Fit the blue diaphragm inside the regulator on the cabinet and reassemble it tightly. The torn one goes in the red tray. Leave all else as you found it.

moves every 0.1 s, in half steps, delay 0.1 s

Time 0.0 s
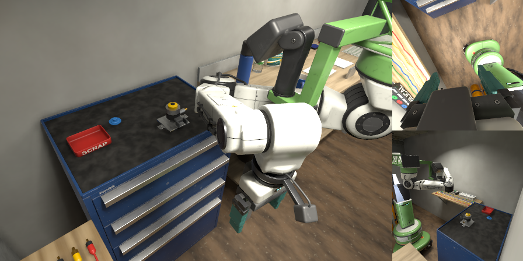C540 R538615321500600500585500553094e521588396

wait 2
B501500502
B502500504
B503501506
B504501508
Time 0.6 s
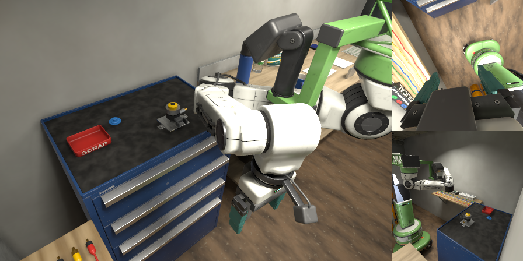C540 R538615321500600500584500554094e520588395

B505501510
B505501512
B506501513
B506501514
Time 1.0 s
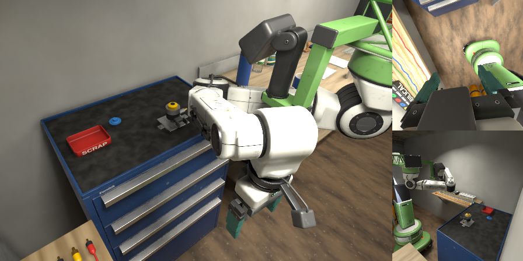C540 R536615318500600500582500557094e516588393

B507502515
B507502516
B508502517
B508501517
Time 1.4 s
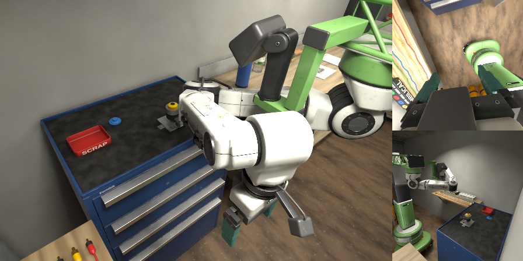C540 R533615315500600500580500561094e510588388

B508501517
B508502517
B508502517
B507502516
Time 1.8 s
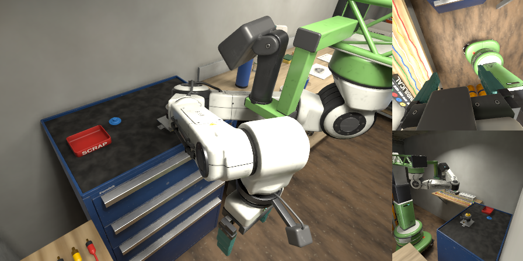C540 R530615311500600500576500565094e503588383

B506501514
B506501513
B506501513
B505501511
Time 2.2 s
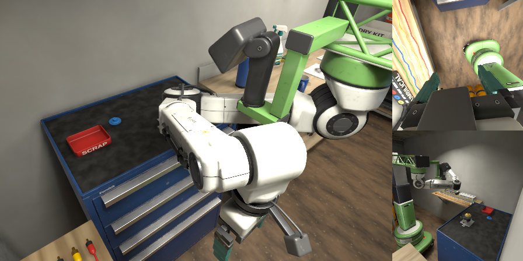C540 R528615308500600500573500568094e498588378

B504501509
B504501507
B503501506
hold
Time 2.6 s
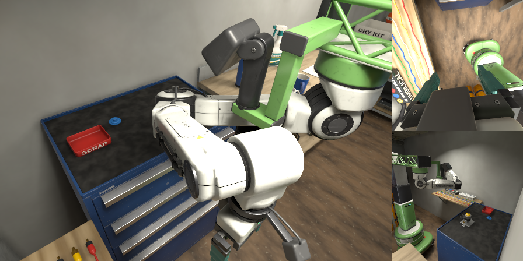C540 R526615306500600500572500570094e494588375

hold
hold
hold
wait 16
B506500500
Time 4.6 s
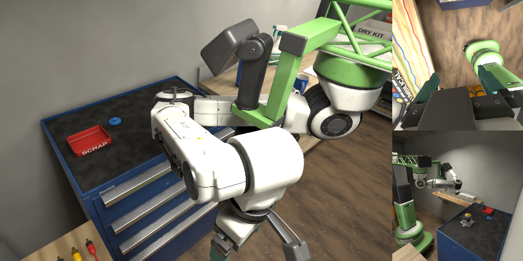C540 R526615305500600500571500570094e494588374

B515500500
B524500500
B528500500
B527500500
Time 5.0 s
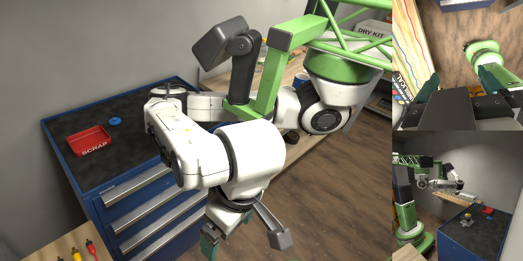C540 R521615311500600500571500570094e489588379

B521500500
B512500500
hold
hold
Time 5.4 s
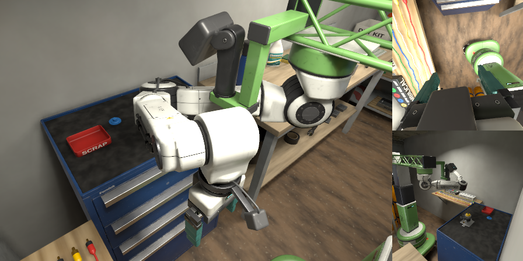C540 R516615316500600500571500570094e483588385

hold
hold
R483502521500542500500
R464504545500584500483
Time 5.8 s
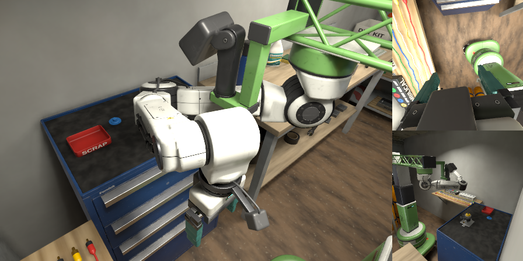C540 R516615316500600500573500568094e483588385

R447508572500602500500
R440510586500604500500
R440510595500604500500
R442510599500604500500
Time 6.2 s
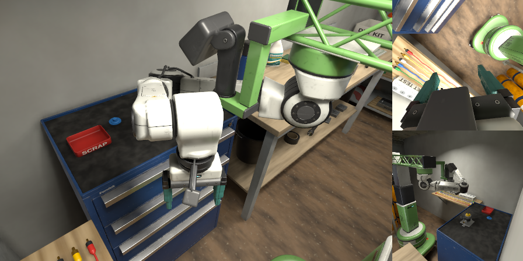C540 R504617332500600499600500502093e485588404

R446510601502604501500
R449510604502604501500
R453510604502602501500
R457510606500602500500
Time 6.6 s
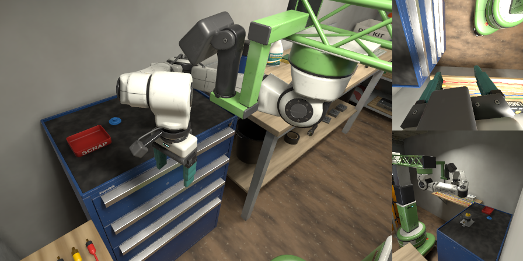C540 R493620353500600500574500433077e495590428

R462508608500604500500
R466508610500604500500
R470510610502604501500
R475510610503604499500
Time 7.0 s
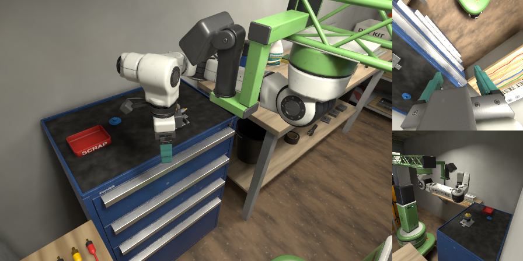C540 R485622376500600499508499400077e509591447

R480510613501602498500
R485510613500602500500
R488510615502604501500
R491510614502604501500
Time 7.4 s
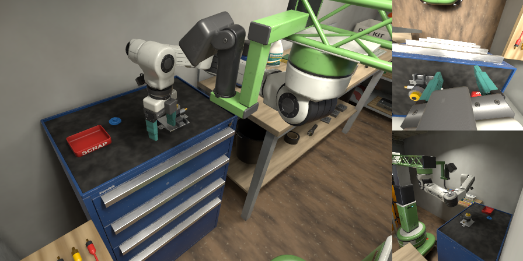C540 R481624400500600499438500422077e526592461

R497510615502602501500
R502510614500602500500
R507510613500604500500
R510512612501604498500
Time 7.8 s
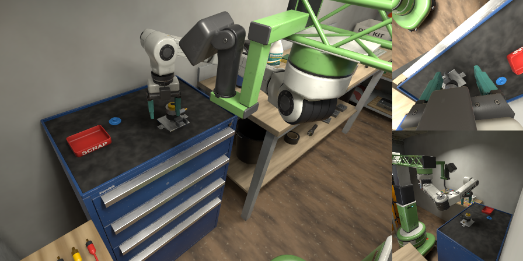C540 R481626424500600499401500485077e543594469

R514512612503604499500
R518514609502602501500
R518514591502602501500
R515512565500596500500e558392518
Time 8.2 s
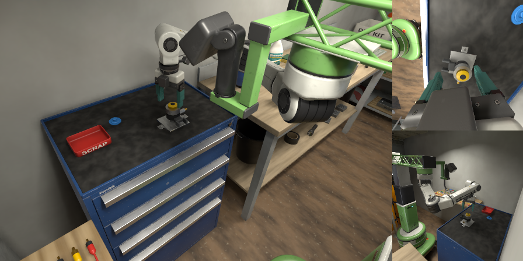C540 R484629447500600500418500557077e557595473

R509506536500562500500
hold
R500504500500504500500
hold
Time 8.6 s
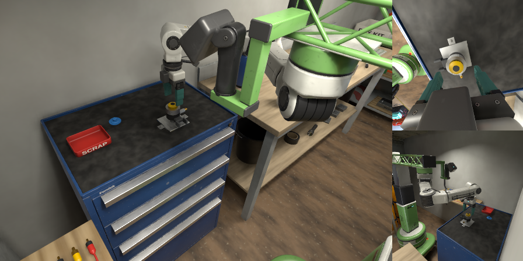C540 R486631453500600499444500583077e565582475

hold
hold
hold
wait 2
R499510497500506500500
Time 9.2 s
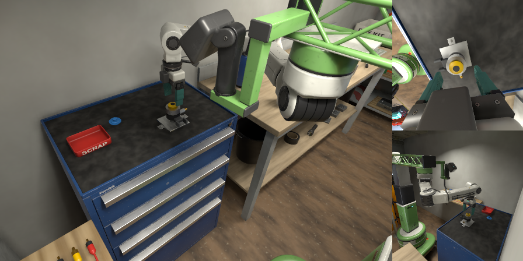C540 R486631453500600500444500583077e565581475

R498524495500514500494
R497534492500516500500
R496536494500516500500
R499536497500516500500
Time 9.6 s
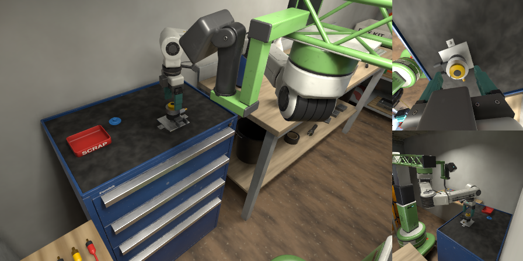C540 R485636452500600500451500587077e564584475

R500532500500514500500
R500524500500510500500
R500516500
hold
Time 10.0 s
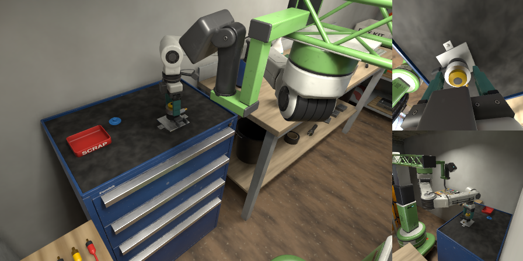C540 R485642452500600500459500591071e564587475

hold
R500498500500498500476
hold
hold
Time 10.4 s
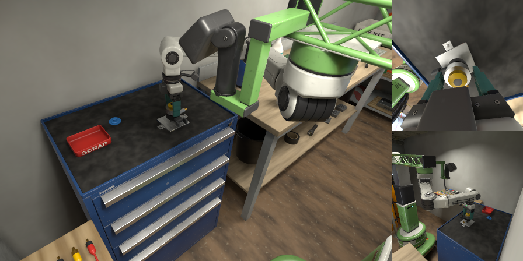C540 R485643452500600500458500591071e564588475

hold
hold
R500500500
hold
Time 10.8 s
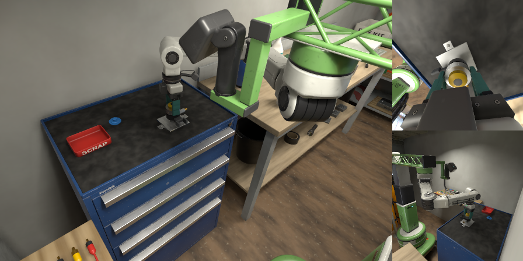C540 R485643452500600500458500591057e564588475

hold
R500500500500480500500
R500500500500452500500
R500500500500418500500
R500500500499394502500
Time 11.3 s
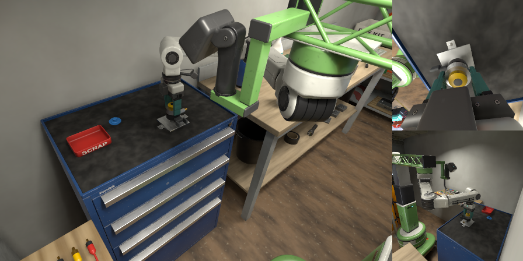C540 R485643452500600500439500579057e564587475

R500500500499382502500
R500500500500380500500
R500500500500380500500e500500500
R500500500500380500500
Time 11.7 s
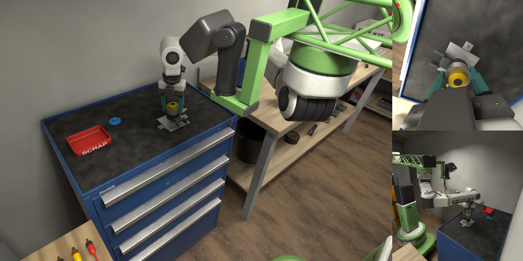C540 R485642452500600500400500508056e564586475

R500500500500378500500
R500500500500378500500
R500500500500380500500
R500500500500380500500
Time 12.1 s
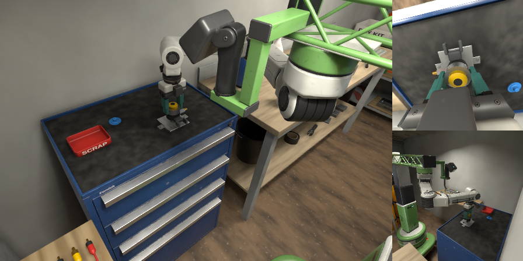C540 R485642452500600500430500429056e564585475

R500500500500378500500e498504499
R500500500500378500500
R500500500500380500500
R500500500500380500500
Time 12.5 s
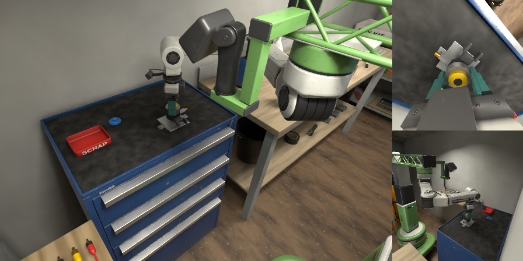C540 R485642452500600500509500400056e565585475

R500500500500380500500
R500500500500380500500
R500500500500378500500
R500500500500378500500e500500500
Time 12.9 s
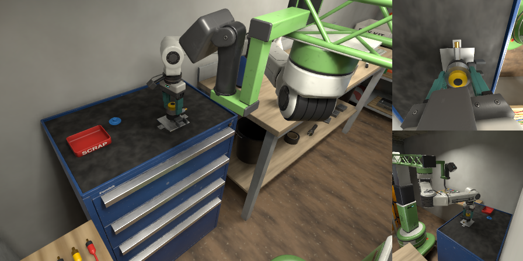C540 R485642452500600500581500442056e565583475

R500500500500380500500
R500500500501380498500
R500500500501380498500
R500500500501380498500e497500501
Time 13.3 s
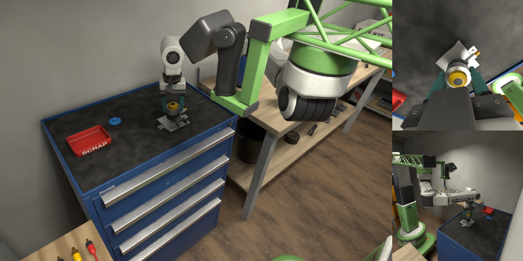C540 R485642452500600500597500524056e565583475

R500500500501378498500
R500500500501378498500
R500500500500380500500
R500500500500388500500
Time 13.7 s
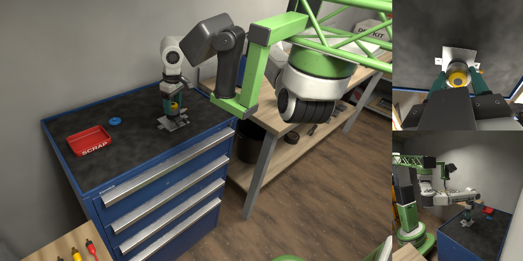C540 R485642452500600500544500590056e565583475

R500500500500428500500
R500500500500470500500
hold
hold
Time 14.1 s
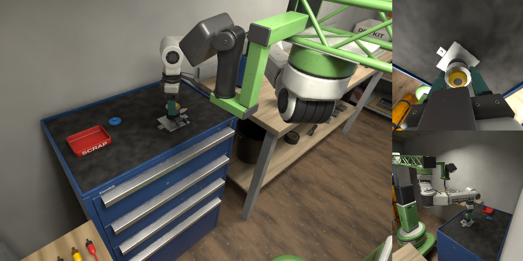C540 R485642452500600500502500600056e565582475

R500500500500502500510
hold
hold
hold
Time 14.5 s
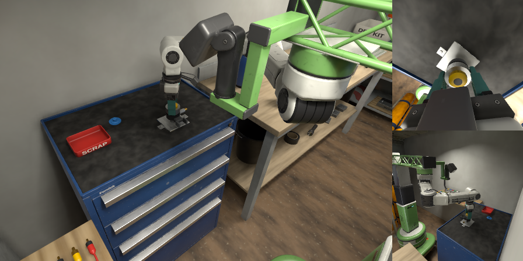C540 R485642452500600500503500600056e565582475

hold
hold
R501498498500508500500
R501498498500548500500
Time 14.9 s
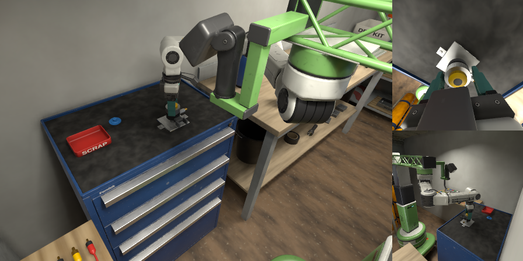C540 R485642452500600500503500600066e565582475

R500500500500594500500
R502500501500620500500
R502498501500626500500
R500498500500626500500
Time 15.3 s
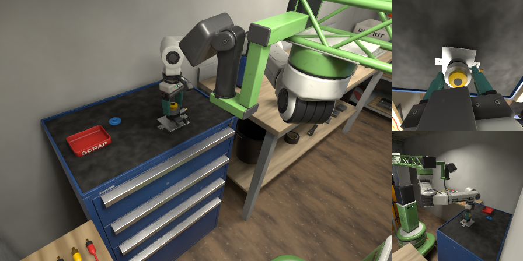C540 R485642452500600500564500576066e565582475

R500500500500624500500e497506501
R500500500501624498500
R500500500500624500500
R501500498500626500500
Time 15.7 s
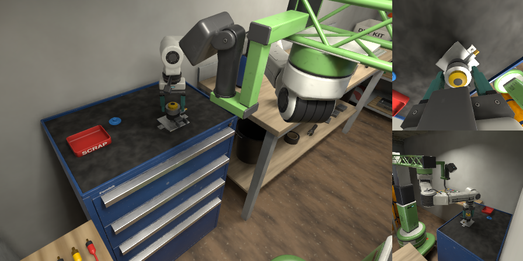C540 R485642452500600500600500497066e565582475

R501498498500626500500
R500498500500624500500
R500500500500624500500
R500500500500626500500
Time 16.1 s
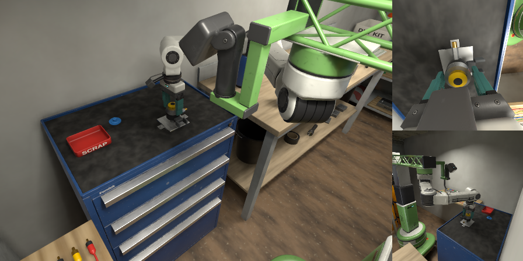C540 R485642452500600500560500420066e564581475

R500500500502626501500e500504500
R500498500502624501500
R500498500500624500500
R500498500500624500500
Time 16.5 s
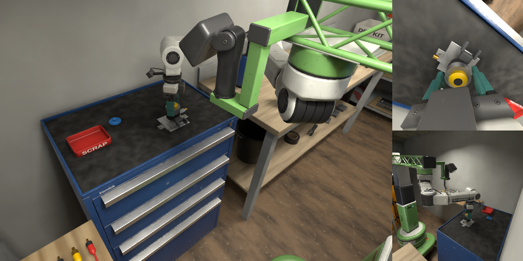C540 R485642452500600500475500403066e565582475

R500500500500626500500
R501500498500626500500
R501500498500624500500
R500500500500624500500
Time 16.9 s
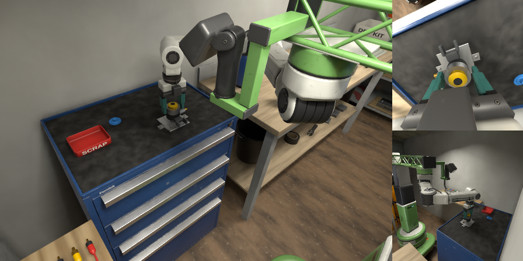C540 R485642452500600500409500460066e565581475

R500500500500624500500e500502500
R500500500500626500500
R500498500500626500500
R500498500500624500500
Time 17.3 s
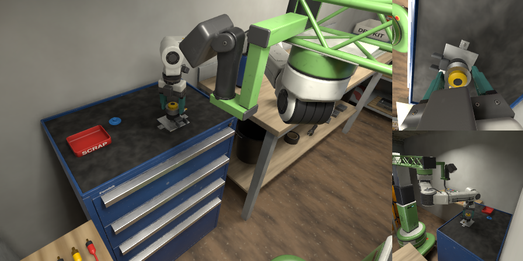C540 R485642452500600500411500546066e565581475

R501500498500616500481e502506501
R501500498500576500500
hold
hold
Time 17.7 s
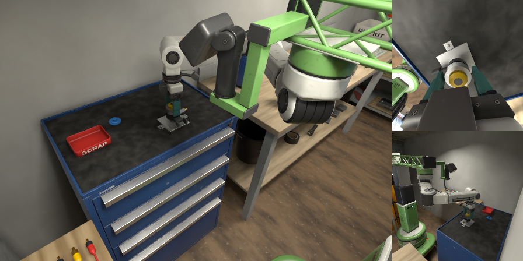C540 R485642452500600500459500591062e564581475

R500500500500500500500
hold
R500498500500492500500
R500498500500450500500
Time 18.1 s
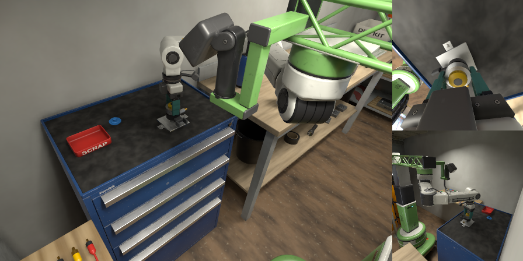C540 R485642452500600500459500591057e564581475

R500498500500404500500
R500498500500380500500
R500498500500376500500
R500498500500376500500
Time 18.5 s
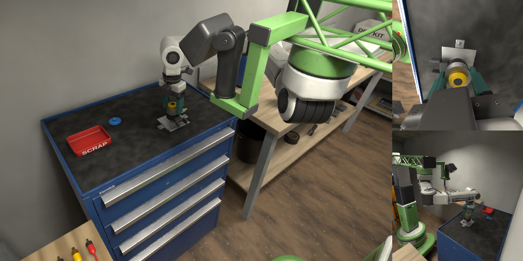C540 R485642452500600500411500546057e565581475

R500498500500376500500
R500498500500374500500
R500498500501374498500
R500498500501374498500
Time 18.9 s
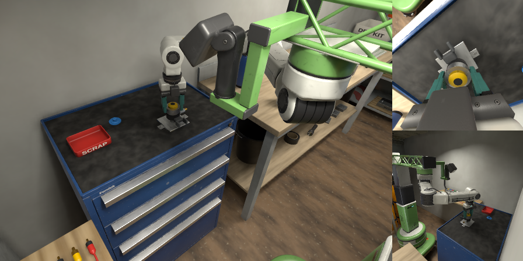C540 R485642452500600500409500459057e565580475

R500498500500376500500e500504500
R500498500500376500500
R500498500500374500500
R500498500500374500500
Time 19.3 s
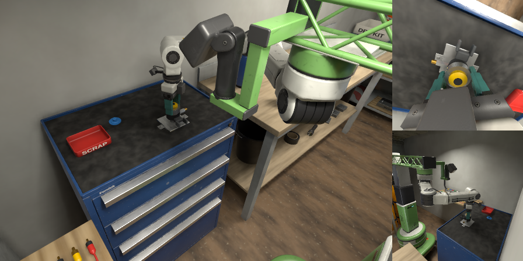C540 R485642452500600500475500403057e565581475

R500498500500374500500
R500498500500376500500
R500498500500376500500
R500498500500374500500
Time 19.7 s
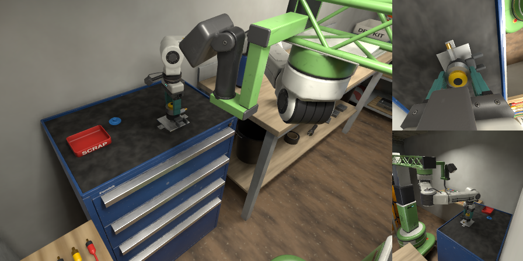C540 R485642452500600500560500420057e565581475

R500498500500374500500e502508501
R500498500500376500500
R500498500500376500500
R500498500500374500500
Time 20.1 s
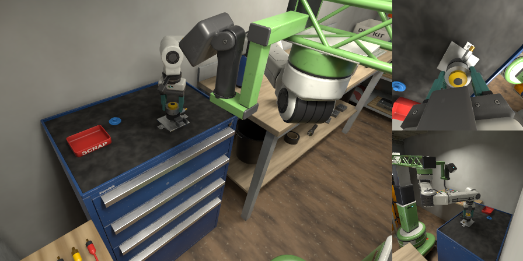C540 R485642452500600500600500497057e564582475

R500498500500374500500
R500498500500374500500
R500498500500376500500
R500498500500376500500
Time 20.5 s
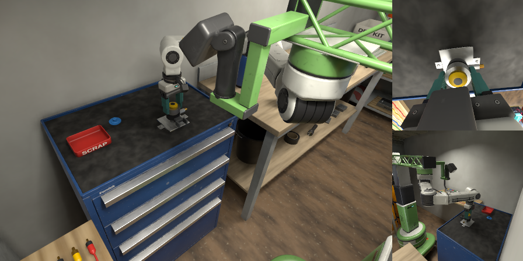C540 R485642452500600500564500577057e564581475

R500498500500382500500
R500498500500424500500
R500500500500470500500
hold
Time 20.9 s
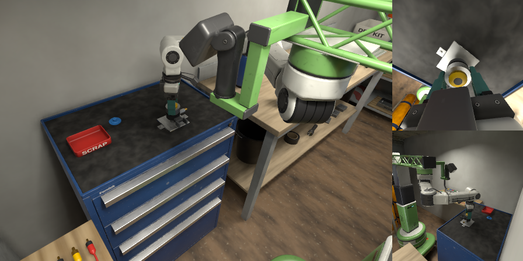C540 R485642452500600500503500600057e564581475

hold
R500500500500500500510
R500500500500500500509
hold
hold
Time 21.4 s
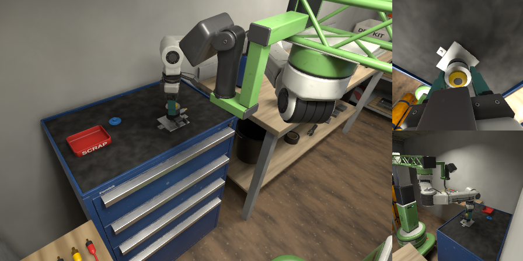C540 R485642452500600500502500600063e564581475

R501498498500508500500
R501498498500550500500e502510501
R500498500500596500500
R500500500500620500500
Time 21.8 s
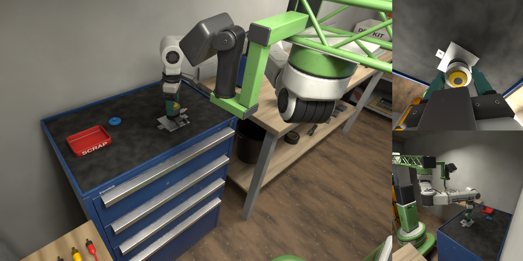C540 R485642452500600500525500597066e564582475

R502500501500624500500
R503500499500624500500
R500500500500626500500
R498498499500626500500
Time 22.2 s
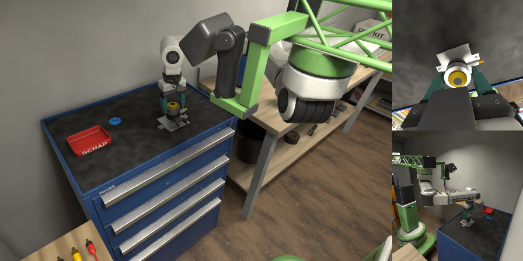C540 R485642452500600500591500541066e565582475

R500498500500624500500
R500498500500624500500
R500500500500626500500e500502500
R500500500502626501500
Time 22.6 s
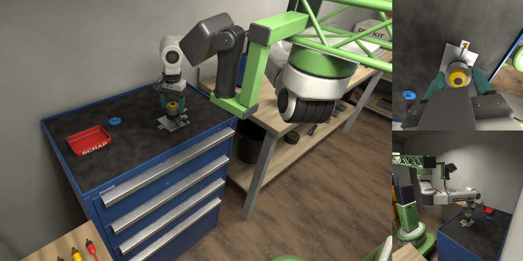C540 R485642452500600500589500454066e564581475

R500500500502624501500
R500498500500624500500
R501500498500624500500e502506501
R503500499500626500500
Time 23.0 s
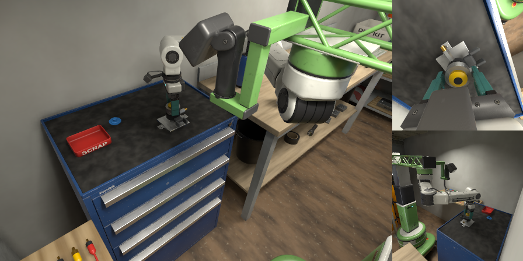C540 R485642452500600500520500402066e564581475

R500500500500626500500
R500498500500624500500
R500498500502624501500
R500500500502624501500
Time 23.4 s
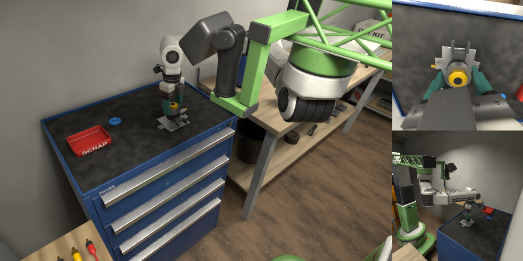C540 R485642452500600500436500423066e564581475

R500500500500626500500
R501498498500626500500
R501498498500624500500
R500500500500624500500
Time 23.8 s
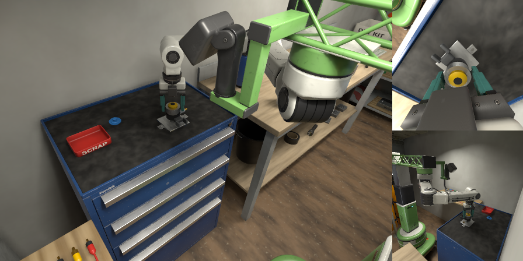C540 R485642452500600500400500503066e565580475

R500500500500624500500e500502500
R500500500500626500500
R501500498500618500481
R500498500500576500500
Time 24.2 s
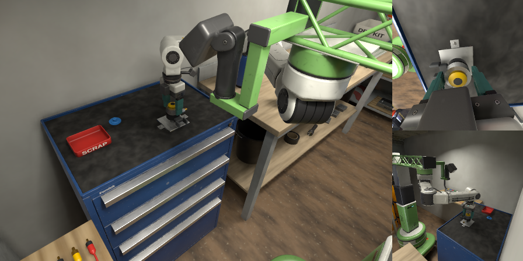C540 R485642452500600500440500580066e564580475

hold
hold
hold
hold
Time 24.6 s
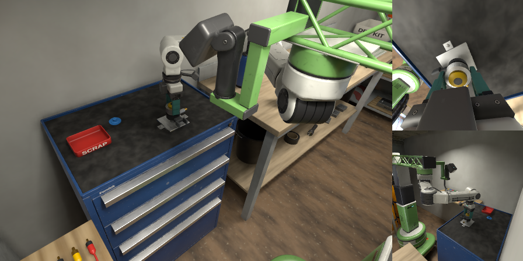C540 R485642452500600500459500591057e564579475

R500500500500492500500
R500500500500450500500
R500500500500404500500
R500500500500380500500
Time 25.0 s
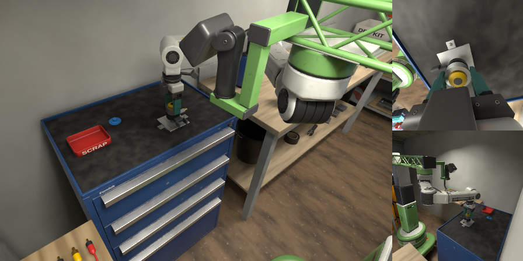C540 R485642452500600500439500579057e564579475

R500500500500376500500e502512501
R500500500500376500500
R500500500500376500500
R500500500500374500500
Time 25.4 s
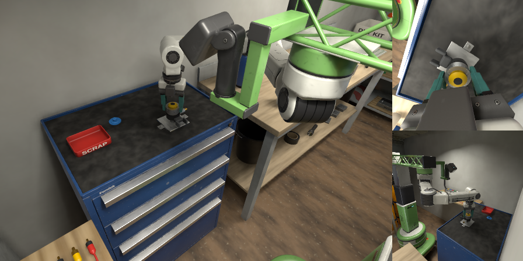C540 R485642452500600500400500503057e565581475

R500500500500374500500
R500500500500374500500
R500500500500376500500
R500500500500376500500
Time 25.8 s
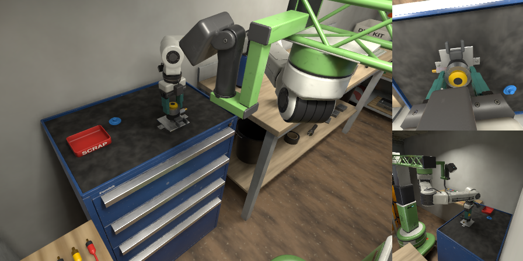C540 R485642452500600500436500423057e565580475

R500500500500374500500e500506500
R500500500500374500500
R500500500500376500500
R500500500500376500500
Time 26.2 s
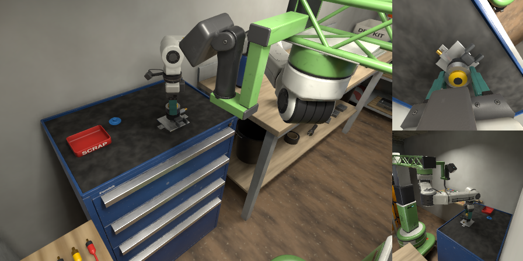C540 R485642452500600500520500402057e565581475

R500500500500374500500
R500500500500374500500
R500500500500374500500
R500500500500376500500e497508501
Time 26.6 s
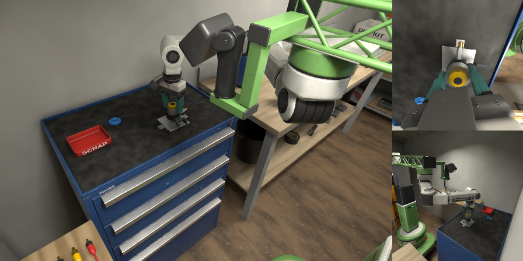C540 R485642452500600500589500455057e565581475

R500500500500376500500
R500500500500374500500
R500500500500374500500
R500500500500374500500
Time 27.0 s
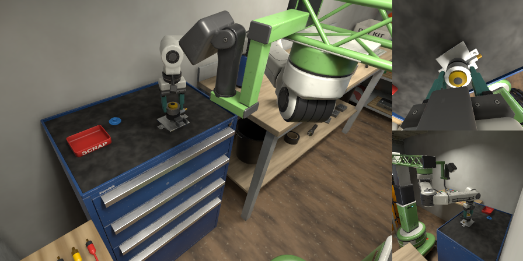C540 R485642452500600500591500542057e564581475

R500500500500376500500
R500500500500376500500e500506500
R500500500500382500500
R500500500500424500500
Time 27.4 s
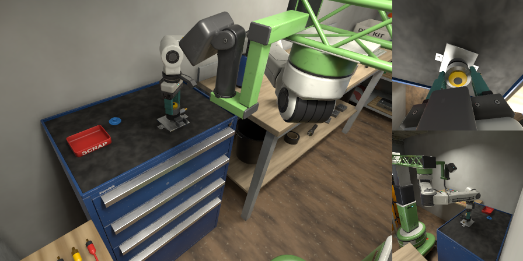C540 R485642452500600500525500597057e564581475

R500500500500470500500
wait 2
R500500500500500500510
R500500500500500500509
hold
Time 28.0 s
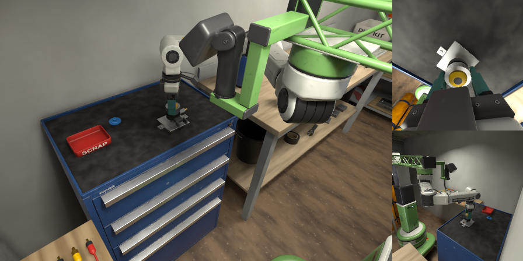C540 R485642452500600500502500600057e564582475

hold
hold
hold
R500498500500508500500
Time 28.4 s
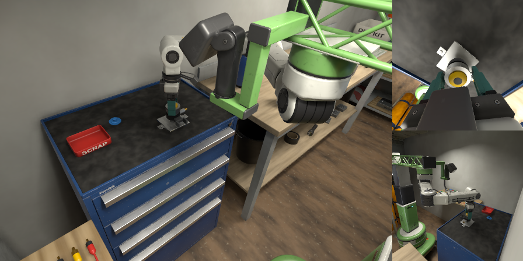C540 R485642452500600500502500600066e564582475

R500498500500548500500
R500500500500594500500
R501500498500618500500
R501498498500622500500
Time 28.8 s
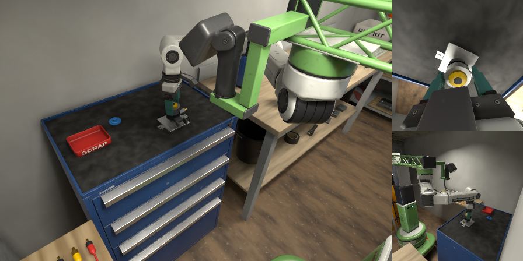C540 R485642452500600500535500594066e564581475

R500498500500622500500e502506501
R500500500500622500500
R500500500500622500500
R502500501500614500481
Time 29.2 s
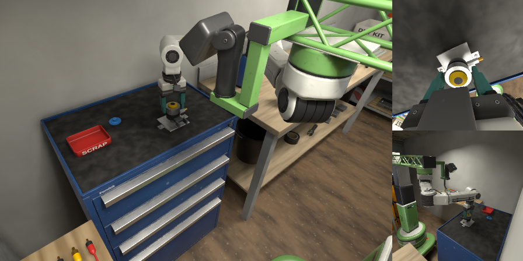C540 R485641452500600500594500533066e564582475

R502500501500572500500
R500500500500528500500
hold
hold
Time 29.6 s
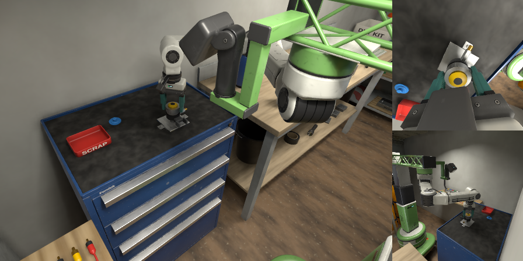C540 R485642452500600500598500480057e565582475

hold
R501498498500492500500
R501498498500452500500
R501498498500406500500
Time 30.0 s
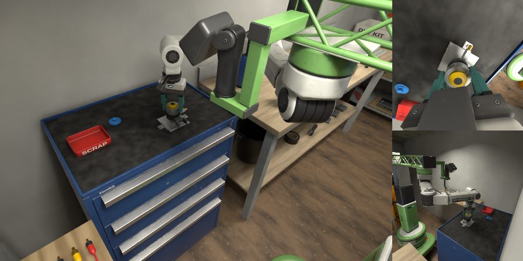C540 R485642452500600500598500481057e565581475

R501498498500382500500
R501498498500378500500
R501496498500378500500
R501494498500378500500
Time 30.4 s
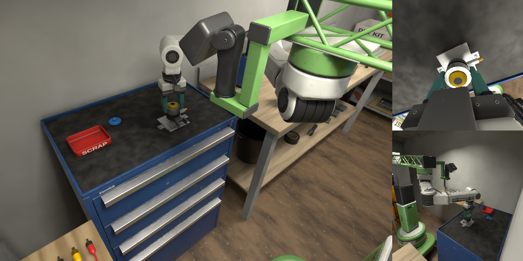C540 R485642452500600500585500553057e564581475

R501494498500376500500e500504500
R501492498500384500500
R501492498500426500500
R502496501500472500500
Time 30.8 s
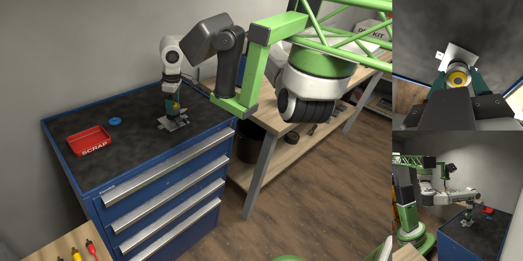C540 R485641452500600500515500599057e564582475

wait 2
R500500500500500500500
hold
R500494500
R501484498
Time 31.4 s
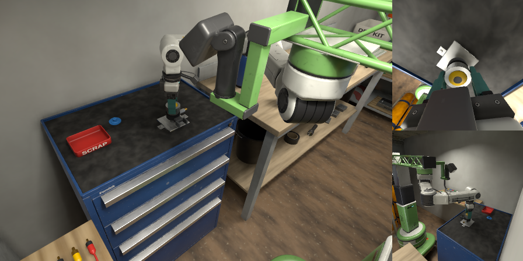C540 R485641452500600500502500600057e564581475

R501470498
R500458500
R493456519500508500500
R483464552500520500500
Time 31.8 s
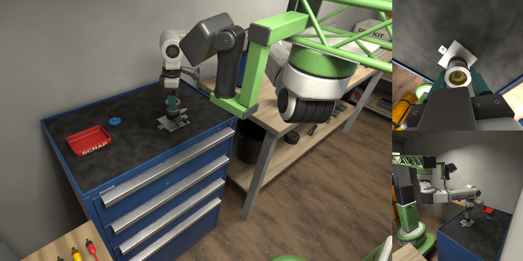C540 R485635452500600500502500600057e565578475

R475486582500532500500
R469510599500536500500
R468534600500536500500
R470552597500534500500
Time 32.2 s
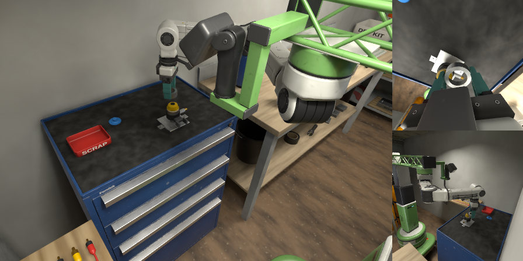C540 R481632467500600500522500598057e563576475

R476570580502534501500
R483584556502536501500
R490582529502528501500
R496568512502514501500
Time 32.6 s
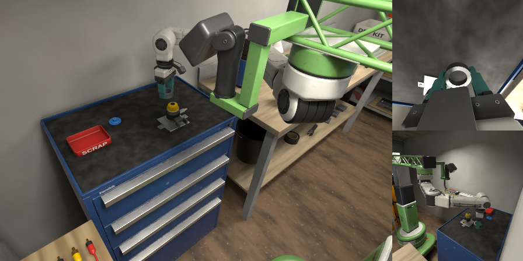C540 R476646483501600499545501589057e557584474

R499546502
R500528500
R498512499500500500510
R501504498500500500509
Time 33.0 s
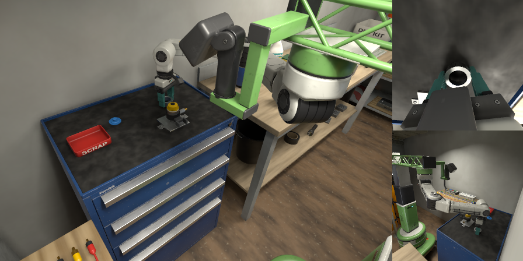C540 R475656485500600500551500586057e556589474

R501500498
hold
hold
hold
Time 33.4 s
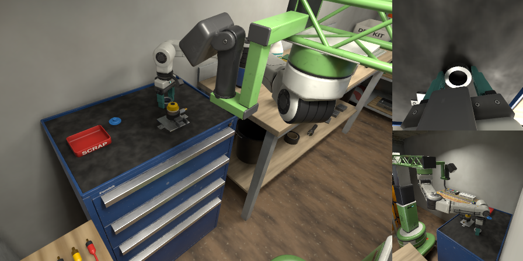C540 R475657485500600500551500586066e556590474

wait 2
R500492500
R500486500
R500474500
R501462498
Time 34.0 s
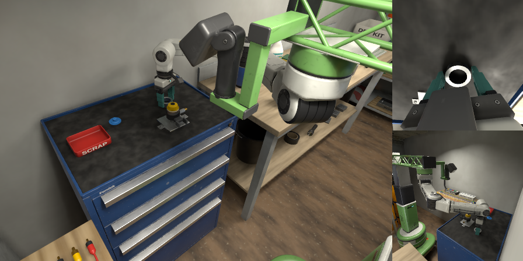C540 R475655485500600500551500586066e556589474

R503446495500492500500
R504436487500484500495
R511428470500480500500
R516426450500480500500e521468503
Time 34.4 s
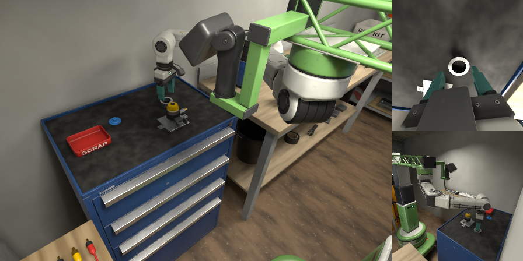C540 R476644483500600500544500590066e557583474

R522436433500480500500
R525450421500480500500
R528466416498480499500
R528480411498480499500
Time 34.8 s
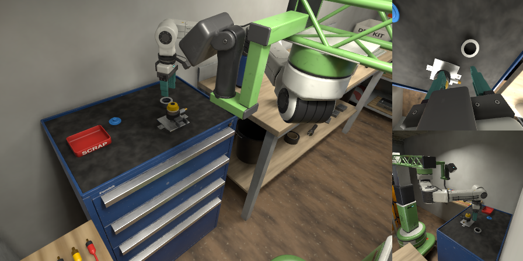C540 R480631469499600501531499595061e562577475

R525502417498480499500
R522522428500482500500
R512542457498488499500
R505548485
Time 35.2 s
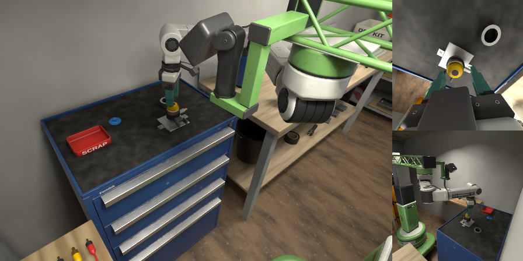C540 R485633453499600501518500598061e565576475

R501538498
R500522500500500500500
hold
hold
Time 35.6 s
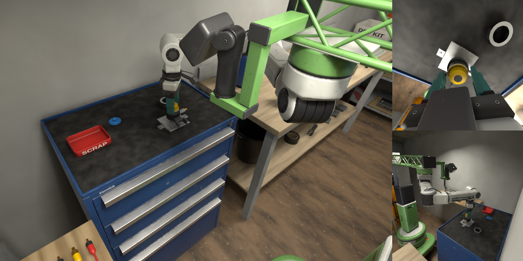C540 R485640452500600500517500599061e565581475

R500500500
R500500500500500500479
hold
hold
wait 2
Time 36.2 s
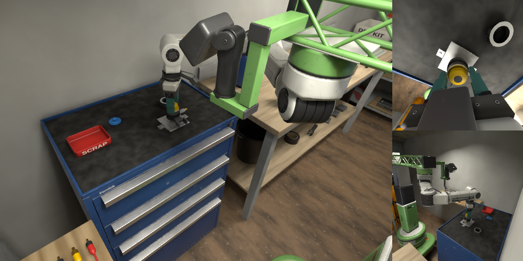C540 R485640452500600500517500599050e565581475

hold
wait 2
R500494500500500500490
R500486500
R500472500
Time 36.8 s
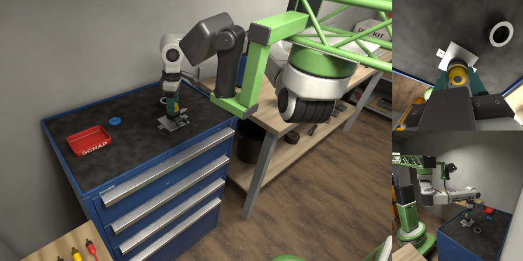C540 R485640452500600500517500599048e565581475

R500464500
R500474500
hold
hold
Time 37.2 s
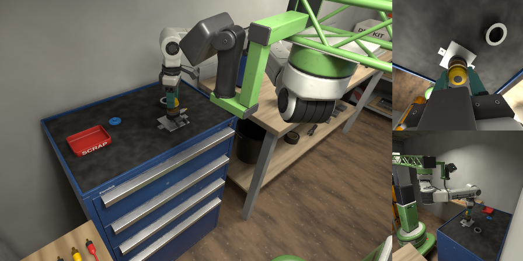C540 R485634452500600500517500599048e565578475

hold
hold
R510492516500508500500
R521488535500514500500
R532494558500518500500
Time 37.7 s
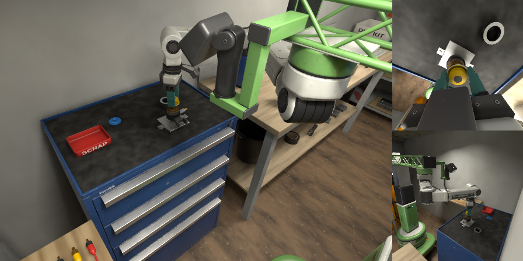C540 R486633454500600500520500598048e565577475

R538506572500518500500
R543516581500520500500
R543526581500520500500
R541542576502518501500
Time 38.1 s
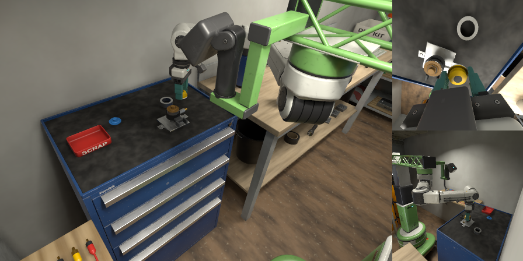C540 R494635469500600499533501594048e575578476

R534554566502518501500
R526566546501518498500
R516570530501518498500
R507564512
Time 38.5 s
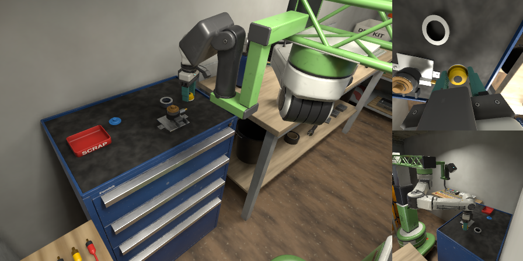C540 R501647481500600500546500589048e583584476

R503552504
R500534500
R498518499499500502510
hold
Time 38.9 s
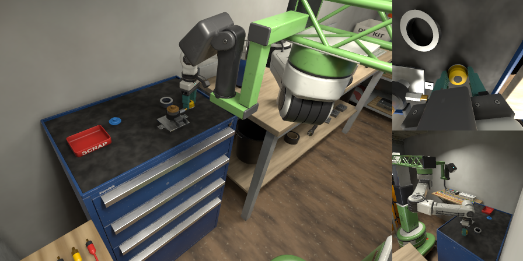C540 R501657483500600500548500588048e583589475

R501502498500500500500
hold
hold
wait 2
R500492500
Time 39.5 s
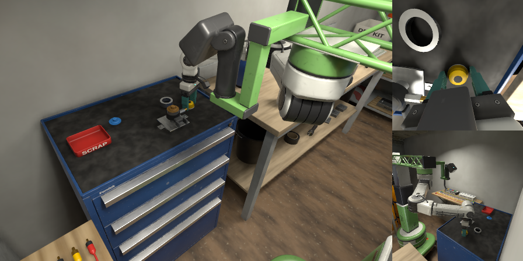C540 R501658482500600500548500588058e583590475

R500484500
R500470500e502488501
R499456497e502484501
R492436485500492500500
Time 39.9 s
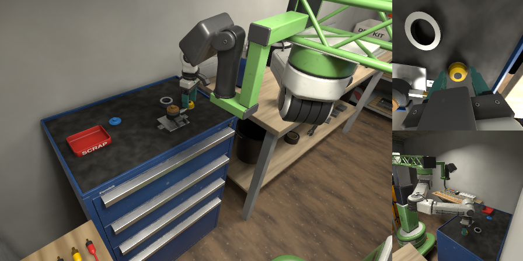C540 R501653483500600500548500588058e583589475

R484424465500482500474
R469426440500476500500
R458434422500476500500
R452448407500478500500
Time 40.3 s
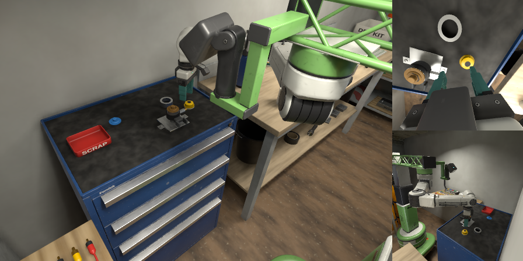C540 R497639474500600500537500593057e581581476

R449464404500478500500
R455490415500476500500
R465512431500478500500
R482526460498486499500
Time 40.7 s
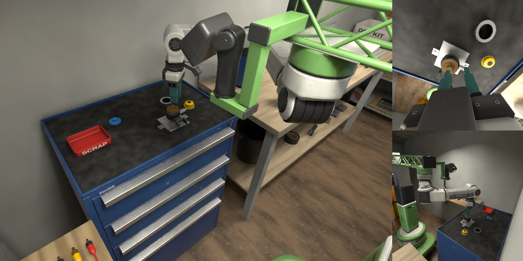C540 R487633455500600501521499598032e568576475

R492530485
R498524499
R500514500
hold
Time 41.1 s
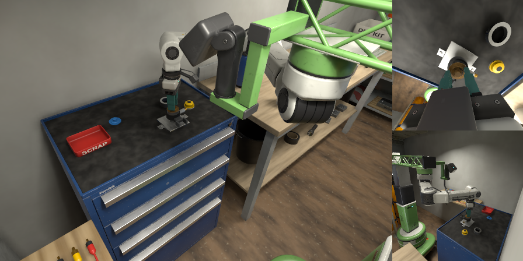C540 R485639452500600500517500599032e564579475

hold
R500500500500500500481
hold
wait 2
R502498501
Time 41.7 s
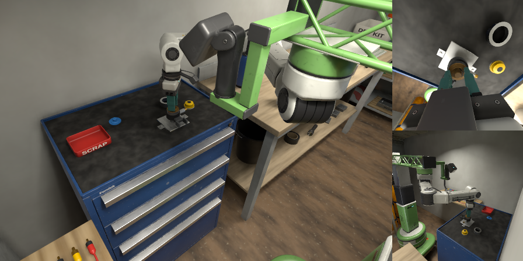C540 R485639452500600500517500599027e564580475

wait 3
R500500500500500500496
hold
hold
R501488498
R497476496
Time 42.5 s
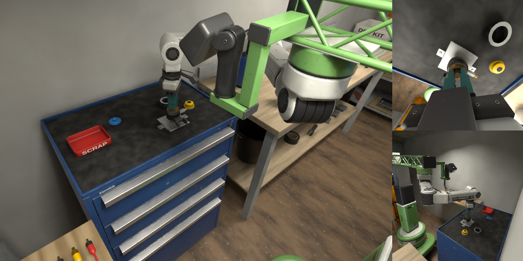C540 R485639452500600500517500599016e565580475

R475474488
R449480477500502500500
R426488466
R410496456502504501500
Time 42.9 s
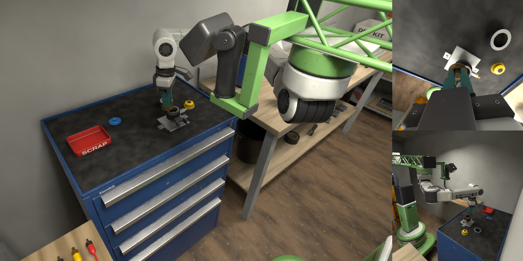C540 R478635449501600500518500598016e559577474

R401504451
R401508451
R403510452499502502500
R401510451
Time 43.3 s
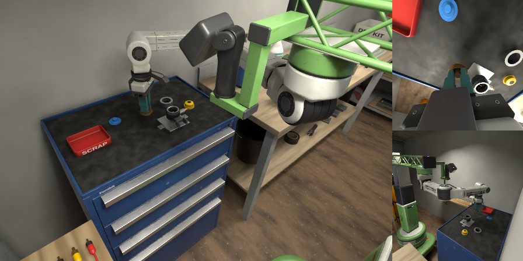C540 R458635439501600500519500598016e538577468

R400512453501502503500
R400512453502504501500
R402514454
R402516454
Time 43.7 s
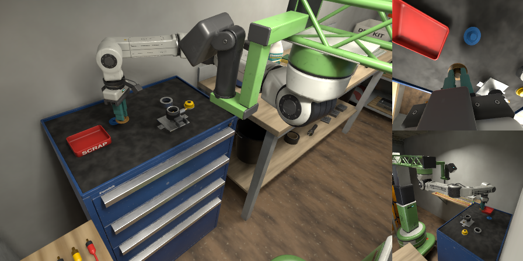C540 R437638429501600500522500598016e518579456

R402518454501502503500
R406518456
R422518464501502503500
R443518474502504501500
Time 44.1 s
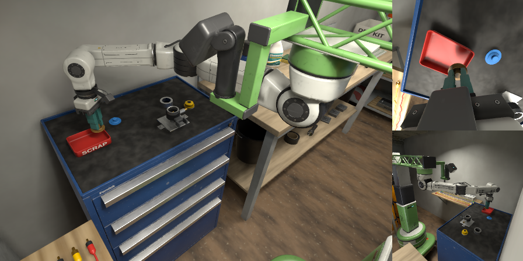C540 R418642420500600500523500597016e500581437

R470512488
hold
R499498502499500502500
hold
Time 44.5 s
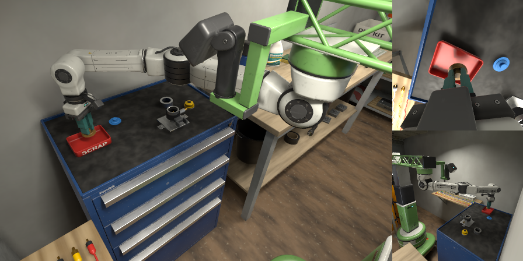C540 R412644417500600501524499597016e494583427

hold
R503516499
R502532501
R502540501
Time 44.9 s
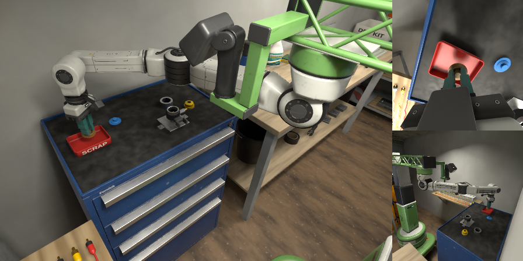C540 R412646417500600500524500597016e494583427

R500536500
R500526500
R500516500500500500510
R500506500500500500509
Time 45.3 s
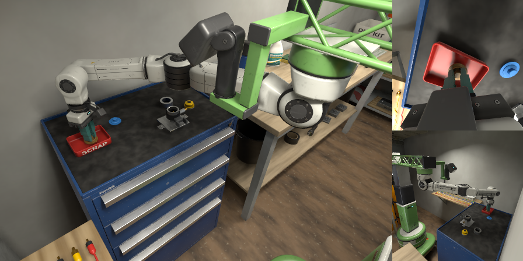C540 R412653417500600500524500597016e494588427

hold
hold
hold
hold
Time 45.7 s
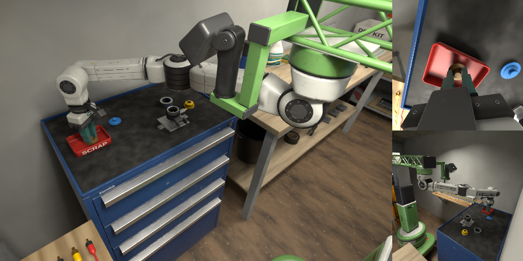C540 R412653417500600500524500597025e494588427

hold
hold
R500484500
R503472504500500500507
R511464523500504500500
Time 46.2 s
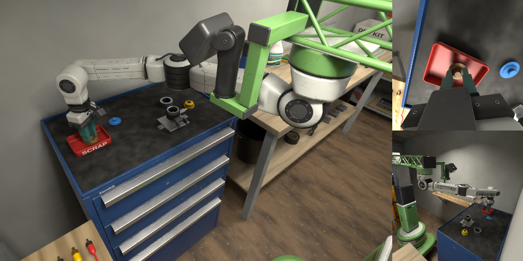C540 R412651417500600500524500597025e494588427

R522468546500510500500
R534478572500514500500
R542488587500516500500
R544498595500514500500
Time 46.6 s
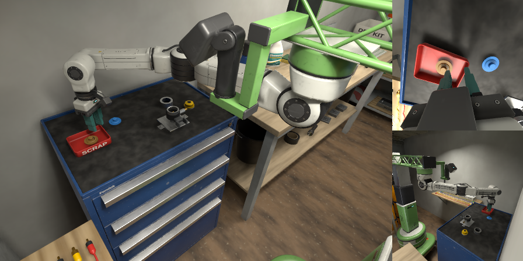C540 R417646429500600500531500595032e498584434

R544506591500514500500
R536512576498514499500
R526516555498514499500
R513510529500508500500
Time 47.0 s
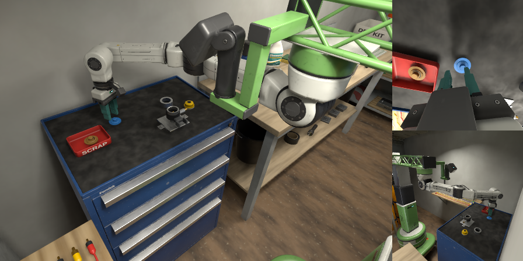C540 R425648446500600500541500591032e507584446

hold
hold
R498516499
R498530499
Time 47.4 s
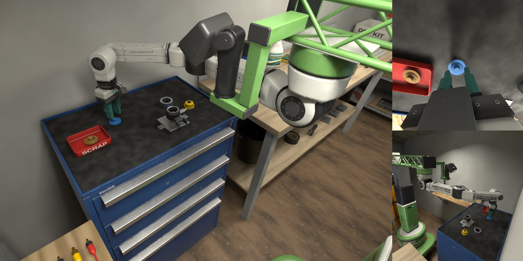C540 R426649448500600500543500590032e509585447

R499530497
R499516497
R500506500
R500502500
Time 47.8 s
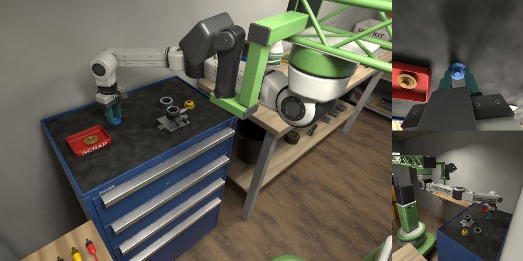C540 R426654448500600500543500590032e508588447

hold
R500498500500500500480
R500498500
hold
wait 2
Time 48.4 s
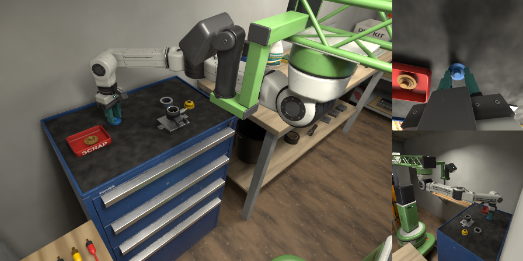C540 R426654448500600500543500590029e508588447

hold
hold
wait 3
R500488500
R504474500
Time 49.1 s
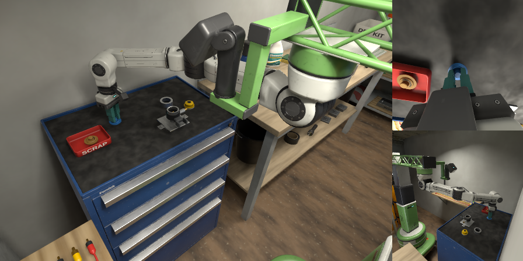C540 R426654448500600500543500590016e508588447

R522458500500496500500
R546450502500492500500
R575450506500490500500e571478564
R598452508498488499500
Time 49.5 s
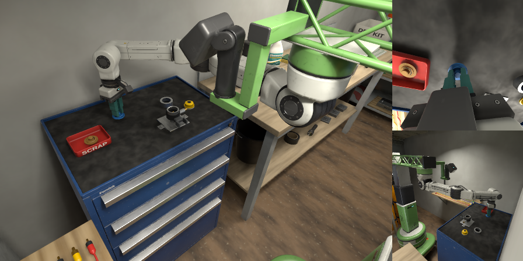C540 R432645449499600501540500592016e513584452

R612458508499488497500
R615464507499488497500
R615470506498488499500
R618476509498488499500
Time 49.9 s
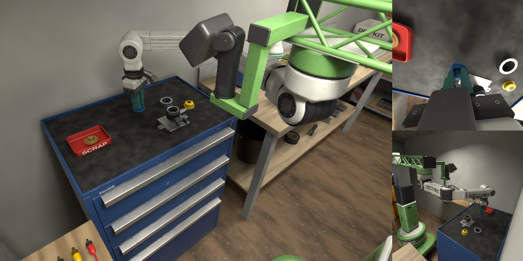C540 R455637450500600501532500595016e533579465

R618480509499488497500
R615488507499488497500
R596500505498488499500
R570510503498490499500
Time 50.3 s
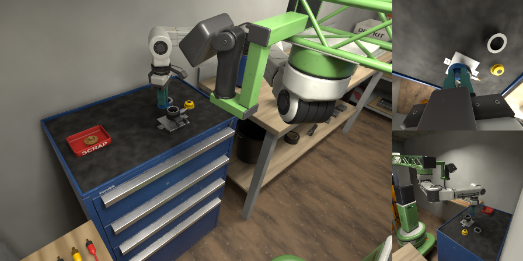C540 R479634452500600500523500597016e556577473

R537510502
R513504500500498500500
hold
hold
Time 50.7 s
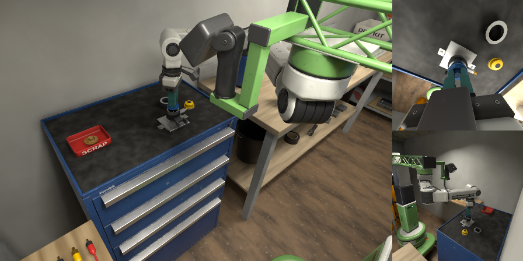C540 R486635452500600500520500598016e565578475

hold
R497510501
R497518501
R500518500
R500512500500500500510
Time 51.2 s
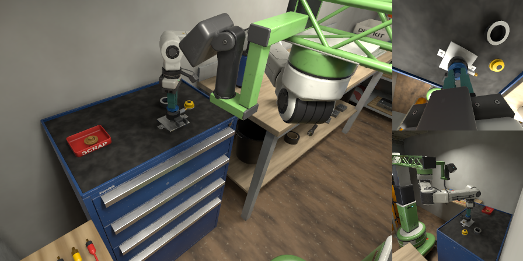C540 R485638452500600500520500598016e565579475

R500506500500500500509
hold
hold
hold
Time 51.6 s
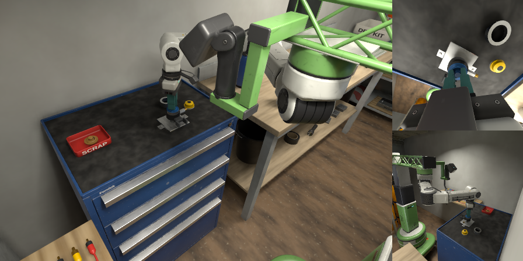C540 R485639452500600500520500598016e564579475

hold
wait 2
R500488500
R503476504500500500536
R511470519500506500500
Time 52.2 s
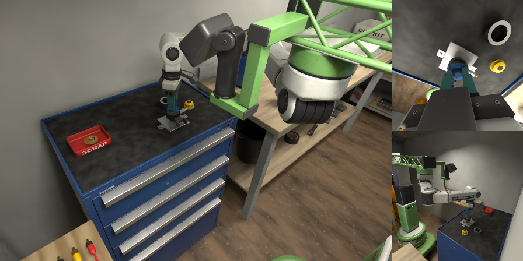C540 R485638452500600500520500598025e564579475

R520474537500512500500
R533488561500516500500
R541502576500518500500
R545516585500518500500
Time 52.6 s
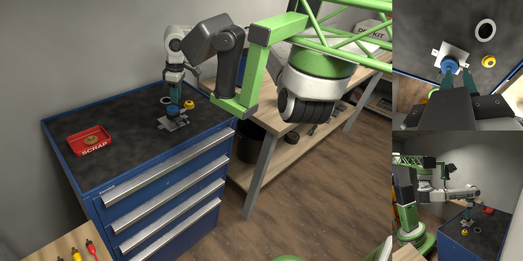C540 R489634459500600500527500596031e570576475

R544528582500516500500
R541542576500516500500
R536552567501518498500e533534501
R524554545501518498500e521534499
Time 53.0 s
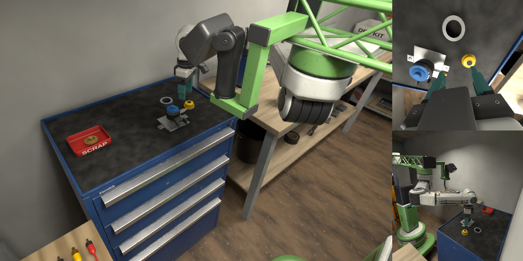C540 R498639476500600500538501592061e581580476

R513546524502516501500
R504526506
R502508501
R500500500
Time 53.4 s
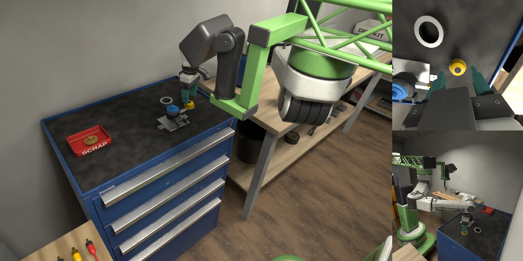C540 R502649483500600500548500588061e584585476

hold
hold
R500514500
R500530500
R500538500
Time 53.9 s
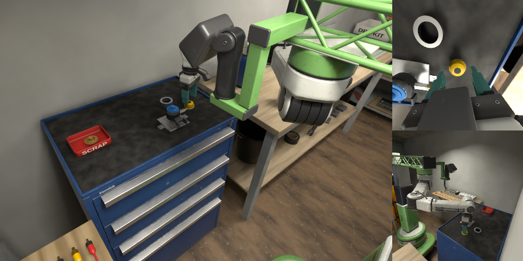C540 R502650483500600500548500588061e584586476

R501534498
R500524500
R500514500
hold
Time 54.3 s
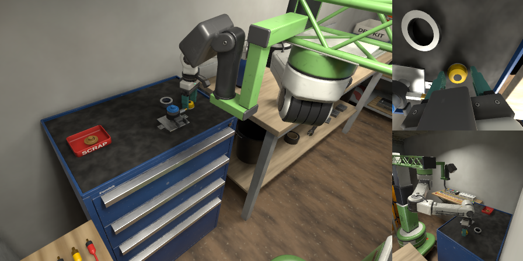C540 R502657483500600500548500588061e583590475

R501502498
R501500498500500500479
R500500500
hold
hold
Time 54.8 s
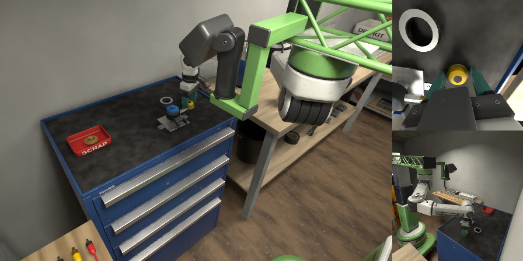C540 R502658483500600500548500588061e583590475

hold
hold
hold
hold
R501488498500500500490
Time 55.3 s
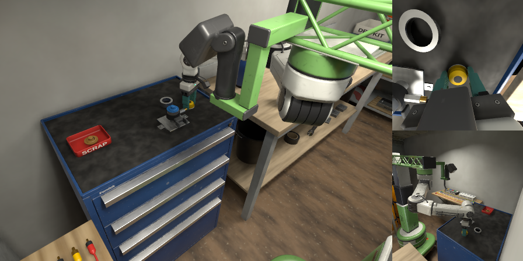C540 R501658483500600500548500588048e583590475

R501474498
R497454496500494500500
R494438490500486500500
R485424472500482500500
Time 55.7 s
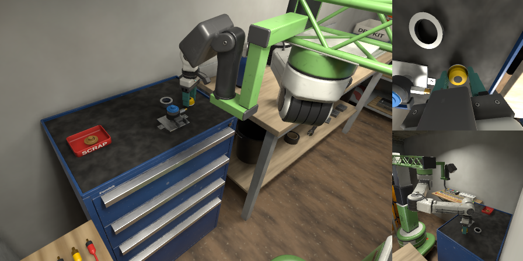C540 R501651482500600500545500589048e584587475

R475420452498482499500
R465432431498480499500
R457450419500480500500e455478500
R453470410500482500500e445490499
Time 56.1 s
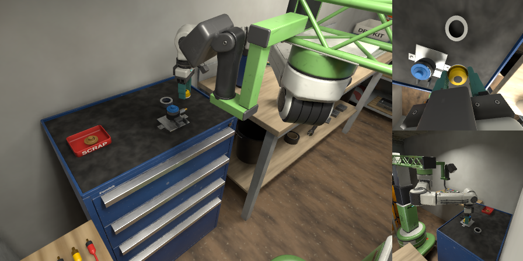C540 R495636471500600500532500595048e579579476

R453486410500482500500
R462502423500482500500
R474510445500482500500
R486508471
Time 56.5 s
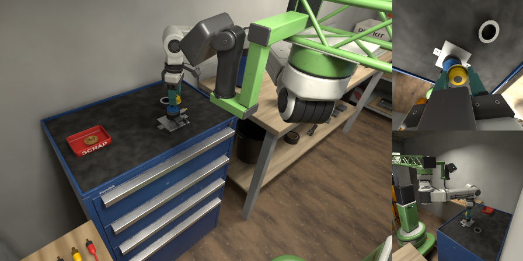C540 R487634454500600500520500598048e567577475

hold
hold
hold
R500518500
R500532500
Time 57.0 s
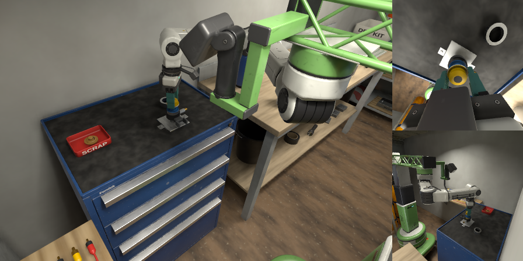C540 R485635452500600500517500599048e565578475

R500530500
R500514500500500500510
R500506500
hold
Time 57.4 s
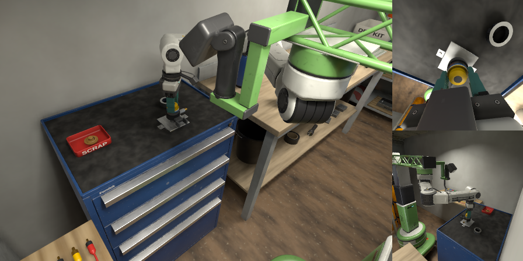C540 R485640452500600500517500599048e564581475

hold
hold
hold
hold
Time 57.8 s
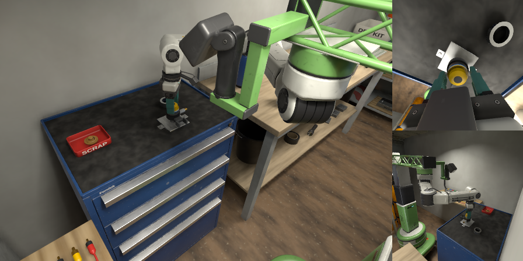C540 R485641452500600500517500599058e564581475

hold
R500492500
R500484500
R501470498
R501460503500500500513
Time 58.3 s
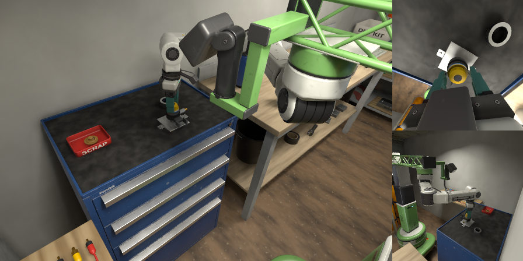C540 R485638452500600500517500599058e564580475

R494458526500508500500
R482468554500516500500
R476488575500520500500
R473506587500520500500
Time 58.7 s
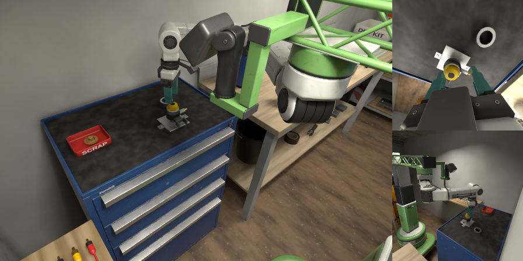C540 R483631459500600500524500597067e564576475

R474522590500520500500
R474536585500520500500
R476552575502520501500
R480562564502520501500
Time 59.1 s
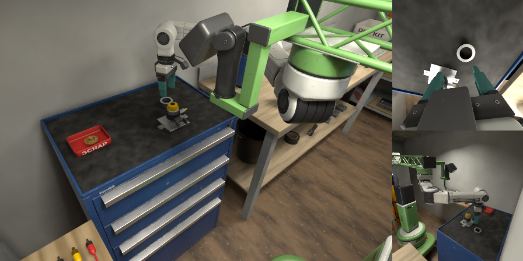C540 R477637477500600499538501592071e560578474

R489562541502520501500
R493550519502518501500
R499530506502512501500
hold
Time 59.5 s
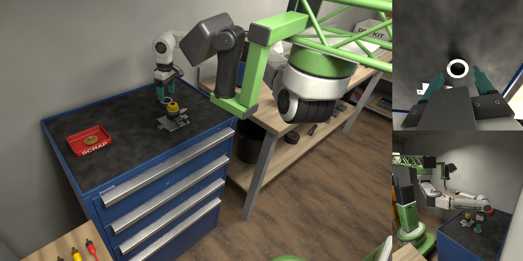C540 R475648485500600500550500587071e557584474

R500500500
hold
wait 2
R501512498
R501526498
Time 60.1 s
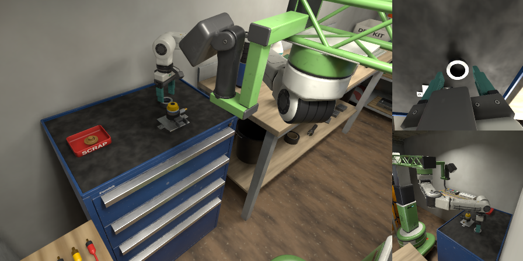C540 R475649485500600500551500586071e557585474

R500534500
R500530500
R500522500
R500514500
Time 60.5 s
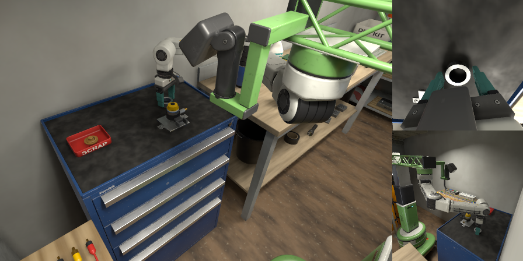C540 R475655485500600500551500586071e557588474

hold
R501502498
R501500498500500500476
hold
hold
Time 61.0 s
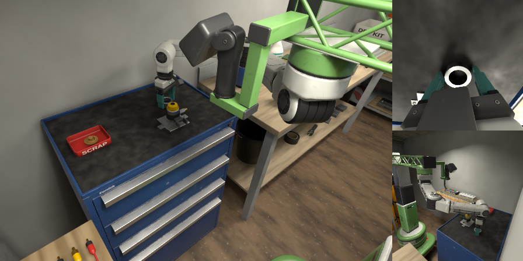C540 R475657485500600500551500586071e557589474

R500498500
hold
hold
hold
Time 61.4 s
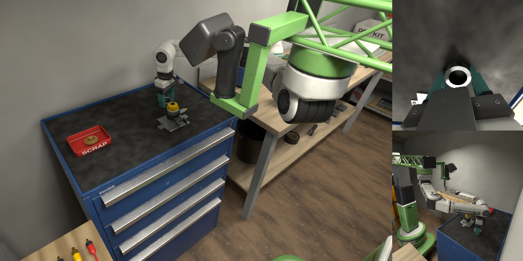C540 R475657485500600500551500586057e557589474

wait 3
R500488500
R501472498500498500500
R502452496500490500500
R504434491500482500500
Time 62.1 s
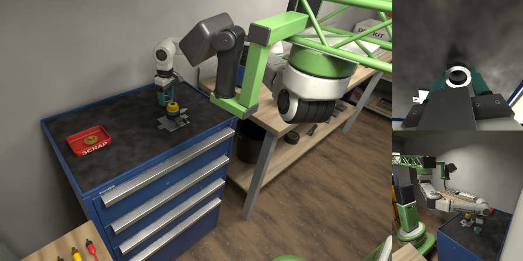C540 R475653485500600500550500587057e557588474

R509418473498480499500
R514410453498478499500
R521422430500478500500e525466503
R527442413500478500500
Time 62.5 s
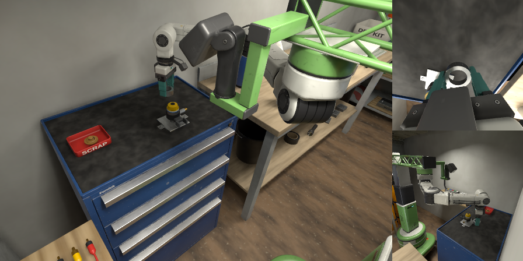C540 R477636478500600500536500593057e559579474

R532466404500478500500
R532482400499476497500
R526500415498476499500
R519510438498480499500
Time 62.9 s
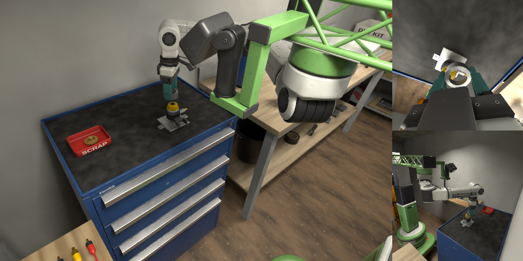C540 R483630458500600501520499598057e564575475

R510512467498488499500
R503506486
hold
hold
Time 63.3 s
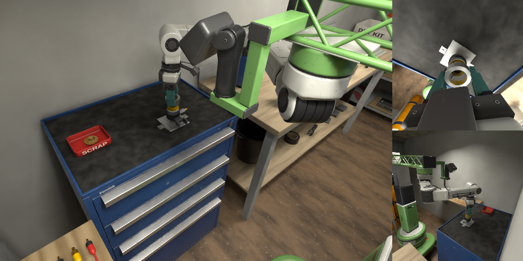C540 R485632452500600500512500599057e564576475

R500498500
hold
hold
R500498500
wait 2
R500508500500488500500
R500520500500478500500
R501530498500484500500
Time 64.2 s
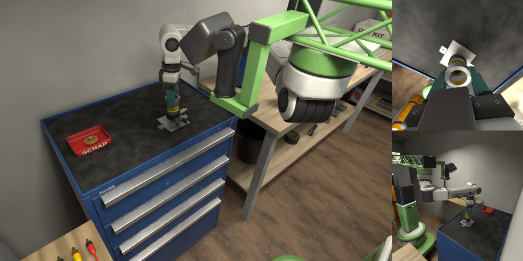C540 R485632452500600500510500600057e564576475

R501532498
R500530500
R500526500
R500520500
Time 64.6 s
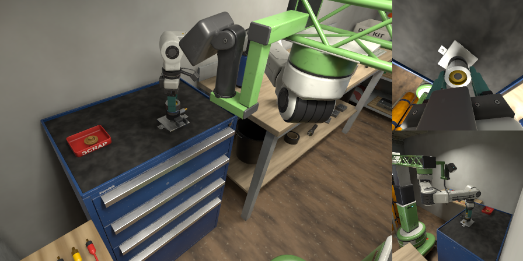C540 R485639452500600500503500600057e564580475

R502512501
hold
hold
R500502500500548500500
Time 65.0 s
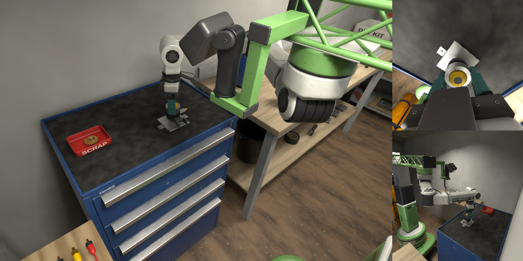C540 R485641452500600500503500600057e564581475

R500502500500598500500
R500502500500624500500
R500502500502626501500
R500502500502626501500
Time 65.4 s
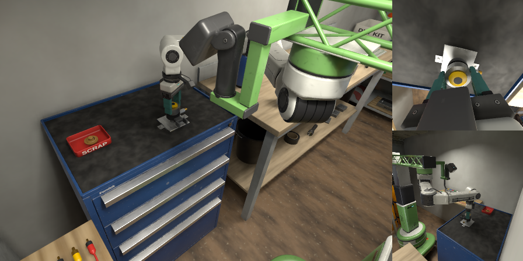C540 R485641452500600500555500584057e564581475

R500502500500626500500e500506500
R500502500500626500500
R500502500500626500500
R500502500500626500500
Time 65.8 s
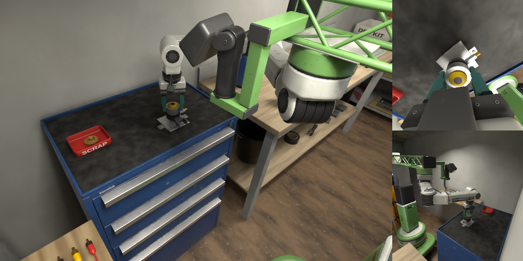C540 R485641452500600500600500510057e564581475

R500502500500626500500
R500502500500626500500
R500502500500628500500e500502500
R500502500500628500500
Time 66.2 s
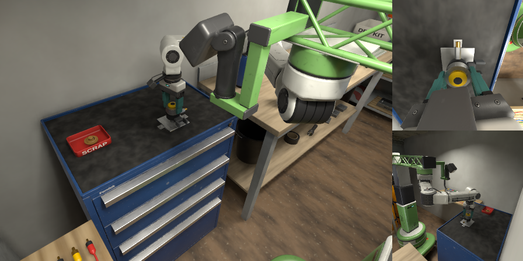C540 R485641452500600500570500428057e565580475

R500502500500626500500
R500502500500626500500
R500502500500626500500e500502500
R500502500500626500500
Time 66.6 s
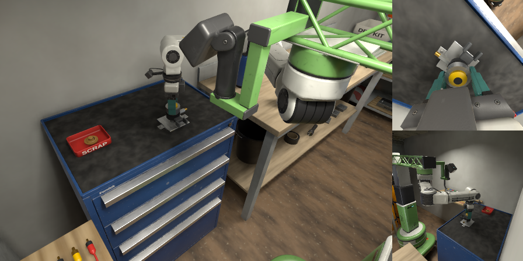C540 R485642452500600500487500401057e565580475

R500502500500626500500
R500502500500626500500e500500500
R500502500500626500500
R500502500500626500500
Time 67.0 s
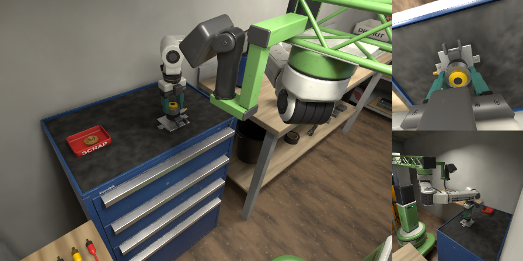C540 R485642452500600500414500448057e565580475

R500502500500626500500e497502501
R500502500500626500500
R500502500500626500500
R500502500500626500500
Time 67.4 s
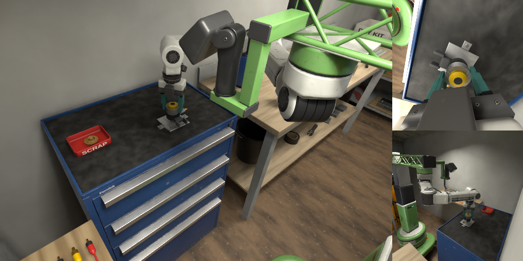C540 R485642452500600500406500535057e565580475

R500500500500618500500
R500500500500576500500
R500500500500530500500
hold
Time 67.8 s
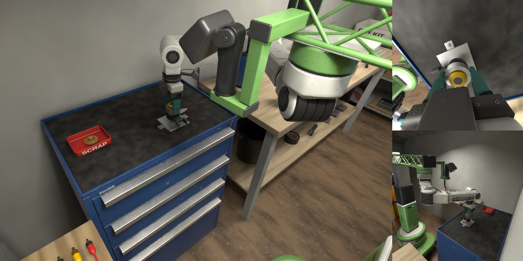C540 R485642452500600500457500590057e564579475

hold
R500500500500500500510
R500500500500500500509
hold
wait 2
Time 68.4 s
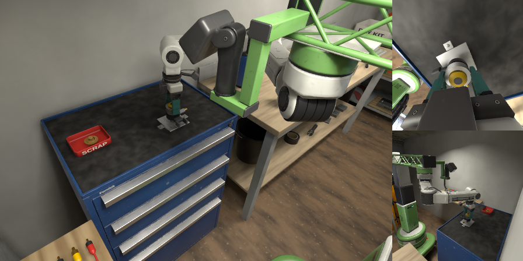C540 R485642452500600500459500591058e564579475

hold
R501500498500492500500
R501500498500450500500
R500500500500404500500
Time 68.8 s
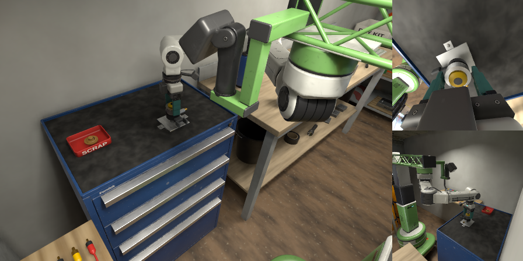C540 R485642452500600500454500589066e564579475

R502498501500380500500
R502498501500376500500
R500498500500376500500
R500498500500374500500
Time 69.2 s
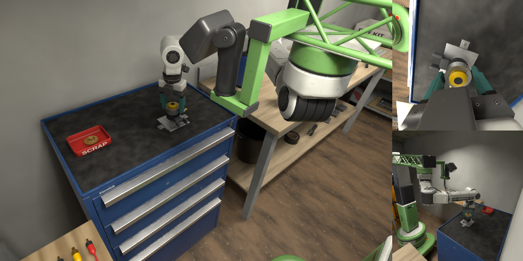C540 R485642452500600500403500525066e565579475

R500498500500374500500
R500498500500376500500e500504500
R500500500500376500500
R501500498500374500500
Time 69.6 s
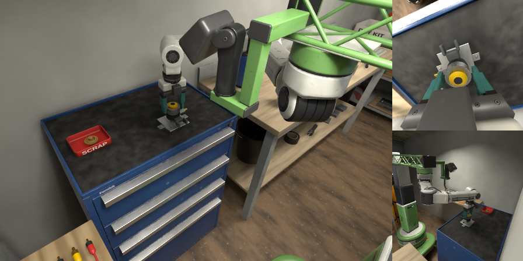C540 R485642452500600500420500440066e565579475

R501498498500374500500
R500500500500376500500
R500500500500376500500
R500500500500376500500
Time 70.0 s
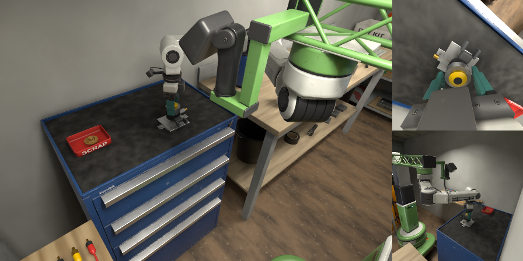C540 R485642452500600500498500400066e564579475

R500498500500374500500
R500500500500374500500e502510501
R500500500500376500500
R501500498500376500500
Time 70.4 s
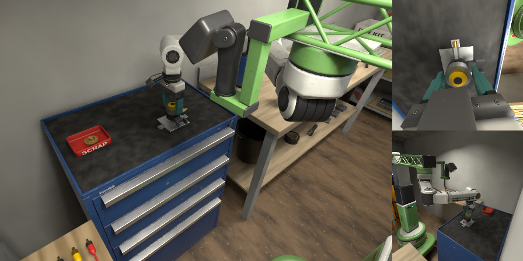C540 R485642452500600500577500436066e564580475

R501498498500374500500
R500498500500374500500
R502500501500376500500
R502500501501376498500
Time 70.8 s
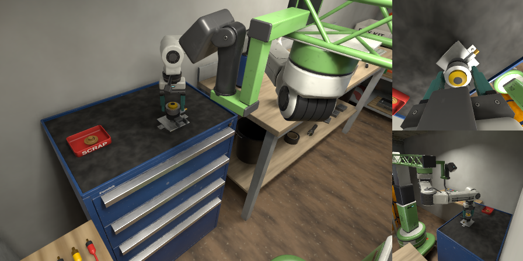C540 R485642452500600500598500521066e565580475

R500498500501376498500
R498498499500374500500e497508501
R500500500498374499500
R502500501500384500481
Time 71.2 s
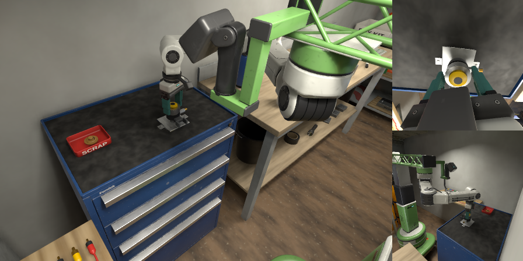C540 R485642452500600500545500589066e564580475

R501500498500426500500
R501500498500470500500
hold
R500498500
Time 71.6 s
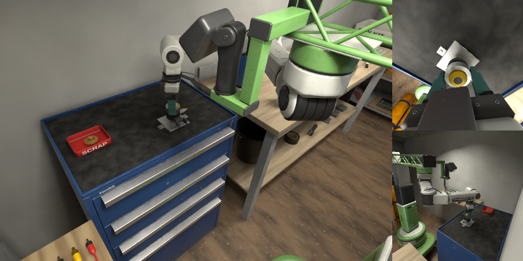C540 R485642452500600500502500600058e565580475

hold
R500498500500508500500
R500498500500550500500
R500498500500596500500
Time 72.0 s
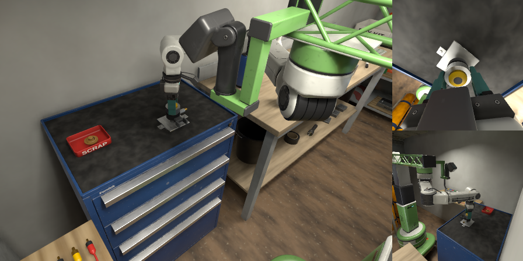C540 R485642452500600500507500600057e565580475

R500498500500620500500
R500500500500624500500
R500500500500626500500
R500500500500626500500e500504500
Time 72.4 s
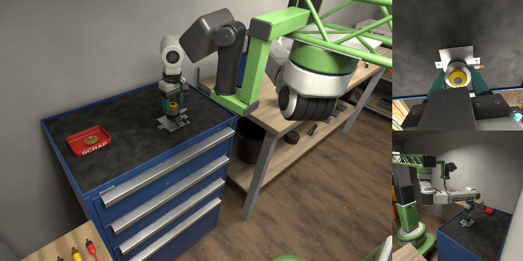C540 R485642452500600500579500561057e564580475

R500500500500626500500
R500500500500624500500
R500500500500624500500
R502500501500626500500e500506500
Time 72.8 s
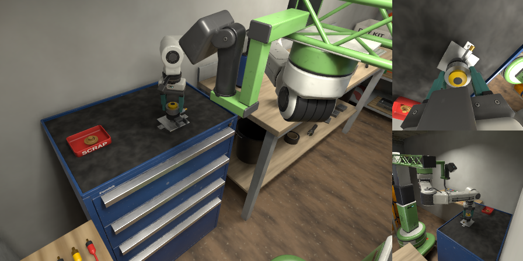C540 R485642452500600500597500476057e564580475

R502500501500626500500
R502500501500624500500
R502500501500624500500
R502500501500626500500
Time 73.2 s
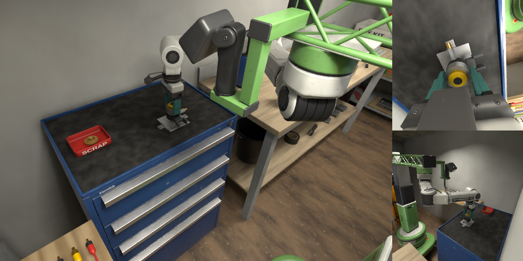C540 R485642452500600500542500409057e565580475

R502500501501626498500
R502500501501626498500
R503500499500624500500
R503500499500624500500e498502499
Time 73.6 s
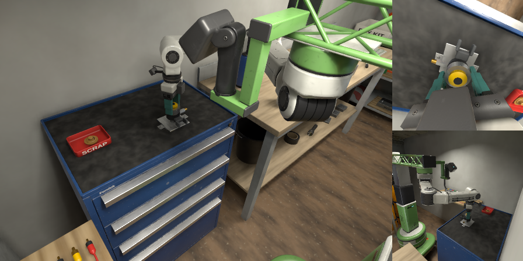C540 R485642452500600500454500411057e564580475

R503500499500626500500
R503500499500626500500
R501500498500624500500
R501500498500624500500
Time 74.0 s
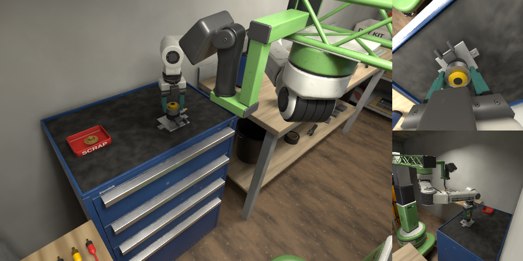C540 R485642452500600500402500480057e565579475

R501500498500626500500
R501500498500626500500
R501502498500624500500
R500502500500616500500
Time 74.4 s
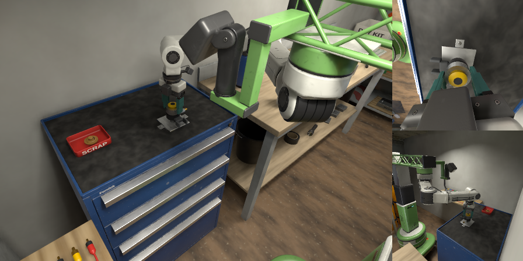C540 R485642452500600500424500564057e565578475

R500502500500576500500
hold
R500500500500506500500
hold
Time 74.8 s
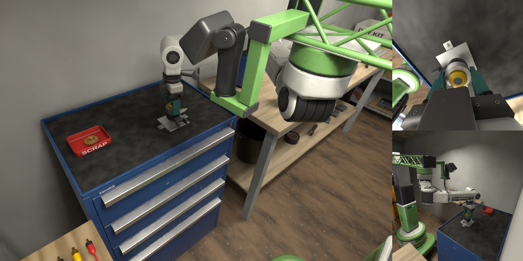C540 R485642452500600500459500591057e565577475

hold
R500500500500498500510
R500500500500498500509
hold
hold
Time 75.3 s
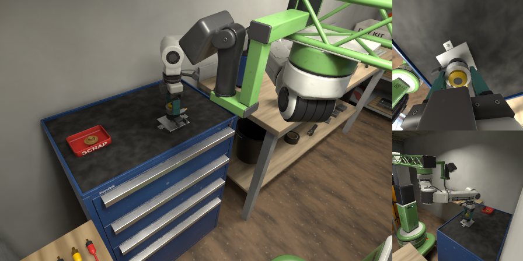C540 R485642452500600500459500591057e565577475

hold
hold
R501500498500474500500
R501500498500426500500
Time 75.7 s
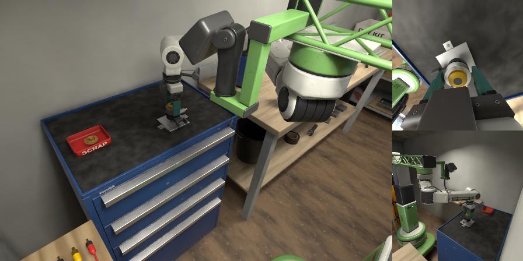C540 R485642452500600500459500591066e564578475

R500498500500390500500
R500498500500378500500
R500498500500376500500
R500498500500374500500
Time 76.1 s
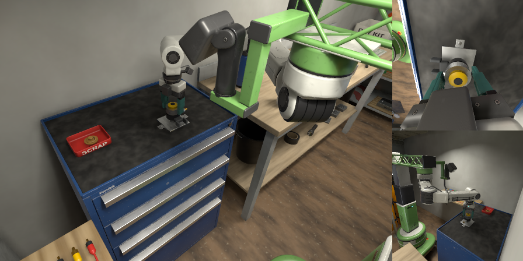C540 R485642452500600500411500546066e565578475

R500498500500374500500
R500498500500376500500
R500500500500376500500
R500500500500374500500
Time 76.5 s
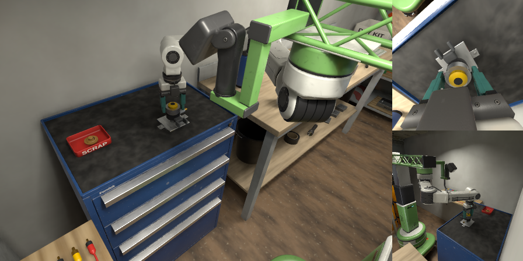C540 R485642452500600500409500459066e565578475

R500500500500374500500
R501498498500376500500e502516501
R501498498500376500500
R500500500500374500500
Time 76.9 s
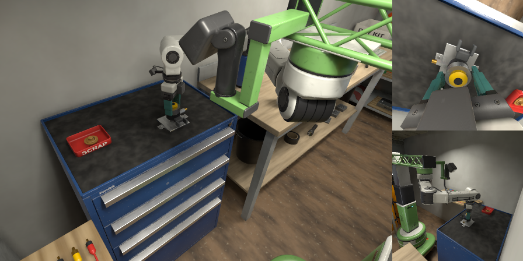C540 R485642452500600500476500403066e564579475

R500500500500374500500
R500500500500376500500
R500500500500376500500
R500500500500374500500
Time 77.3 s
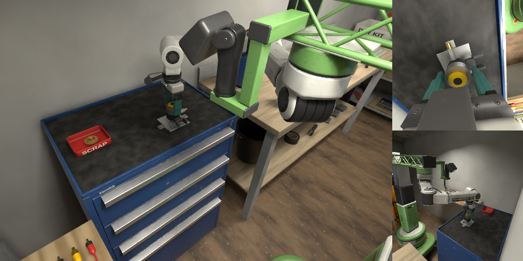C540 R485642452500600500561500421066e564580475

R500500500500374500500
R500498500500376500500
R500498500500376500500e502508501
R500500500500376500500
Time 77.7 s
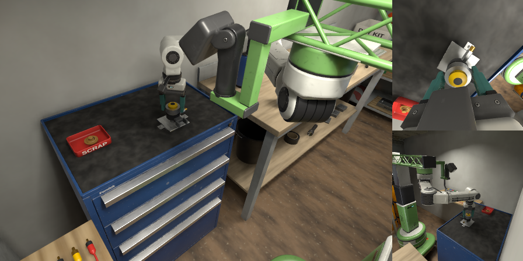C540 R485642452500600500600500498066e564580475

R501500498500374500500
R501500498501374498500
R500498500501376498500
R500500500498376499500
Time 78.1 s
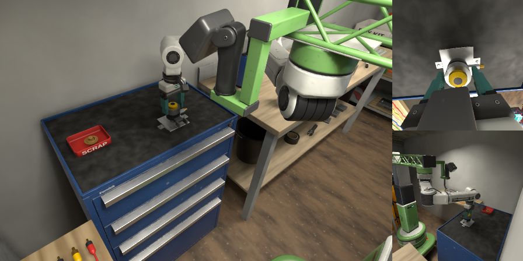C540 R485642452500600500564500577066e565580475

R502500501498402499481
R502500501500450500500
R500498500
R500498500500498500500
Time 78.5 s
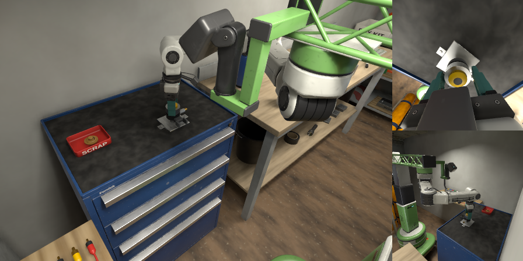C540 R485642452500600500503500600066e565580475

hold
hold
hold
hold
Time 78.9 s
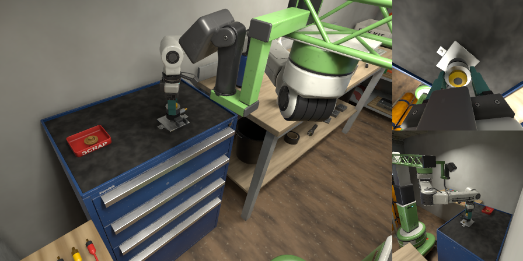C540 R485642452500600500502500600057e564580475

R500500500500528500500
R500500500500576500500e500506500
R500500500500610500500
R500500500502622501500
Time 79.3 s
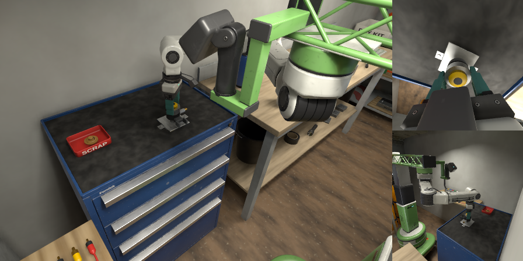C540 R485642452500600500536500593057e564580475

R500500500502624501500
R500500500500626500500
R500500500500626500500e497504501
R500500500500624500500
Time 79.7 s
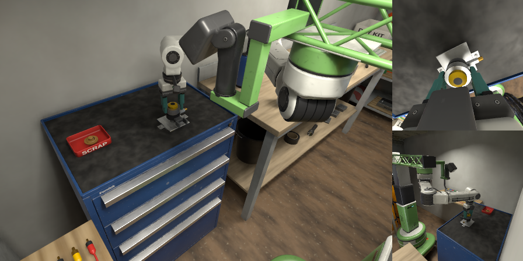C540 R485642452500600500595500531057e565580475

R500500500500624500500
R500500500500626500500
R500500500500626500500
R500500500500626500500
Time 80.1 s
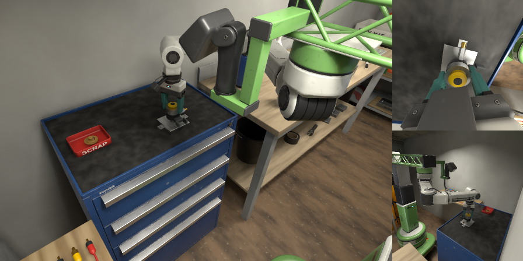C540 R485642452500600500583500445057e565580475

R500500500500624500500
R502500501500624500500e500508500
R502500501500626500500
R500500500500626500500
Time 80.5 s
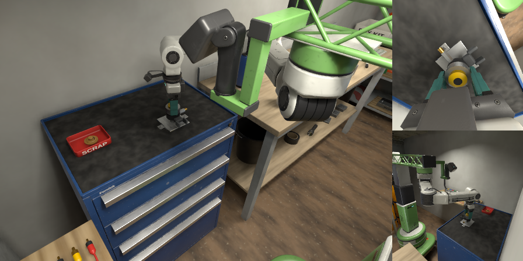C540 R485642452500600500509500400057e565580475

R500502500500626500500
R500502500500624500500
R500502500500624500500
R500502500500626500500
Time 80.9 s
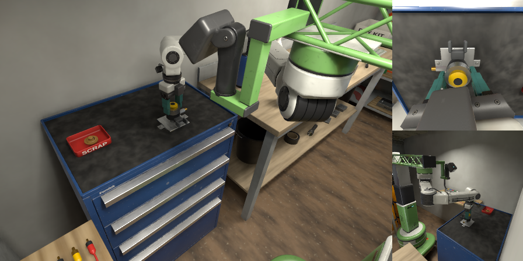C540 R485642452500600500428500431057e564580475

R500502500500626500500
R500502500500626500500
R500502500500624500500e502508501
R500502500500624500500
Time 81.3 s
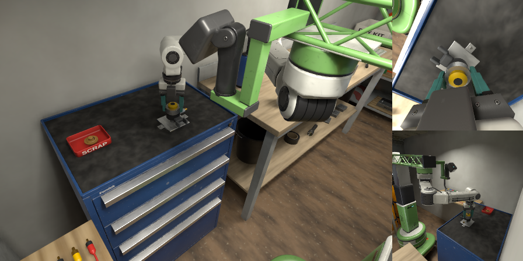C540 R485642452500600500401500514057e564580475

R500502500500626500500
R500502500500626500500
R500502500500598500500
R500502500500550500500
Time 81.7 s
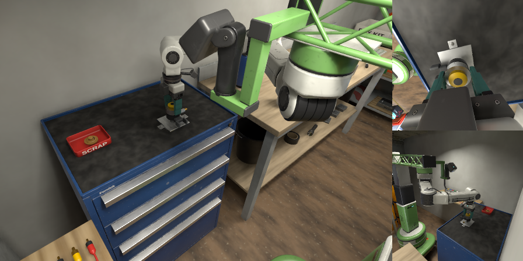C540 R485642452500600500448500585057e564580475

hold
hold
hold
R500502500500500500510
R500502500500500500509
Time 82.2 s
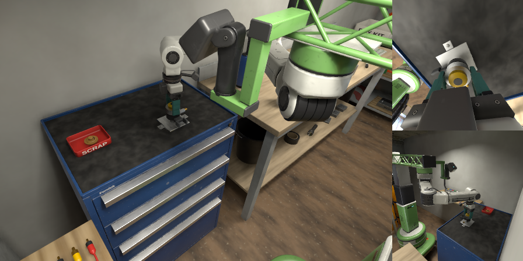C540 R485642452500600500459500591057e564580475

hold
hold
hold
hold
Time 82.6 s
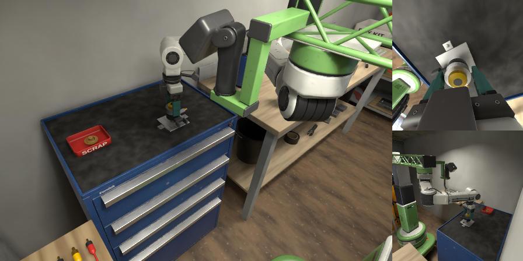C540 R485643452500600500459500591066e564580475

R501498498500474500500
R501498498500430500500
R500498500500398500500
R500498500500386500500
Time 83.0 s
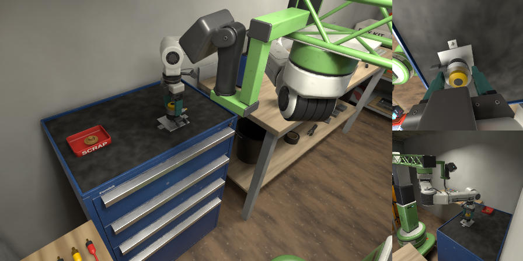C540 R485643452500600500433500574066e564580475

R500498500500384500500
R500498500500384500500
R500498500500384500500e500504500
R500500500500384500500
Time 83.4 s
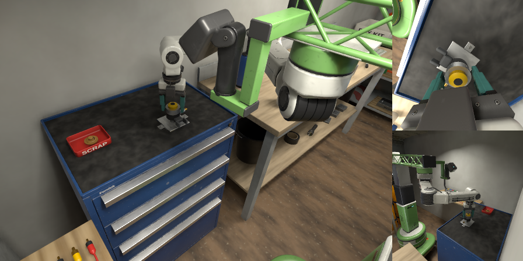C540 R485642452500600500400500500066e564580475

R500500500500384500500
R500498500500384500500
R500500500500410500481
R500500500500454500500
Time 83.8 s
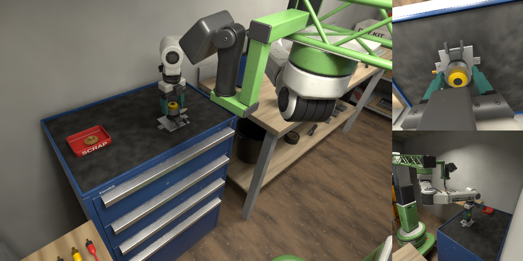C540 R485642452500600500432500427066e564580475

hold
hold
hold
hold
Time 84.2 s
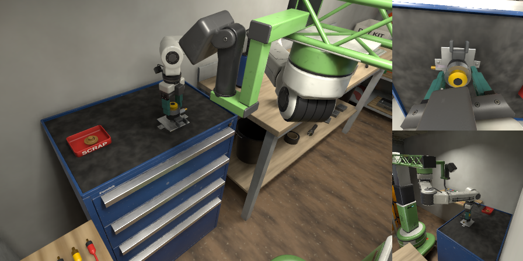C540 R485642452500600500440500420058e564580475

hold
hold
R501500498500524500500
R501500498500568500500
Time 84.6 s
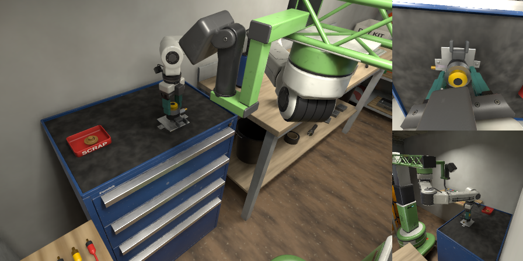C540 R485642452500600500439500421057e564580475

R501500498500600500500e502508501
R501500498500612500500
R501502498500612500500
R501502498500612500500
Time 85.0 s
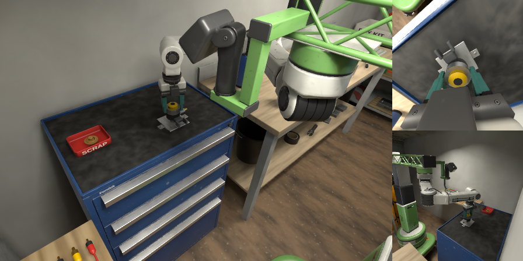C540 R485642452500600500402500478057e564581475

R501502498500602500500
R501502498500584500500
R500502500500570500500
R502502501500566500500
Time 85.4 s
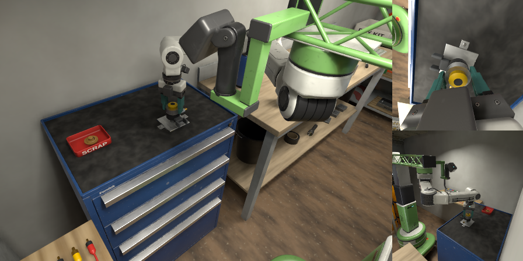C540 R485642452500600500409500542058e564580475

R502500501500552500500
R500500500500528500500
hold
hold
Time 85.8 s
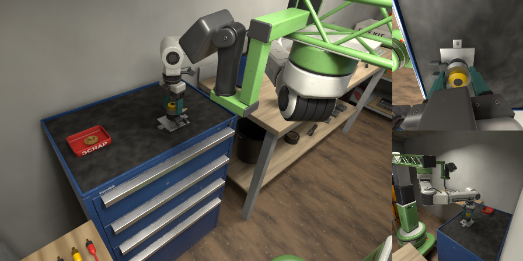C540 R485643452500600500424500565057e565580475

hold
hold
hold
R502502501
hold
hold
R502502501500504500514
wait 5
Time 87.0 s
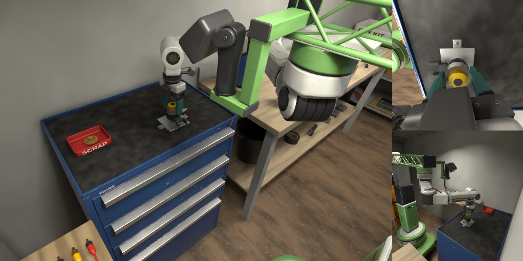C540 R486643452500600500425500566063e565580475

hold
hold
R498492499500500500523
R498480499
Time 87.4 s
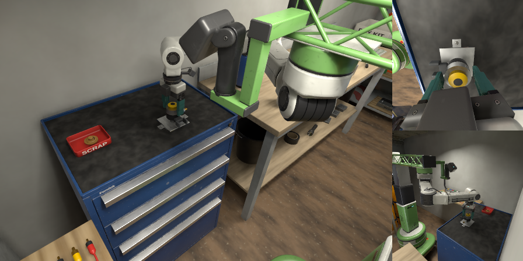C540 R486643452500600500425500567075e565580475

R500462500
R502440501
R510424494
R522414482
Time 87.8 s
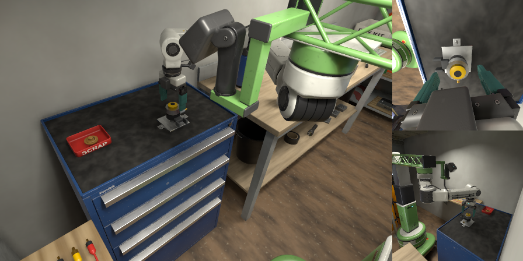C540 R486633452500600500425500567094e565576475

R539422470e528462498
R550438462e534472499
R544462466
R524482483
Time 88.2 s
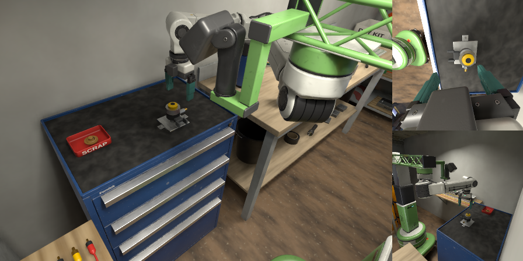C540 R494619446499600500425500567094e570568475

hold
hold
hold
hold
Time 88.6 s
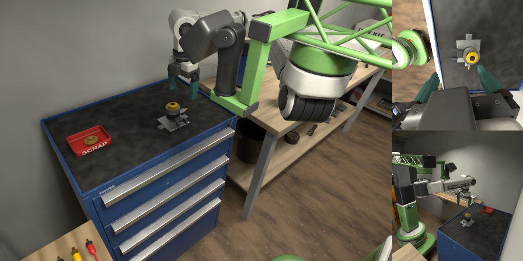C540 R495618445500600500425500567094e572566475

hold
hold
hold
hold
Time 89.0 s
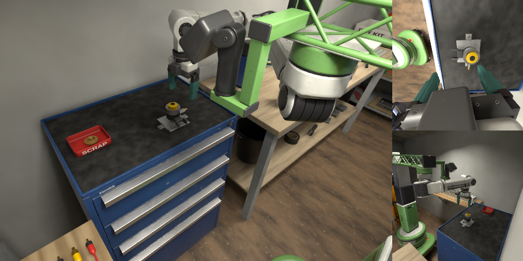C540 R495618445500600500425500567094e572567475

hold
hold
hold
hold
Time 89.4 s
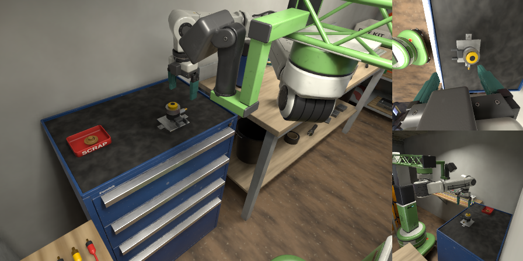C540 R495618445500600500425500567094e572567475

done
